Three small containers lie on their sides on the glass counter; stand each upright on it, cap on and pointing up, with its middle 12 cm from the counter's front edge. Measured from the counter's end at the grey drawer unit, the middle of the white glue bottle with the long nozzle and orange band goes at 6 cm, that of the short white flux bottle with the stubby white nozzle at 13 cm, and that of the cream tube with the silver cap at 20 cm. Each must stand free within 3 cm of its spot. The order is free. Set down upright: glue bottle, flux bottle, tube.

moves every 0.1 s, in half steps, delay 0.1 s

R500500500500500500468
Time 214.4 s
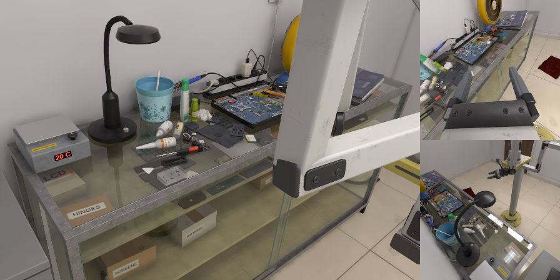C530 R573584451519525595598506479068

R495502503501506506500
R491506506503514515500
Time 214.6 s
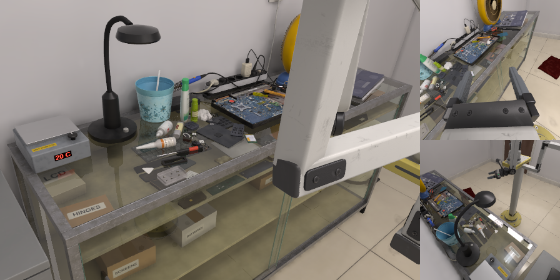C530 R573584451520525595597507478047

R483512511505522526500
R475516513507530534500
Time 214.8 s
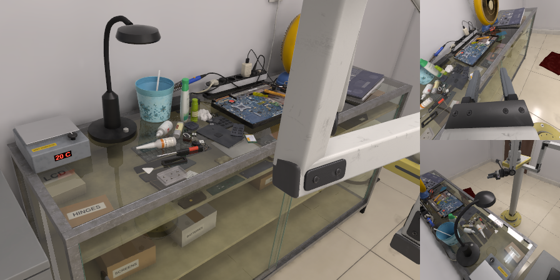C530 R571585452525526593594516471036

R471518514509534538500
R471520514508536540500
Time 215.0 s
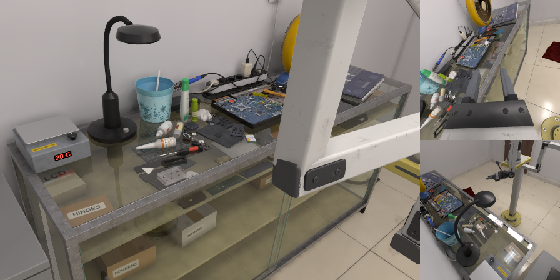C530 R568587453532527591587530460036

R469520514508536540500
R469522514509536538500
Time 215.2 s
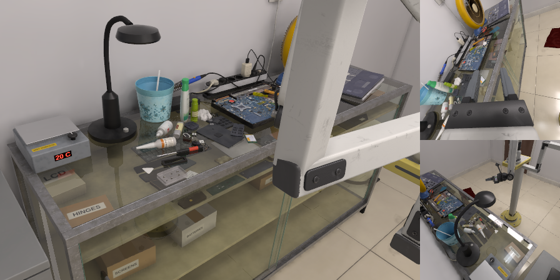C530 R565589455540530587575543450036

R467522514510536539500
R467522514510536541500
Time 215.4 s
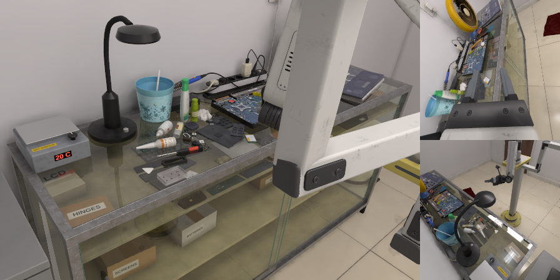C530 R561591456547533582561555443036

R465522513510534541500
R465522513509534538500
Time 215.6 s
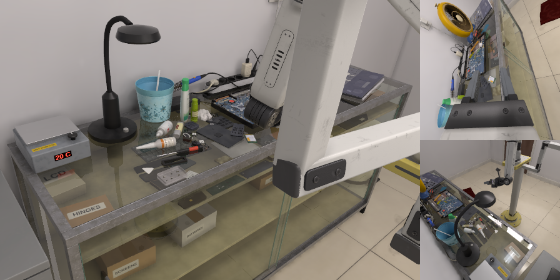C530 R558594458552538577544565438036

R465524511509536538500
R463524511510538539500
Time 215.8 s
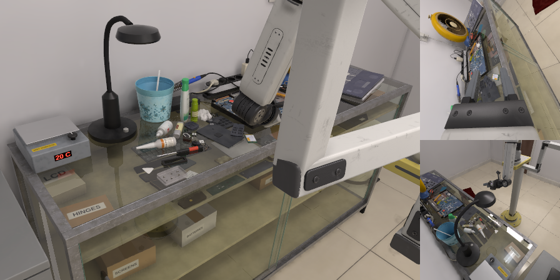C530 R554596459556543571526572436036

R461524510510538539500
R461522512510536539500
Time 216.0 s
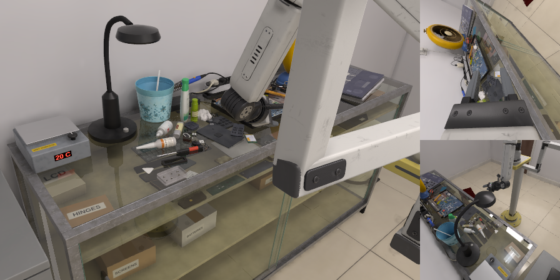C530 R549599460559550563502577437036

R461522512510536539500
R459524510511538537500
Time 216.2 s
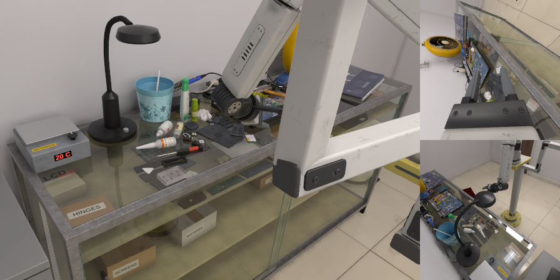C530 R546601461560555559487579440036

R457524510511538537500
R457522512511538537500
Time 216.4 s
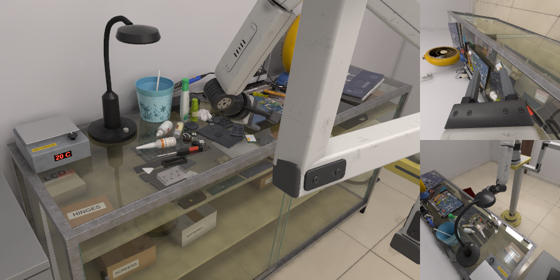C530 R540604462560562551464577448036

R455522511511538537500
R453524511511538535500
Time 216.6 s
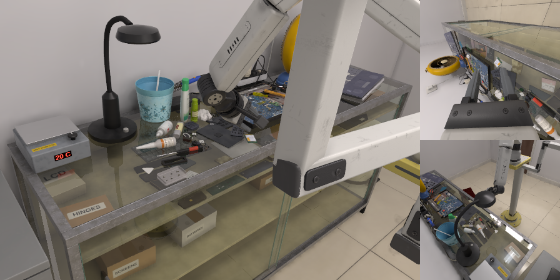C530 R536606463558567546451574455036

R453524511511540535500
R453522511511540535500
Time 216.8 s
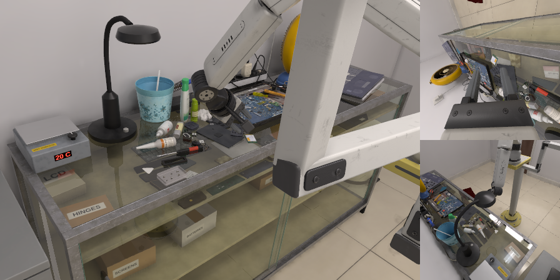C530 R531609464556572541436569466036

R451522510511540535500
R451522510511540535500
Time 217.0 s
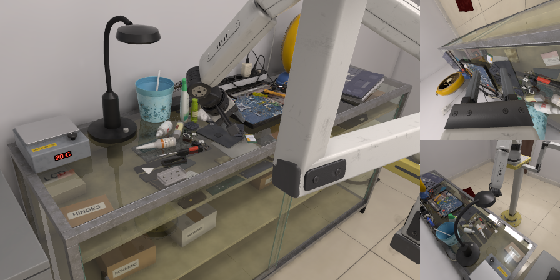C530 R526611465552578536423561479036

R449520510512542533500
R447522510512542533500
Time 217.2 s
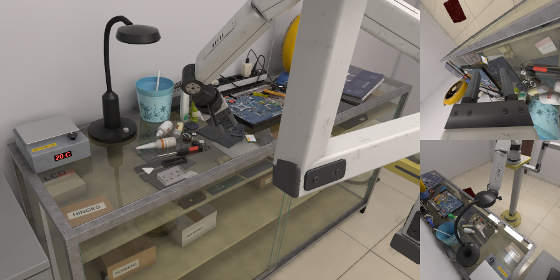C530 R521613466547582532414551494036

R447522512512542533500
R449520512512542533500
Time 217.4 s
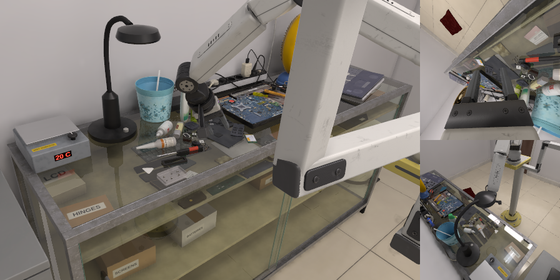C530 R514616468540587527408538514036

R446520514512542533500
R446520514510542531500
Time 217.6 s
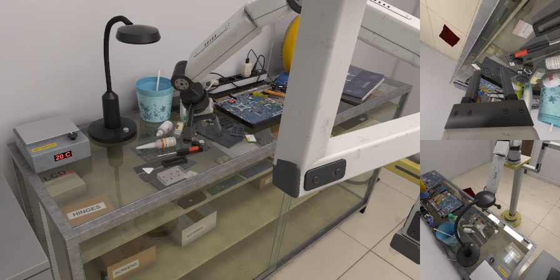C530 R509617469535590526408529526036

R444520513510542531500
R444518513510542531500
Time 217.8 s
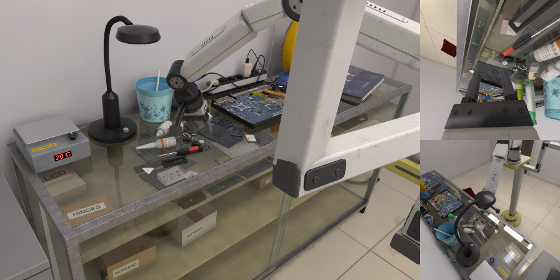C530 R504620470529593524410518541036

R444518513510542533500
R444518513510544533500
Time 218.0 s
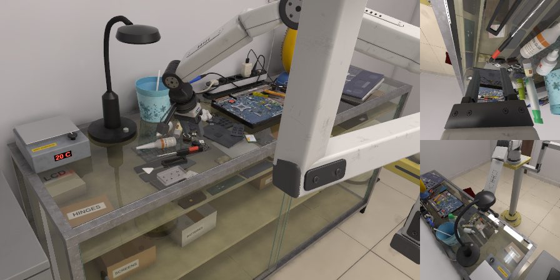C530 R496622472520595523419503558036

R446518514510544531500
R446518514510544531500
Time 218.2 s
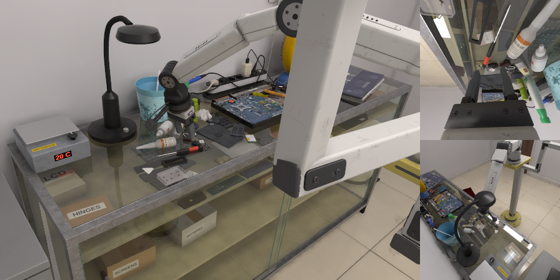C530 R492623473515596524427495568036

R446516514508542530500
R450514514508540530500
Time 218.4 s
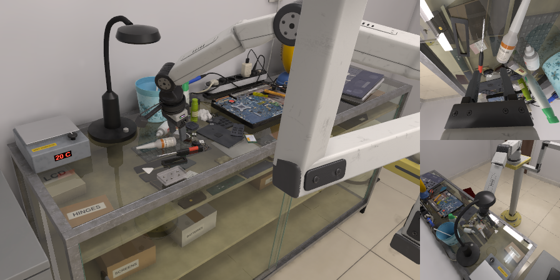C530 R486625474508597525439485578036

R459510512507534526500
R470508508504526519500
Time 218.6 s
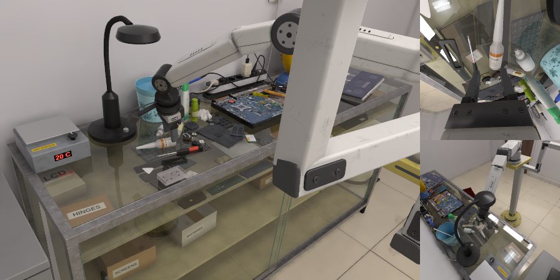C530 R482626476502596526452478585036

R483504505504514511500
R493502503501506504500
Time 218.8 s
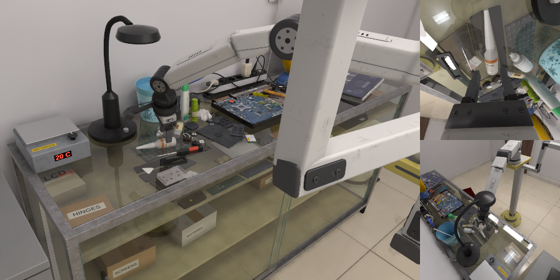C530 R479627476499596528459475587036

hold
R500500500500500500500
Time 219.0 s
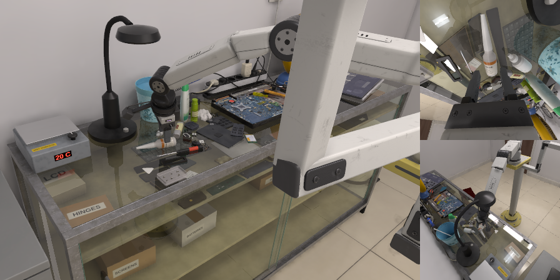C530 R479627476499596527459475588036

hold
R500500500
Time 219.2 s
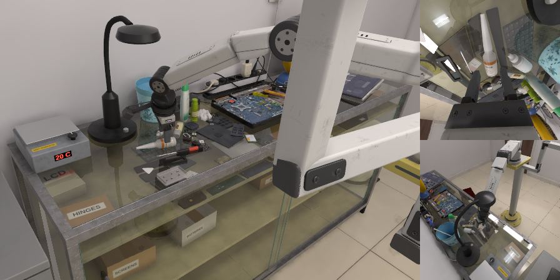C530 R479627476499596528459474588036

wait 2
R498506502
R495514503
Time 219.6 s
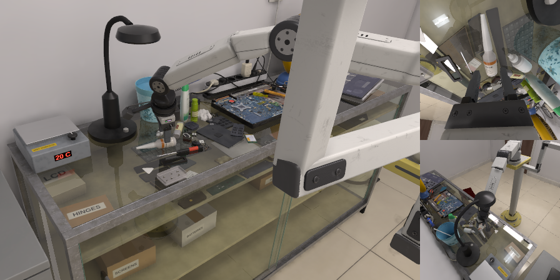C530 R479627476499596528459474588036

R491522504
R489526506
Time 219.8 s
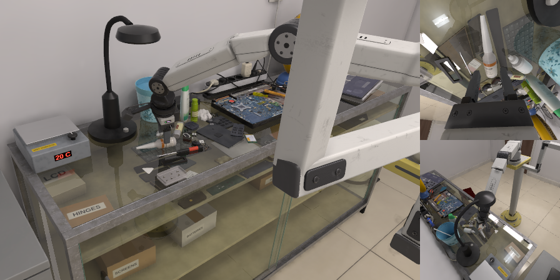C530 R479629477499596528459474588036

R489528504
R491524502
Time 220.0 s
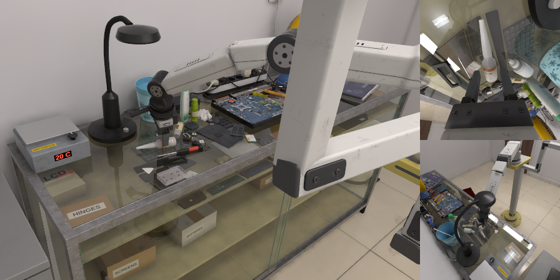C530 R477632477499596528459474588036

R493516503
R498510502
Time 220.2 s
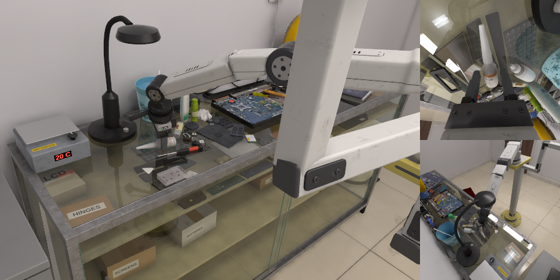C530 R476634477499596528459474588036

R500506500
hold
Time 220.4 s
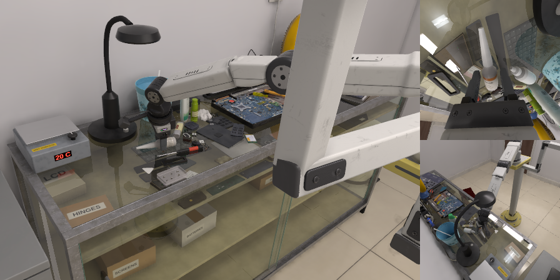C530 R476635478499596528459474588036

hold
hold
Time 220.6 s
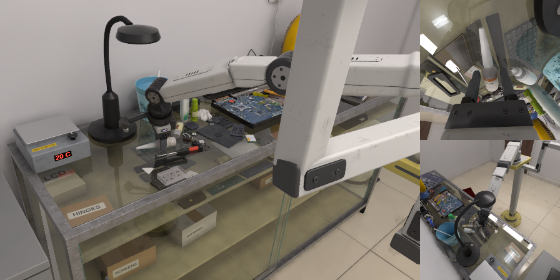C530 R476635478499596528459474588036

R500500500500500500485
hold
hold
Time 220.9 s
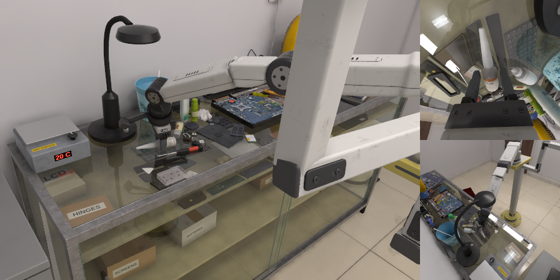C530 R476635478499596528459474588026

hold
R498492500
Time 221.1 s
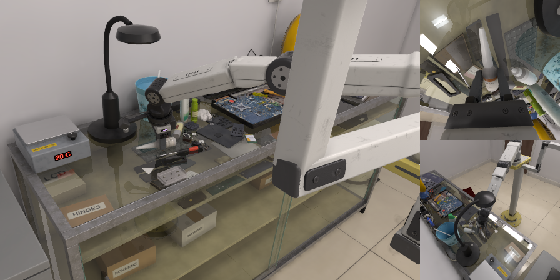C530 R476635478499596528459474588026

R496478499500500502492
R482470490500502510500
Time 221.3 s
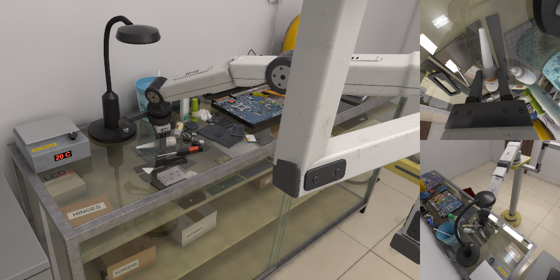C530 R476633477498596528459474588026

R458472477500506522500
R440474463498508530500
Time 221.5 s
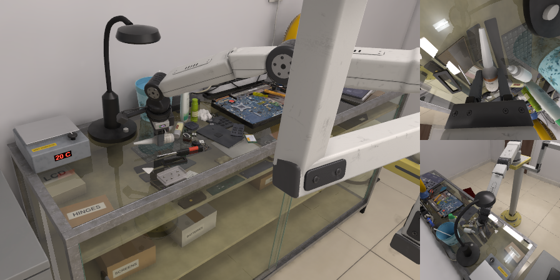C530 R472630475492596527463471588026

R433470458495508536500
R434468454494510538500
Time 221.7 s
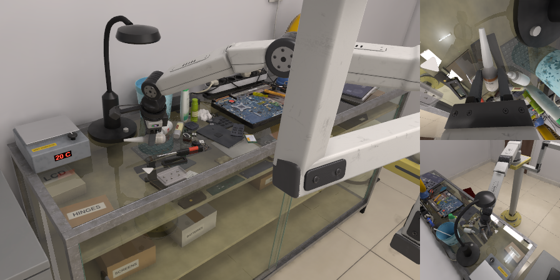C530 R463626470477594526471468590026

R438472455494510538500
R441478451492510537500
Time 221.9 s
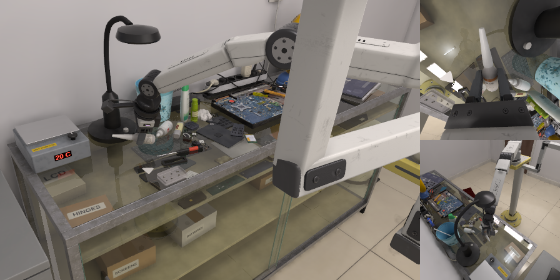C530 R458624466469592525478467592026

R444484452492508539500
R449492451492508539500
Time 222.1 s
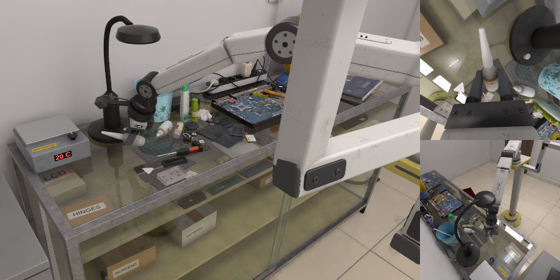C530 R453622461457587524485467593026

R451496451494510538500
R455500450494510538500
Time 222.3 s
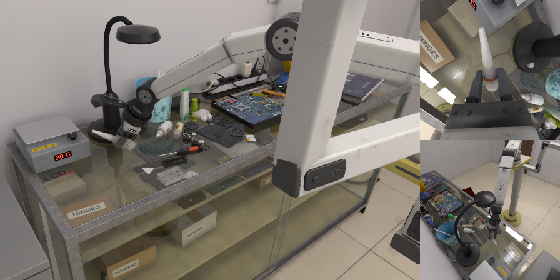C530 R447622455446581523493468595026

R457500448492510537500
R461500449492510537500
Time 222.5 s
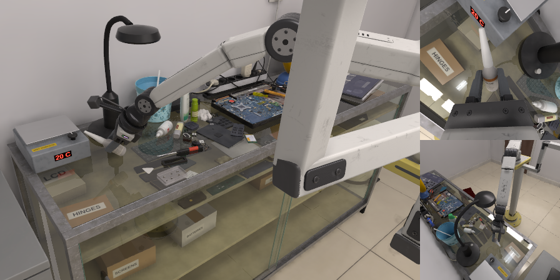C530 R442622449434572523503471596026

R462500447494510538500
R466498448494510538500
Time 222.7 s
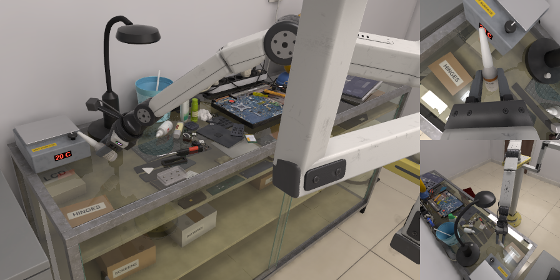C530 R439622444428565524508473596026

R468494447494510538500
R472492447494510538500
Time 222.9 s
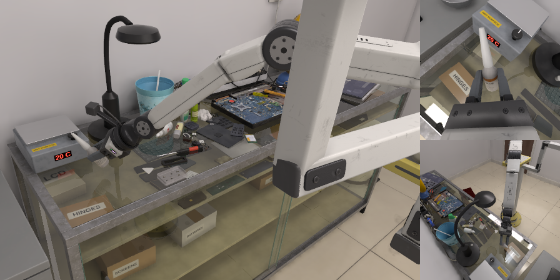C530 R436621439421555526515477596026

R474494448494510538500
R478494447494510538500
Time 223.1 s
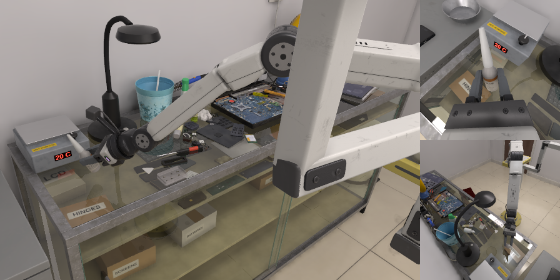C530 R433621433415544528522482596026

R480492447494510540500
R484492448494512540500
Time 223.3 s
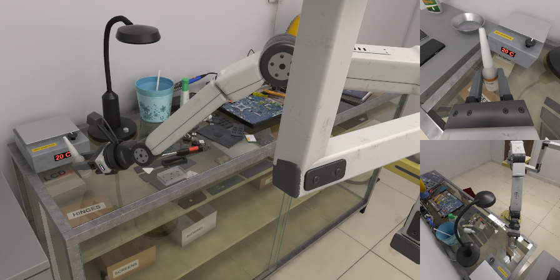C530 R431620428410533530527488595026

R488492449494512538500
R493498456496510532500
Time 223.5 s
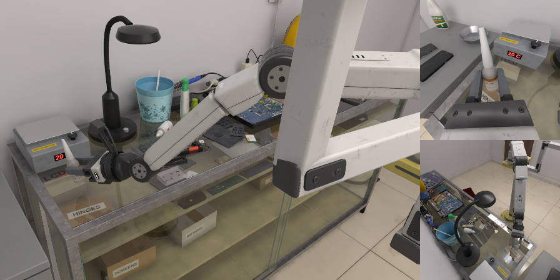C530 R430619422408521534533494594026

R497512467497506524500
R498522481499502516500
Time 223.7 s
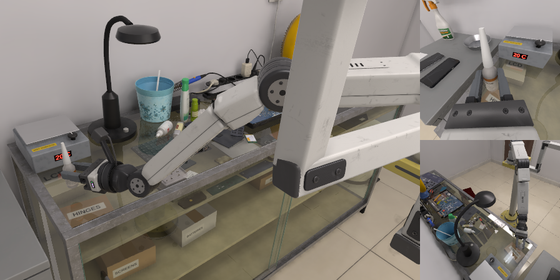C530 R429620418407513536536499593026

R500524492
R500518500500500500500
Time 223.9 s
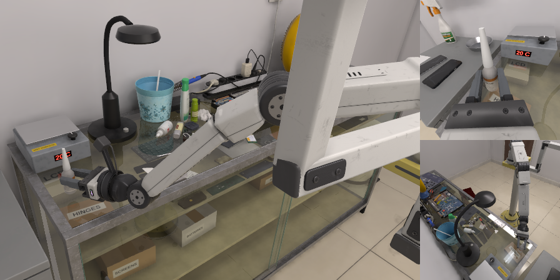C530 R429623417407510536536500593026

hold
hold
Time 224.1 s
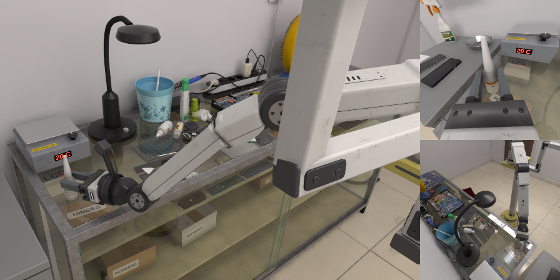C530 R429624417407510536536500593026

R500500500
hold
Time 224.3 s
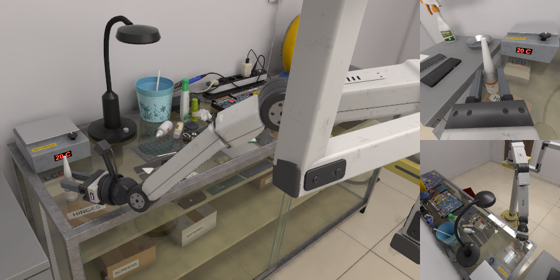C530 R429624417407510536536500593026

hold
R500502500
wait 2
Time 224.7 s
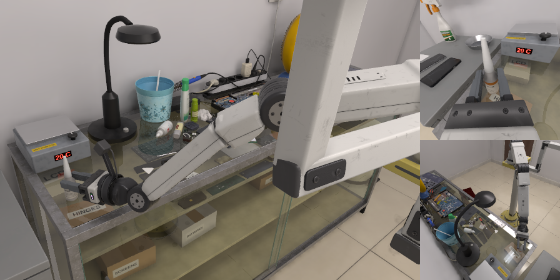C530 R429624417407510536536500593026

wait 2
R500502500
R500504500
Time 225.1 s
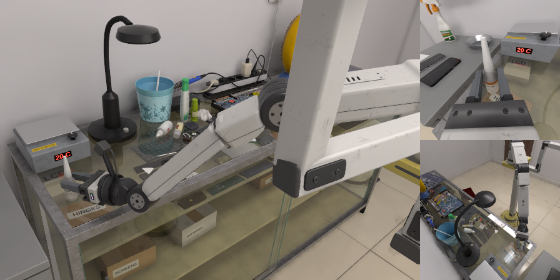C530 R429624417407510536536500593026

hold
hold
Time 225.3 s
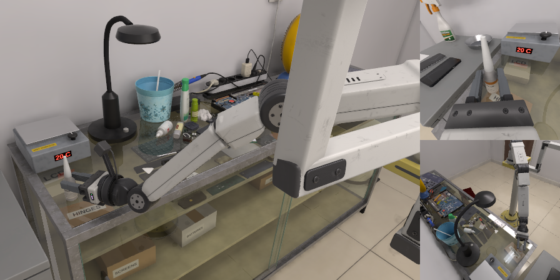C530 R429624417407510536536500593026

R500502500500500500515
hold
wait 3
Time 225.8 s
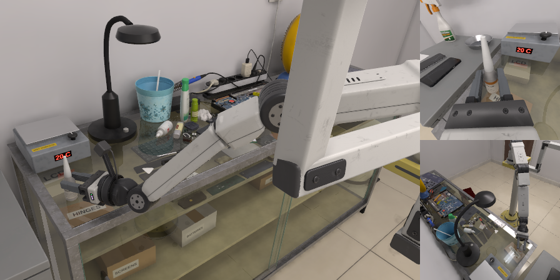C530 R429624417407510536536500593039

hold
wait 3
R513496495500500500497
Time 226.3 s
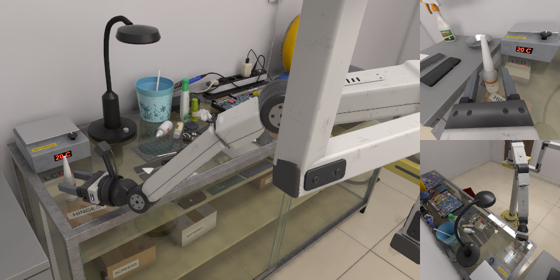C530 R429624417407510536536500593041

R529492489
R541488488503500496500
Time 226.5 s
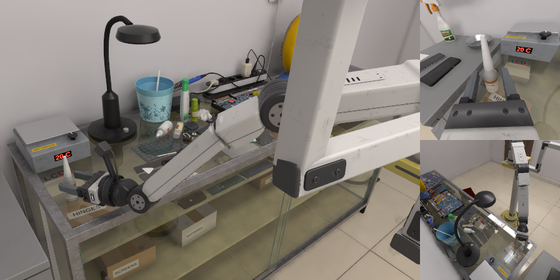C530 R431624417407510536536500593038

R546490495506498491500
R536496515510494482500
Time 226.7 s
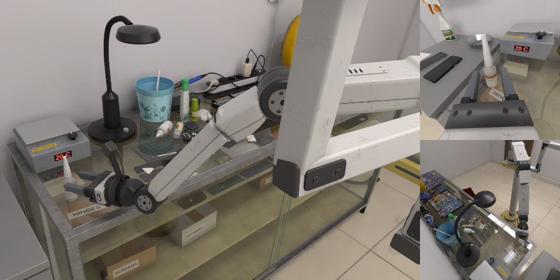C530 R436623416407511536536498593038

R521502537515492475500
R513504547519490469500
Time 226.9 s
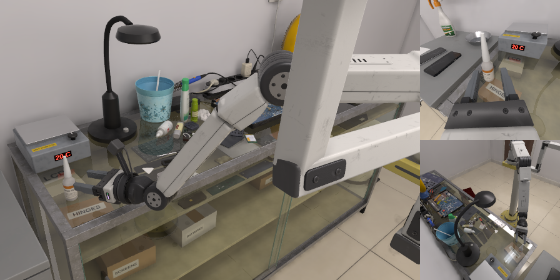C530 R440623419408519534532489594038

R513504547519490467500
R514506550519490467500
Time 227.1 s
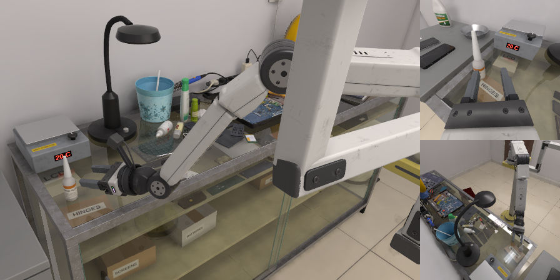C530 R441623424409527532527479594038

R514506552519490469500
R514504554519488469500
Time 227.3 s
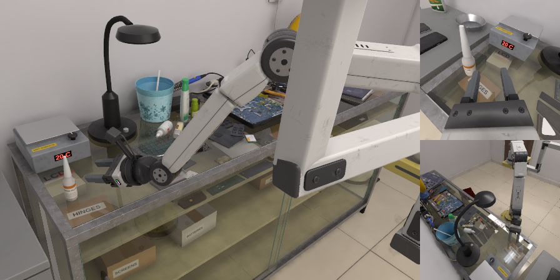C530 R442624428411533531522471593038

R516504554519488469500
R517502555519488469500
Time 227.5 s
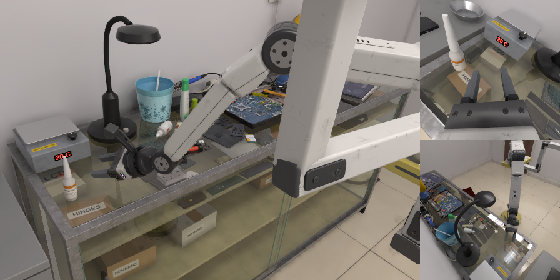C530 R443624434414541530514463592038

R519504555519488469500
R519502555519488469500
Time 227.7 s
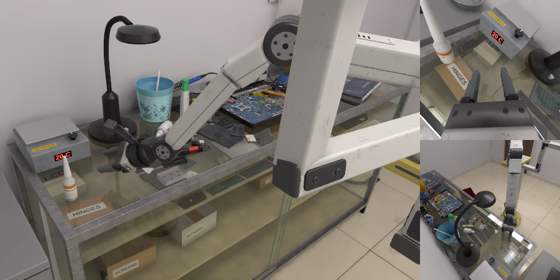C530 R445624440418549529505455589038

R521502555517486469500
R523502556517486469500
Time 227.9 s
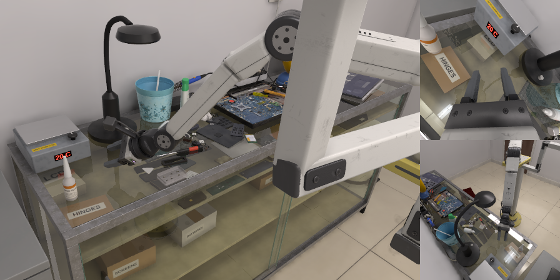C530 R447625446422556529496449586038

R525500556517486469500
R527500557517486469500
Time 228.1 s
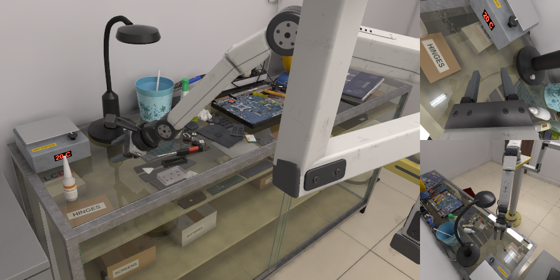C530 R450625452427562529485445582038

R529500559517484469500
R529500559517484469500
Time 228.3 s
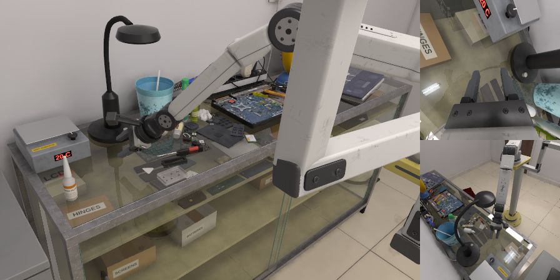C530 R453625458433569529475443578038

R532500562517484469500
R535502560514482470500
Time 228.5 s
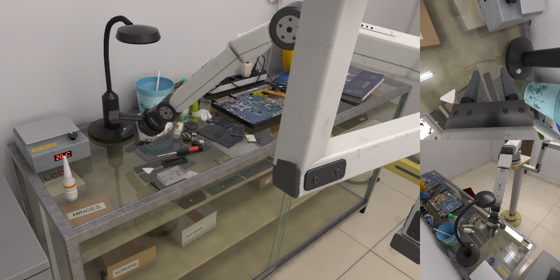C530 R456625464440574530463441572038

R537502559514480470500
R539502559514480470500
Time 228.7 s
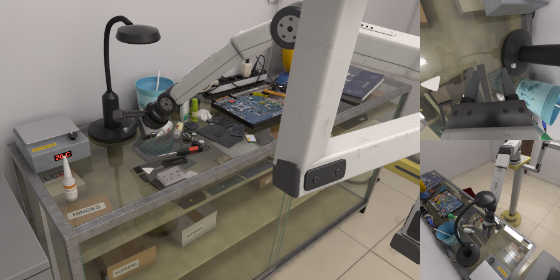C530 R459625470446579530452442566038

R541502559514482470500
R543502560514482470500
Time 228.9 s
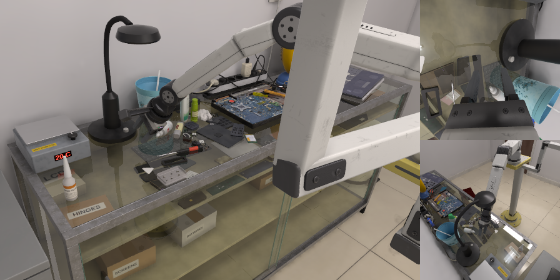C530 R464625477453583531442445559038

R545502560512480470500
R543502558512480470500
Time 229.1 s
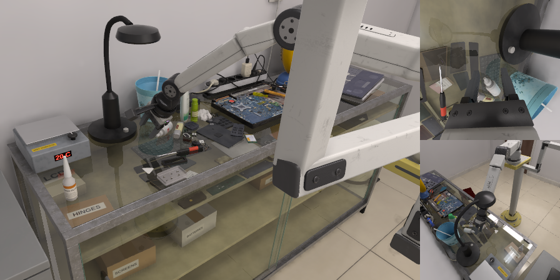C530 R468625483460586532432449552038

R544500556512480472500
R539502547511482474500
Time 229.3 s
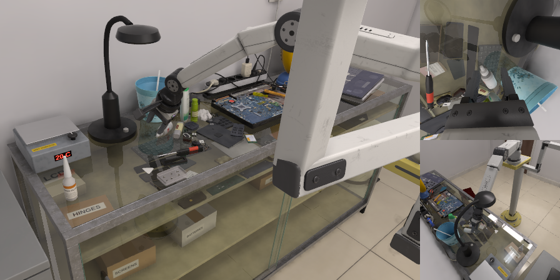C530 R473625489467588533423454544038

R532500541510486480500
R523500529507490485500
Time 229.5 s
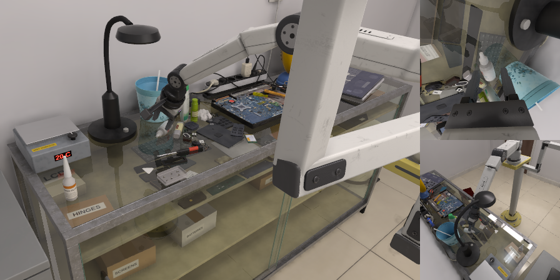C530 R477626494473590535416460538038

R516500520504494491500
R509500508501498494500
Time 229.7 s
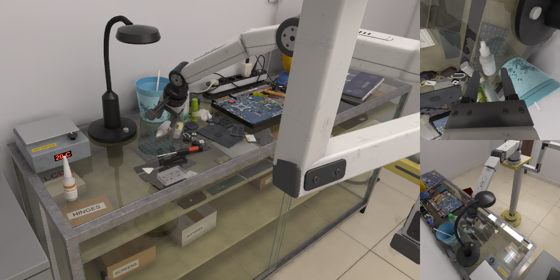C530 R479626497476590536413464534038

hold
R500500500
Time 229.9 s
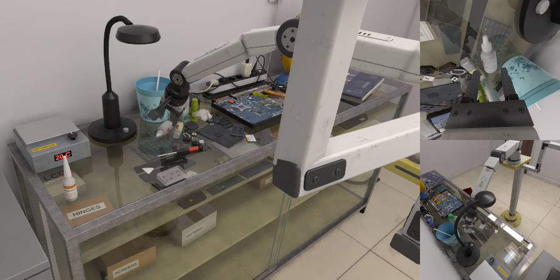C530 R480625498477590536413464533038

hold
hold
R496508499
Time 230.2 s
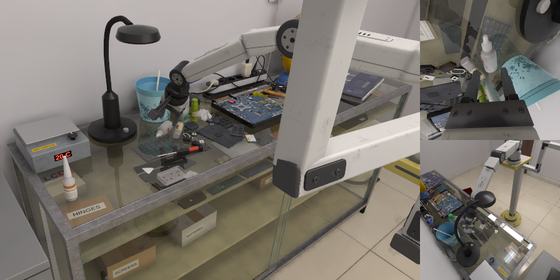C530 R480625498477590536413464534038

R492516498
R490524498
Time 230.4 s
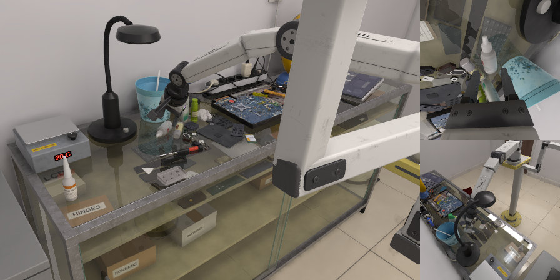C530 R479628498477590536413464534038

R490528500
R488528500
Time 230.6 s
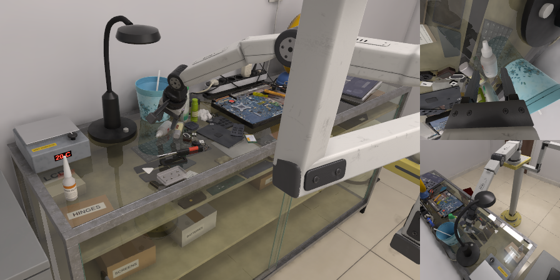C530 R478630498477590536413465534038

R488524498
R492518498
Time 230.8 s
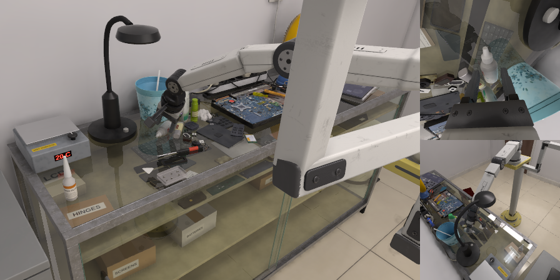C530 R476633497477590536413465534038

R496512499
hold
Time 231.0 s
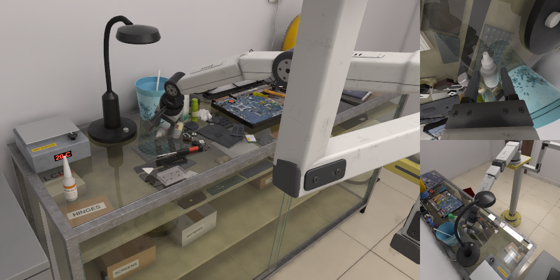C530 R476634497477590536413465534038

hold
hold
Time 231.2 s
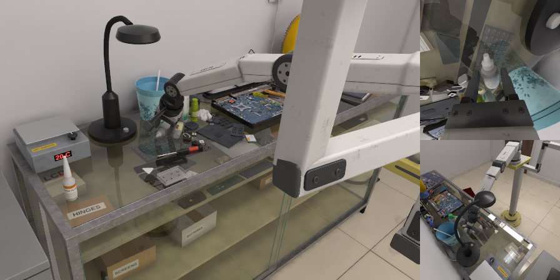C530 R476634497477590536413464534038

R500500502500500500486
hold
hold
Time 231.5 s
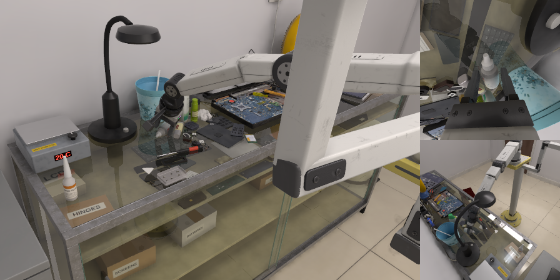C530 R476634497477590536413464534030

hold
R500492498
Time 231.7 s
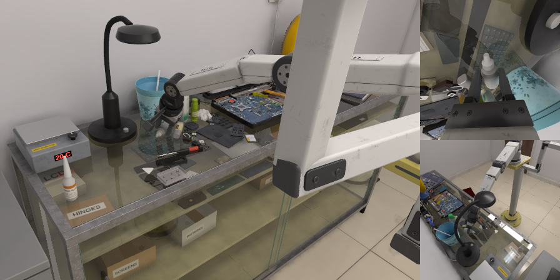C530 R476634497477590536413464534029

R498478498500500500492
R490470488493500505500
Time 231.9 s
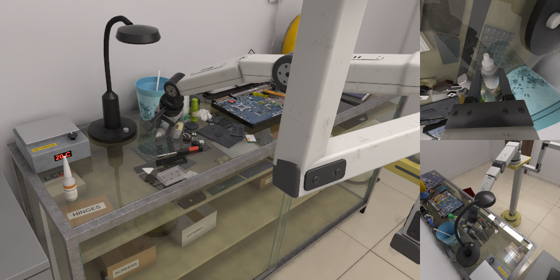C530 R476633497477590536413464534029

R480474469482502511500
R470476455474506517500
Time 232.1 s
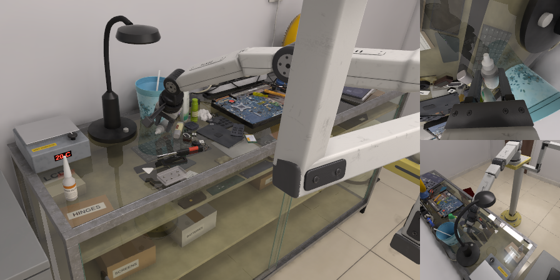C530 R475630495475591533414464535029

R466472446470506518500
R464470444467506520500
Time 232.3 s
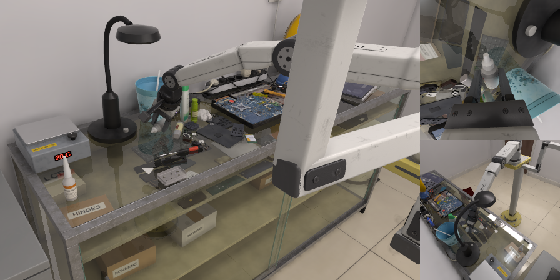C530 R471627490470592524417462541029

R463474441465506520500
R465478442465504520500
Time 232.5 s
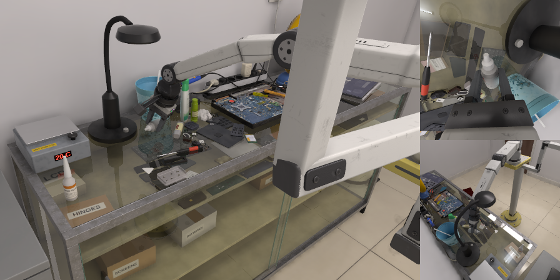C530 R467624483462592511422462549029

R467482442467504520500
R467486442467506520500
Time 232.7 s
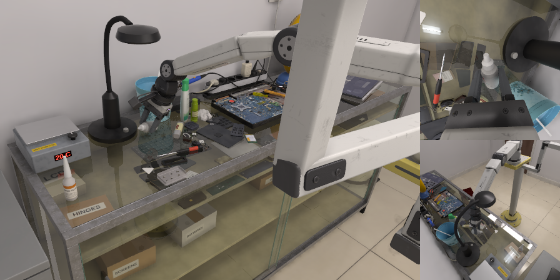C530 R464622478458591503424463553029

R467488442467506520500
R469490443465506520500
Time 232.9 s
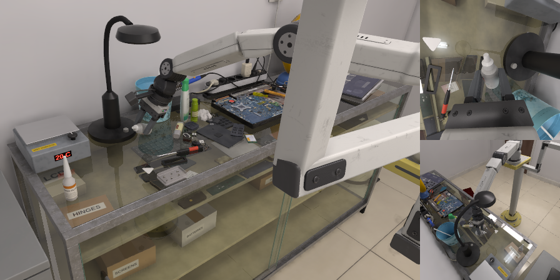C530 R461621472451587493428464559029

R471492441465506520500
R474494440467506520500
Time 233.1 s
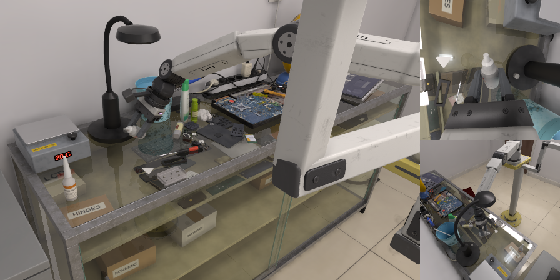C530 R457620466445582484432467565029

R471494441467506520500
R471494441467506520500
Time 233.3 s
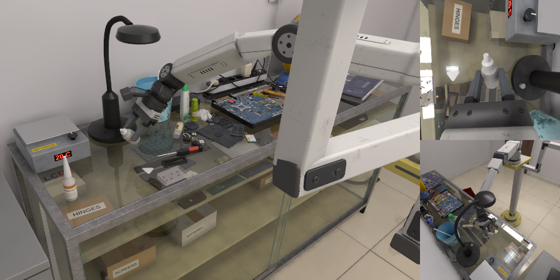C530 R455619459439576476435470570029

R473496441467506520500
R477496442467506520500
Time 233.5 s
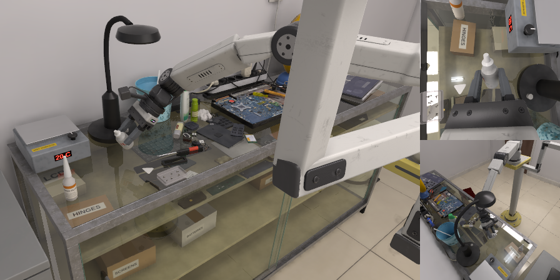C530 R452619453434568468439475575029

R477498442465508520500
R477500440465508520500
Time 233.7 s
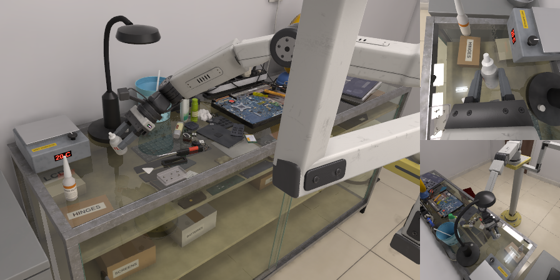C530 R449618447428559462442480579029

R479502441467508520500
R481500443467508520500
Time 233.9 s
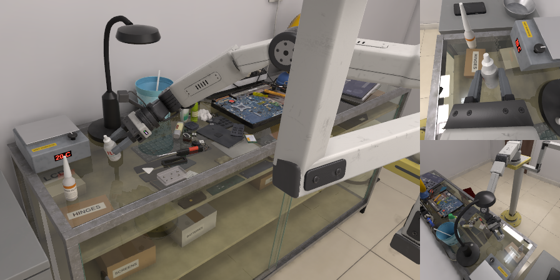C530 R447618440423548458446487583029

R481502441467508520500
R486510450472506517500
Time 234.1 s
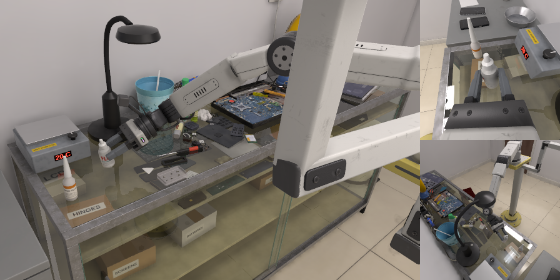C530 R445618434419538455449493586029

R489520465481504512500
R494526480489504506500
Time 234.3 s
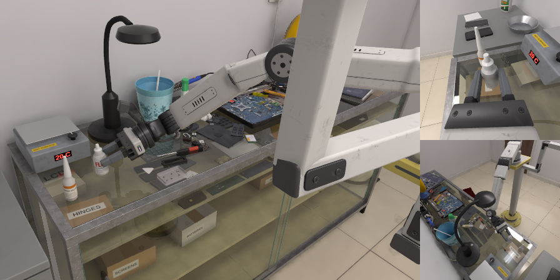C530 R444620429416529453451498587029

R498526491
R500518498
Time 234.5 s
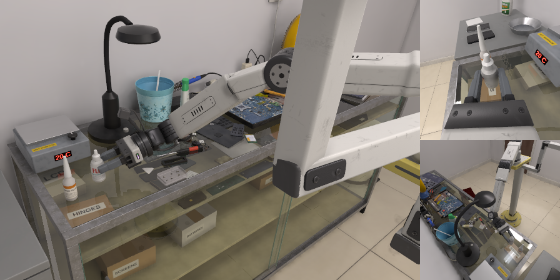C530 R443623428415526454452500588029

R500508502
hold
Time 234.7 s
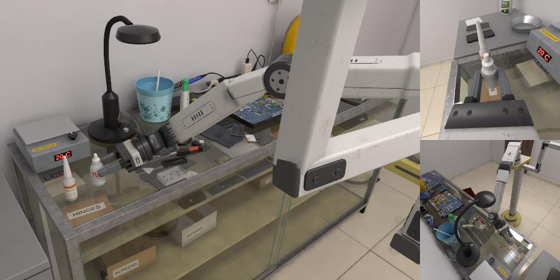C530 R443624428415526454452500588029

hold
hold
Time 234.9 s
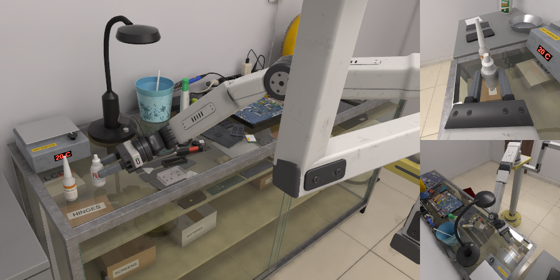C530 R443624428415526454452500588029

R500502500
R500506500
R500508500
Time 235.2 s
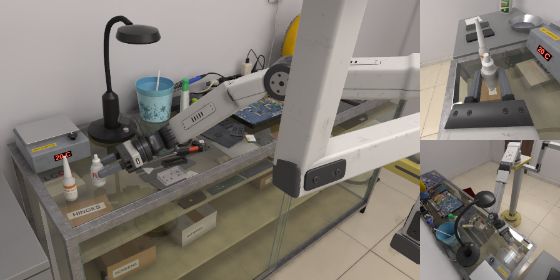C530 R443625428415526454452500588029

R500510500
R500510500
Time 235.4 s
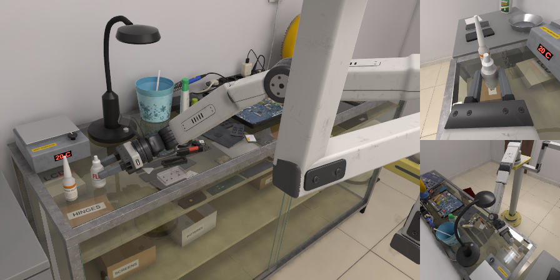C530 R443626428415526454452500588029

R500508500
R500504500
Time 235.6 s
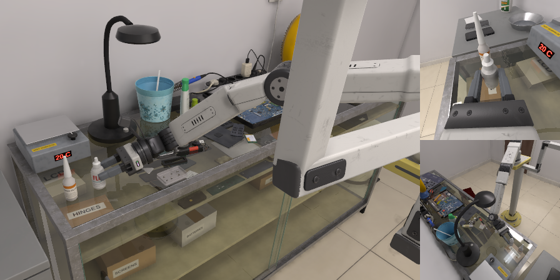C530 R443627428415526454452500588029

R500504500
hold
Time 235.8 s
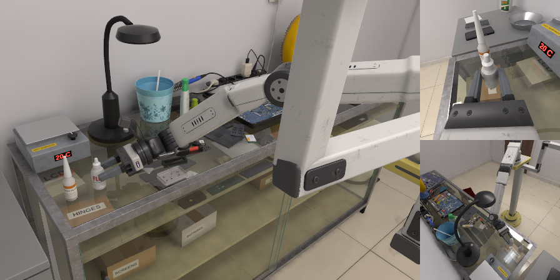C530 R443627428415526454452500588029

hold
hold
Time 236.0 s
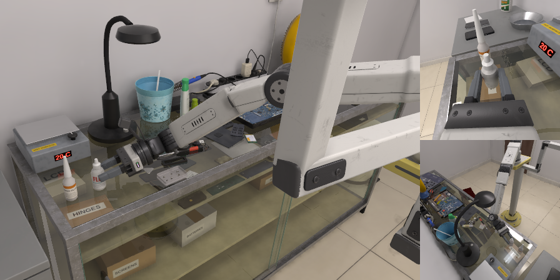C530 R443627428415526454452500588029

hold
R500502500
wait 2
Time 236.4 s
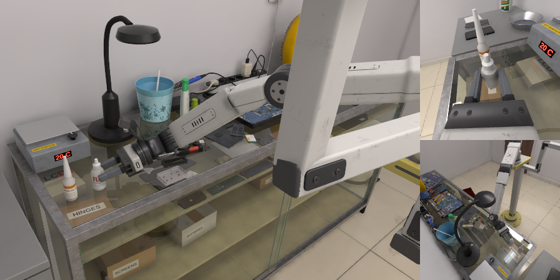C530 R443628428415526454452500588029

R500502500
R500504500
hold
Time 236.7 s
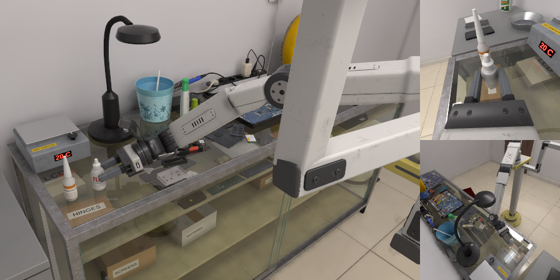C530 R443628428415526454452500588029

R502506500500500500500
R500500500
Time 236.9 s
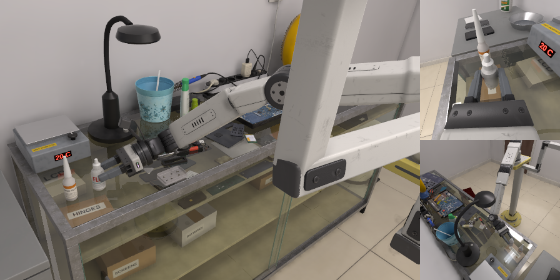C530 R443628428415525454452500588029

hold
hold
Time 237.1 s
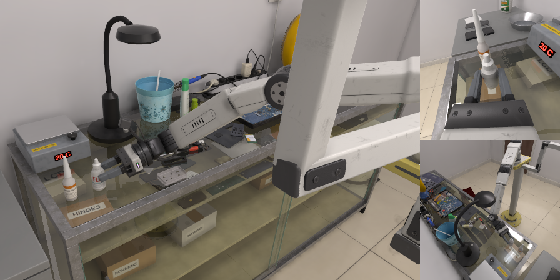C530 R443628428415525454452500588029

hold
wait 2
R500500500500500500516
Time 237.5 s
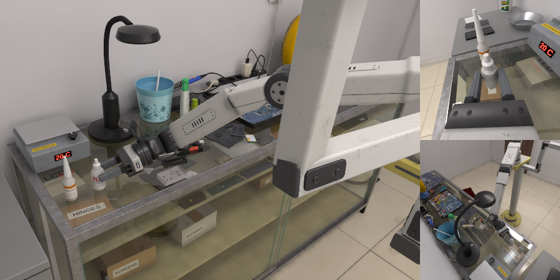C530 R443628428415526454452500588029

hold
hold
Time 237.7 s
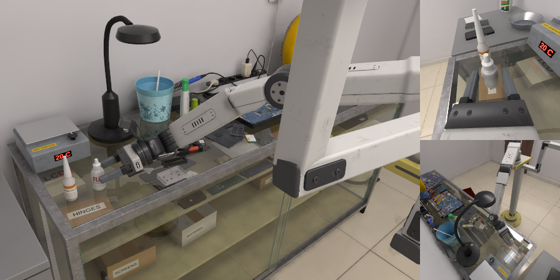C530 R443628428415526454452500588045

hold
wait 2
R513494505500500500497
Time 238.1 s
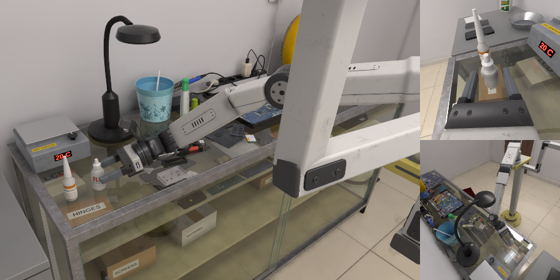C530 R443628428415526454452500588045

R528488514
R543480529504498499500
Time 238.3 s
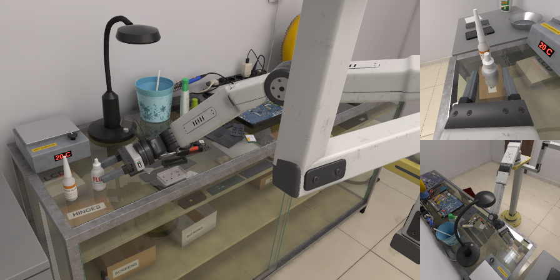C530 R446626429415526454452500588042

R550480543509494498500
R549490561518490493500
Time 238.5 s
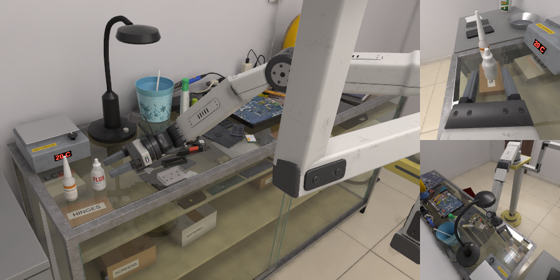C530 R452624435417529453450497586042

R544506576526486491500
R539512579531482490500
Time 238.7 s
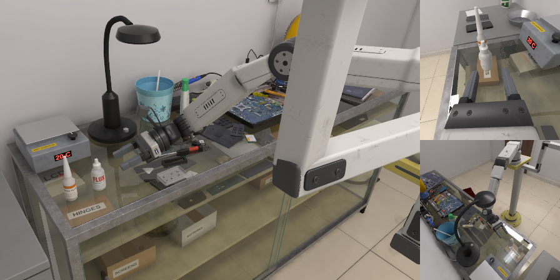C530 R456624441419535452446491584042

R538514575531480488500
R535510566530480484500
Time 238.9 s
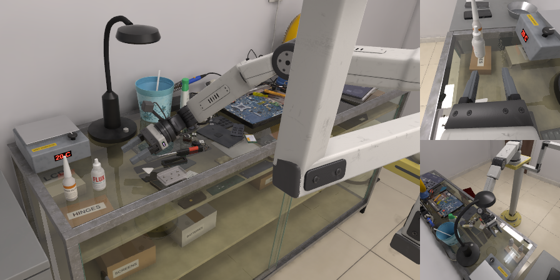C530 R460626449424543451440484578042

R535506558530480482500
R532502553530482482500
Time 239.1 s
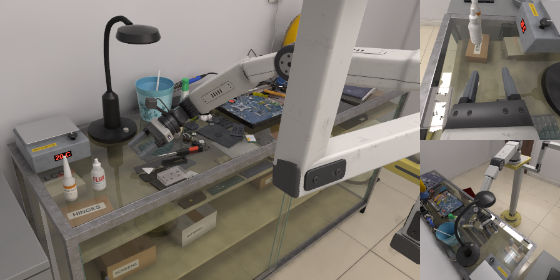C530 R463627456431553451433480572042

R530500553530486482500
R526500552532490482500
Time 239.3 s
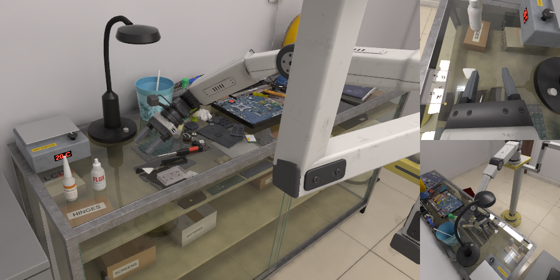C530 R466627461438563454428477566042

R524498554534490482500
R522496551534490482500
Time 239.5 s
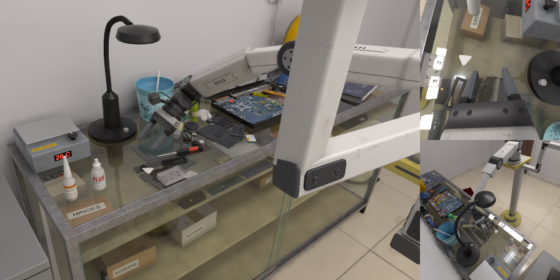C530 R469626467443572460424474560042

R522494551534492482500
R520492551534492482500
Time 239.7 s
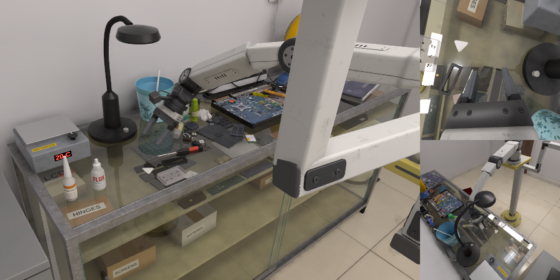C530 R471626473449580468421471554042

R520492551534492482500
R519492547532490482500
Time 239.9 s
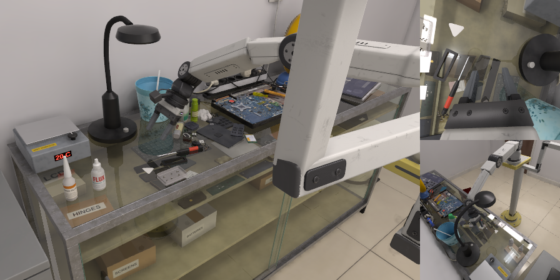C530 R474625479457588479417470546042

R520494541532488482500
R523498537531490480500
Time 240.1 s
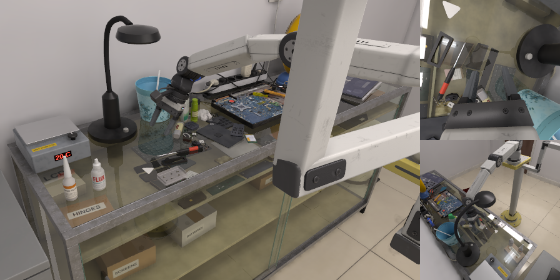C530 R475624483462591486414470541042

R524500533531490478500
R524504531529490475500
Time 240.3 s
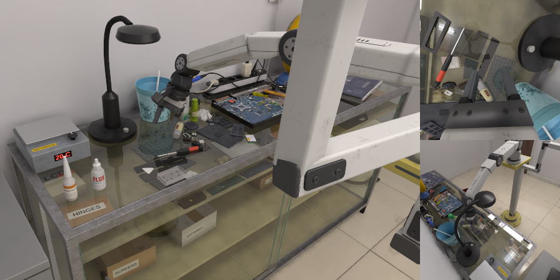C530 R479624487472596497409474533042

R526508532529490475500
R526510534531492478500
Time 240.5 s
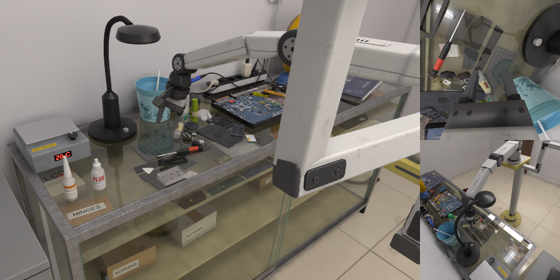C530 R481625490478597504407478528042

R524510533531492478500
R522510533531492478500
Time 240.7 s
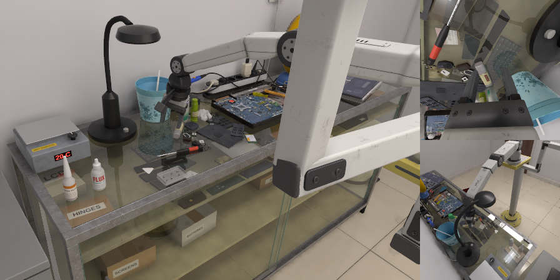C530 R483626493485598515404482523042

R522512533533492480500
R520514533535492480500
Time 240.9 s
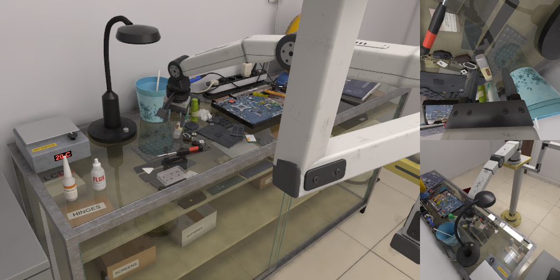C530 R485627497492596526403487519042

R518516530532492482500
R513516525528492485500
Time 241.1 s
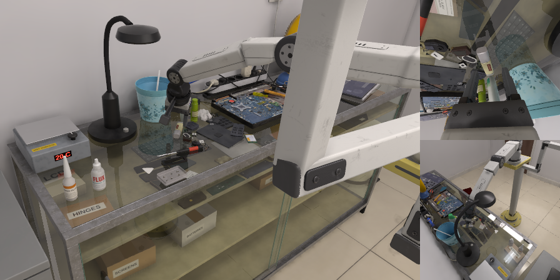C530 R488629501498592540401492513042

R508512520523492488500
R504506511514496493500
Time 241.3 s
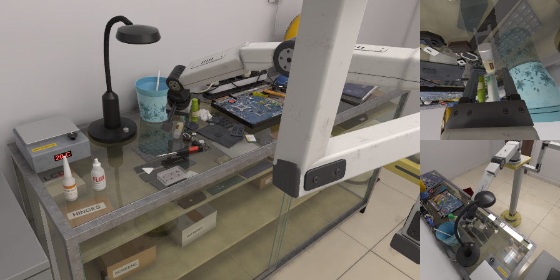C530 R488630502500589545401494511042

hold
hold
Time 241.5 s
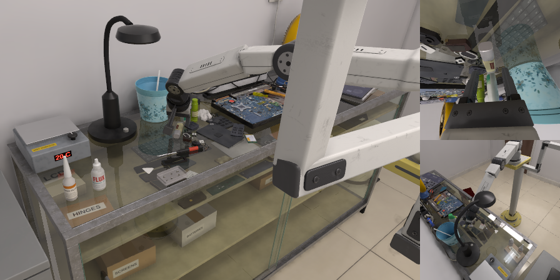C530 R488630503501588547401495510042

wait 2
R500504500500500500488
R498508498
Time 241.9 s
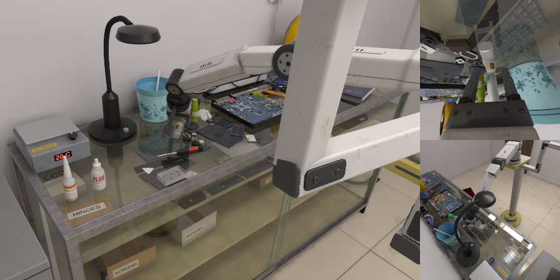C530 R488631503501588547401495510042

R499512496
R497512495
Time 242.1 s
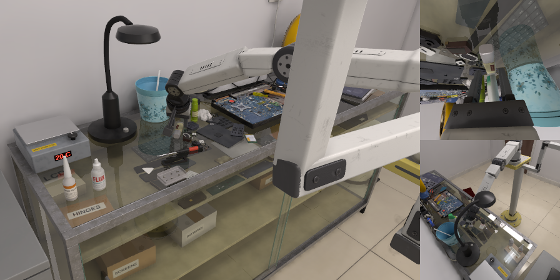C530 R488632502501588547401495510030

R499514496
R499514496
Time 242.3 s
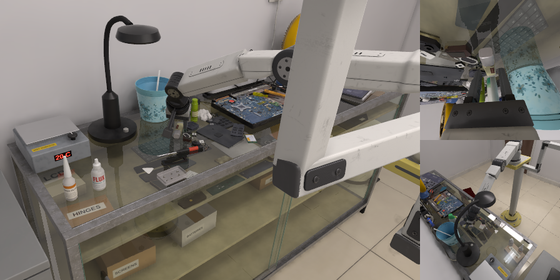C530 R488633502501588547401495510030

R498508498
R498504498
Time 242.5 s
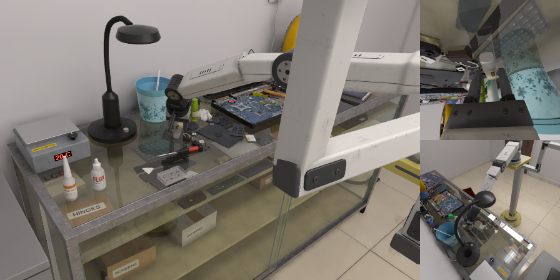C530 R488634502501588547401495510030

hold
R500502500
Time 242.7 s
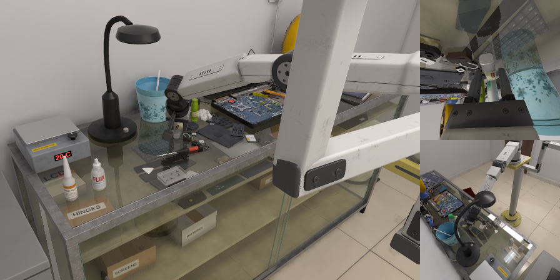C530 R488635501501588547401495510030

hold
hold
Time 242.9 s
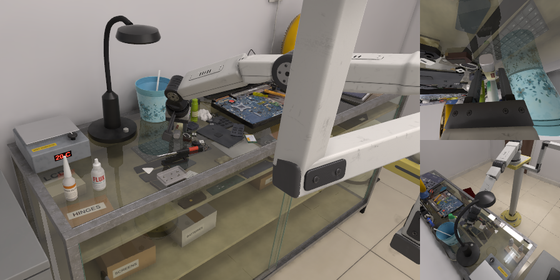C530 R488635502501588547401495510030

hold
R500500500500500500484
hold
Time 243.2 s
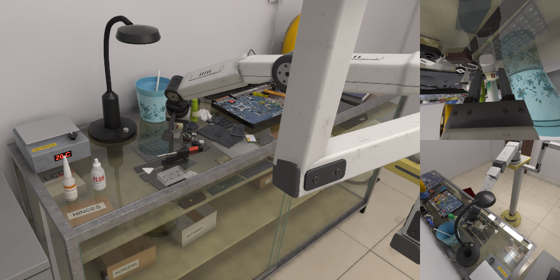C530 R488635502501588547401495510020

hold
hold
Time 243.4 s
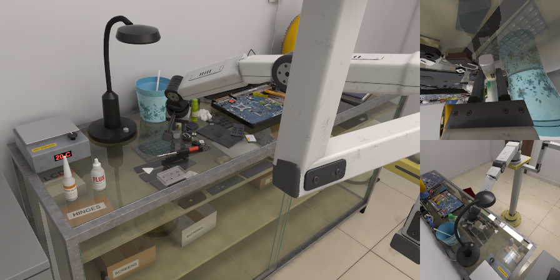C530 R488635502501588547401495510020

R500492498
R498478498
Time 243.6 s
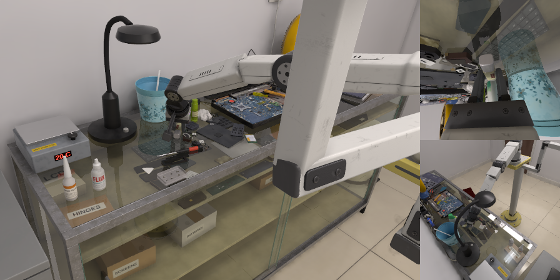C530 R488634501501588547401495510020

R492472488493504505490
R485476474482508511500
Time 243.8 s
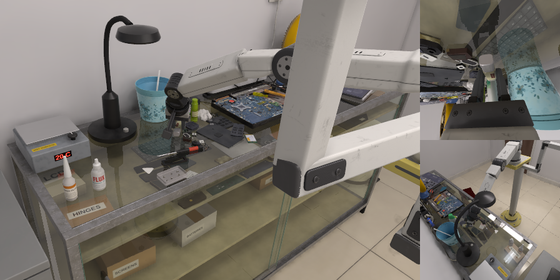C530 R487631501500589546401494512020

R479478461474510515500
R475472454470512516500
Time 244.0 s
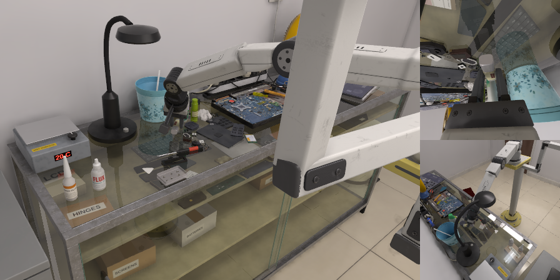C530 R485628495496594535402489517020

R472470449470512516500
R472474449468512518500
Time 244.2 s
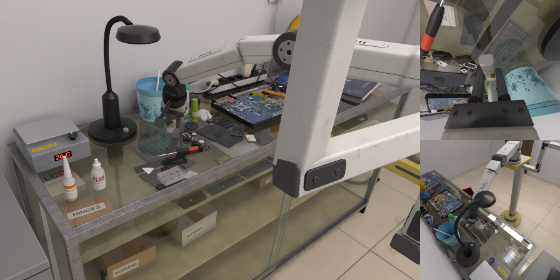C530 R482626491493596527403487522020

R473478450468512518500
R475480452468512518500
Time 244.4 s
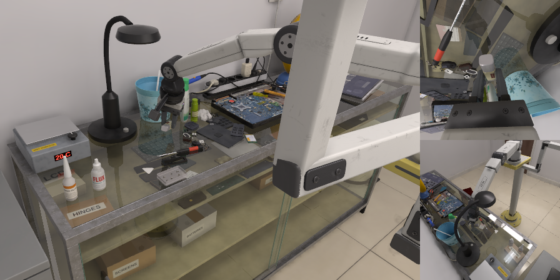C530 R480623486487598516405483528020

R475486450470512518500
R475490450468512518500
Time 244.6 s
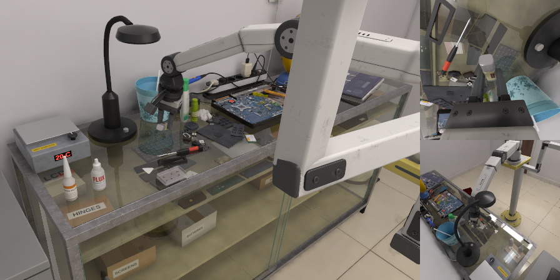C530 R477622481482598506408481534020

R475492450468512516500
R477492452468512516500
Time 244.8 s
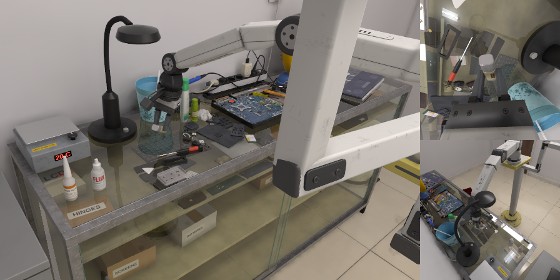C530 R474621475476597495411480540020

R477494451468512518500
R477496451468512518500
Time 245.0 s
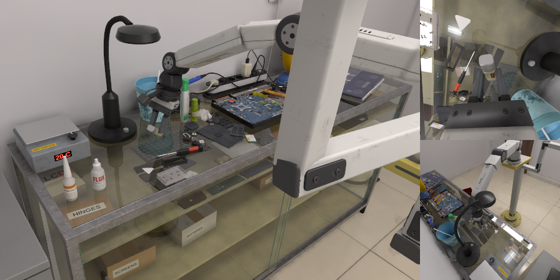C530 R472620469468593483415480548020

R477496452468512516500
R479498453468512516500
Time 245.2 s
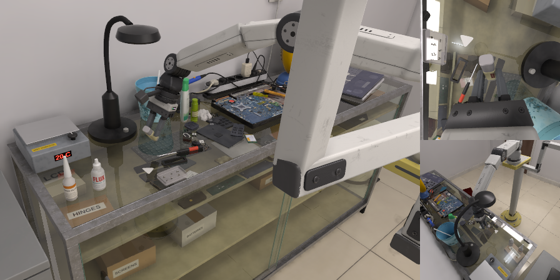C530 R470620465463590476417480553020

R479498453468512516500
R477496452468512516500
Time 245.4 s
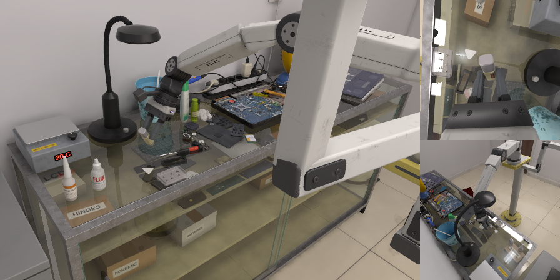C530 R468620460457584467421482559020

R477496452468512516500
R477498452468512516500
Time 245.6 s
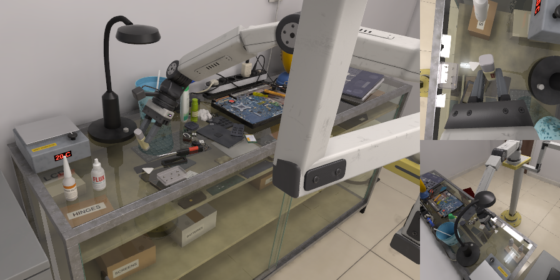C530 R465619455451577460425485564020

R479500453468512516500
R479502455468512516500
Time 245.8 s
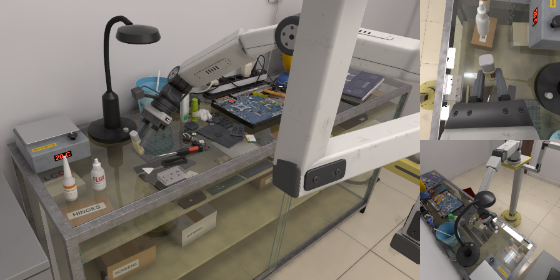C530 R462619449443567452429490570020

R479502455466514516500
R481502455468514516500
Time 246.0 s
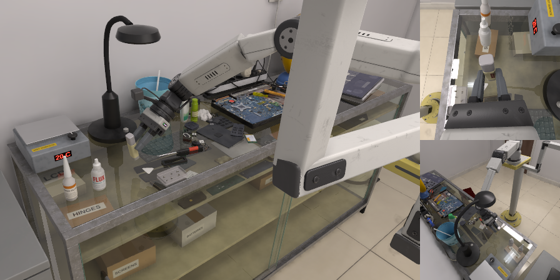C530 R461619445439560449432493573020

R483508464472512515500
R489520475480508510500
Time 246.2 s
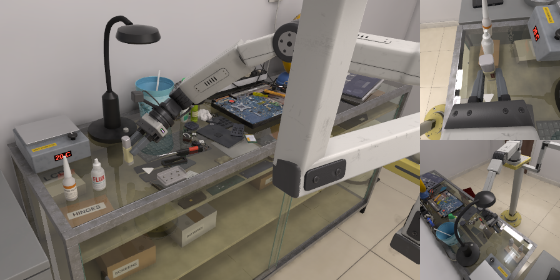C530 R459620441433551446436498577020

R493526486489504506500
R497526493
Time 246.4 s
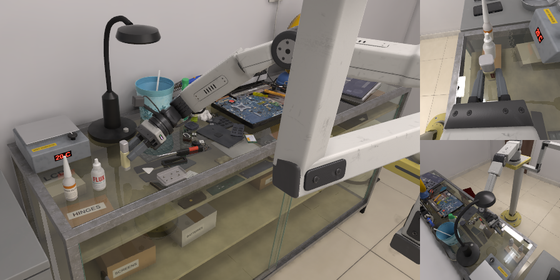C530 R458623439431547445437500578020

R500518498
hold
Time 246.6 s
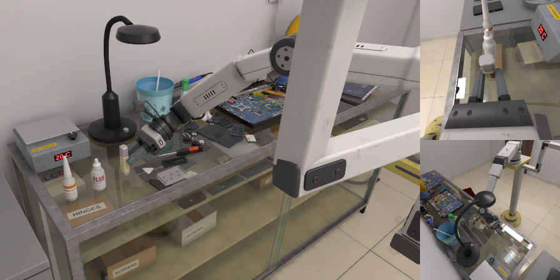C530 R458625439431547445437500578020

R500502502
hold
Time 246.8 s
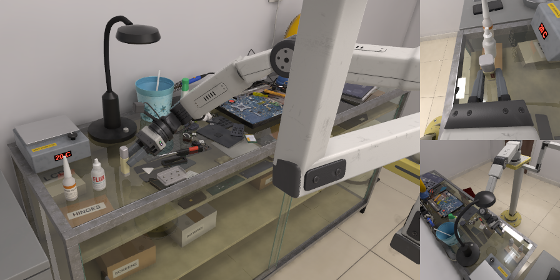C530 R458625439431547445437500578020

hold
hold
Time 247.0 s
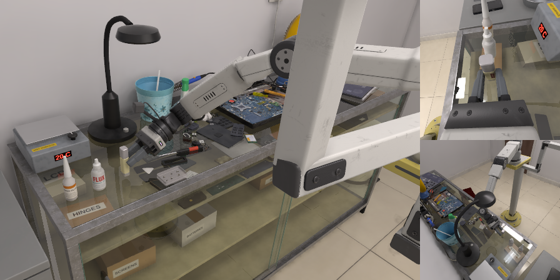C530 R458625439431547445437500578020

R500504500
R500508500
R500510500
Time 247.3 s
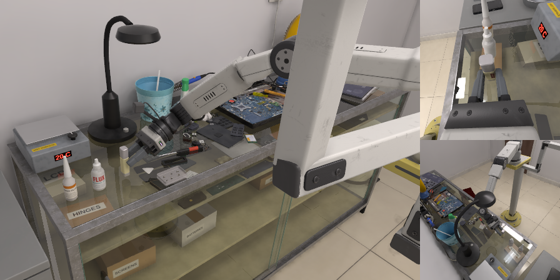C530 R458626439431547445437500578020

R500508500
R500506500
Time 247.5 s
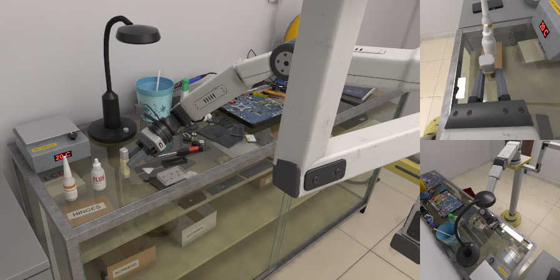C530 R458627439431547445437500578020

R500506500
R500506500
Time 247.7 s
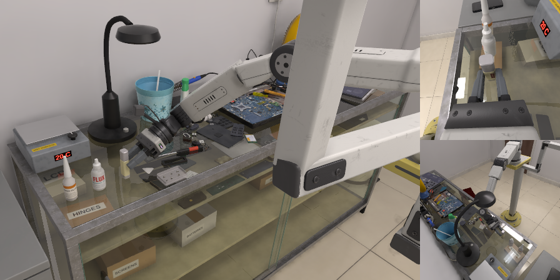C530 R458628439431547445437500578020

hold
R500502500
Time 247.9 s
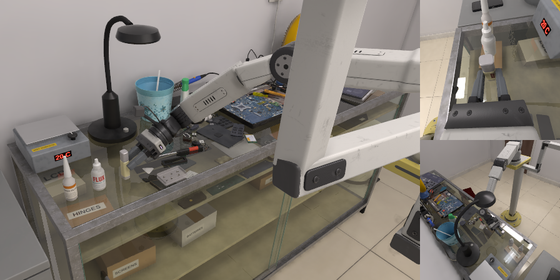C530 R458628439431547445437500578020

hold
hold
R500500500500500500536
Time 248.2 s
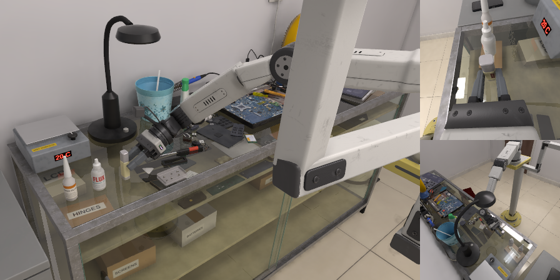C530 R458628439431547445437500578021

hold
hold
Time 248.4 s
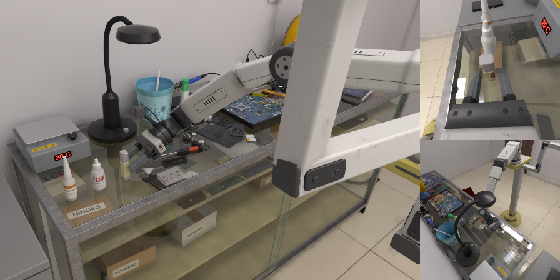C530 R458628439431547445437500578056

hold
R505496503
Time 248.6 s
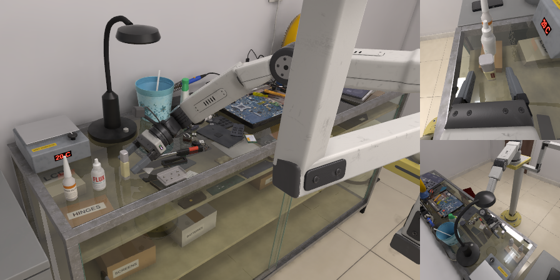C530 R458628439431547444437500578056

R514486511
R529474520
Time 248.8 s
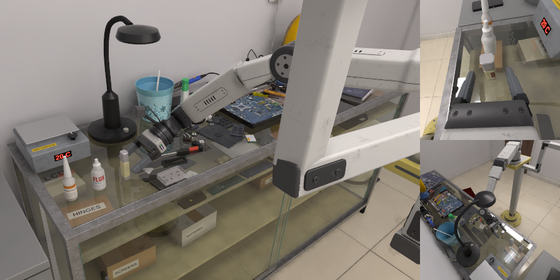C530 R459627440431547445437500578056

R543464527
R558458528
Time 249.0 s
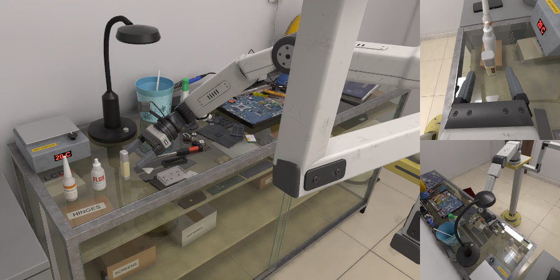C530 R464623443431547445437500578056

R564456517
R562460506
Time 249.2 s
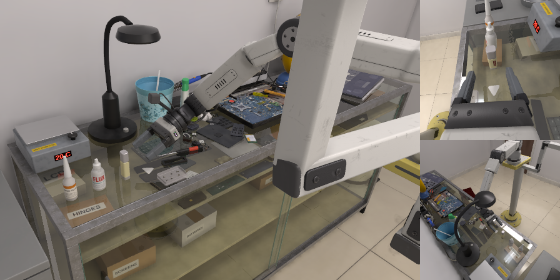C530 R470619445431547445437500578056

R555466501
R545474499
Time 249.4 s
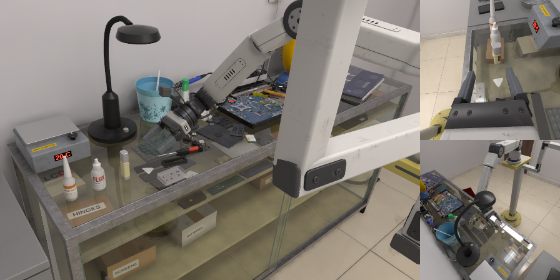C530 R476615445431547445437500578056

R533480499
R521488498
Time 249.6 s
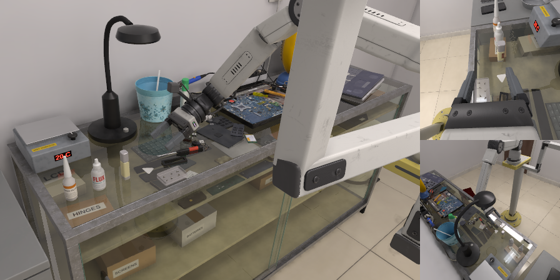C530 R481612445431547445437500578056

R508494500
hold
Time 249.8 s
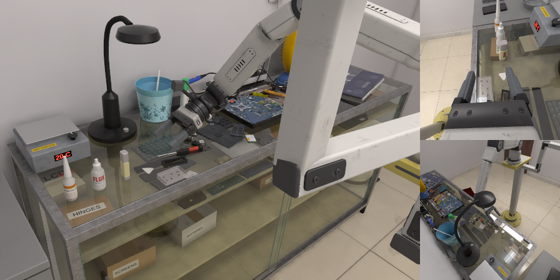C530 R481612445431547445437500578056

hold
R500500500
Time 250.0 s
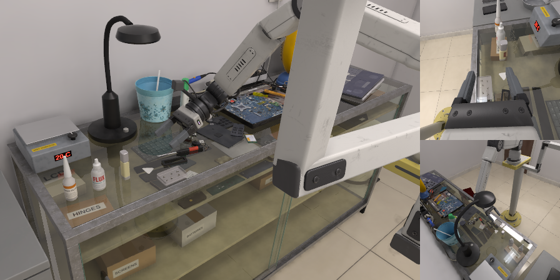C530 R481612445431547445437500578056

hold
hold
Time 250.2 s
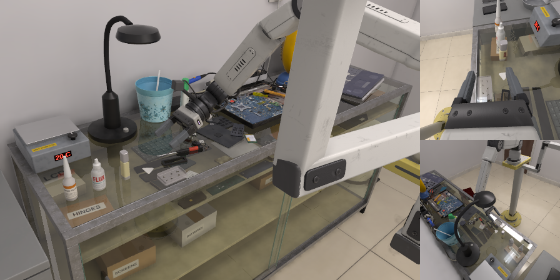C530 R481612445431547445437500578056

hold
hold
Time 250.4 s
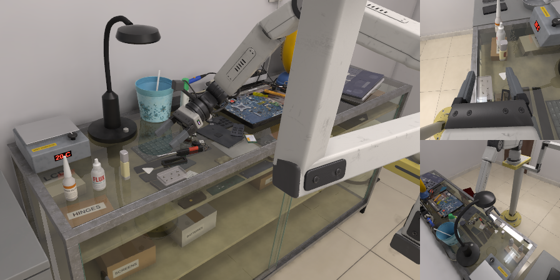C530 R481612445431547445437500578056

hold
hold
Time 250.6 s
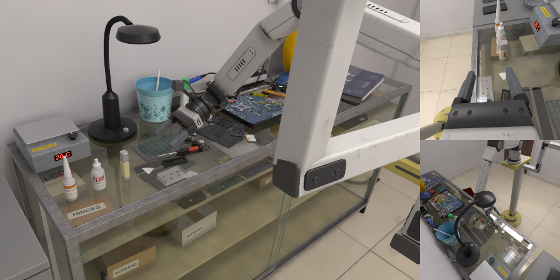C530 R481612445431547445437500578056

done
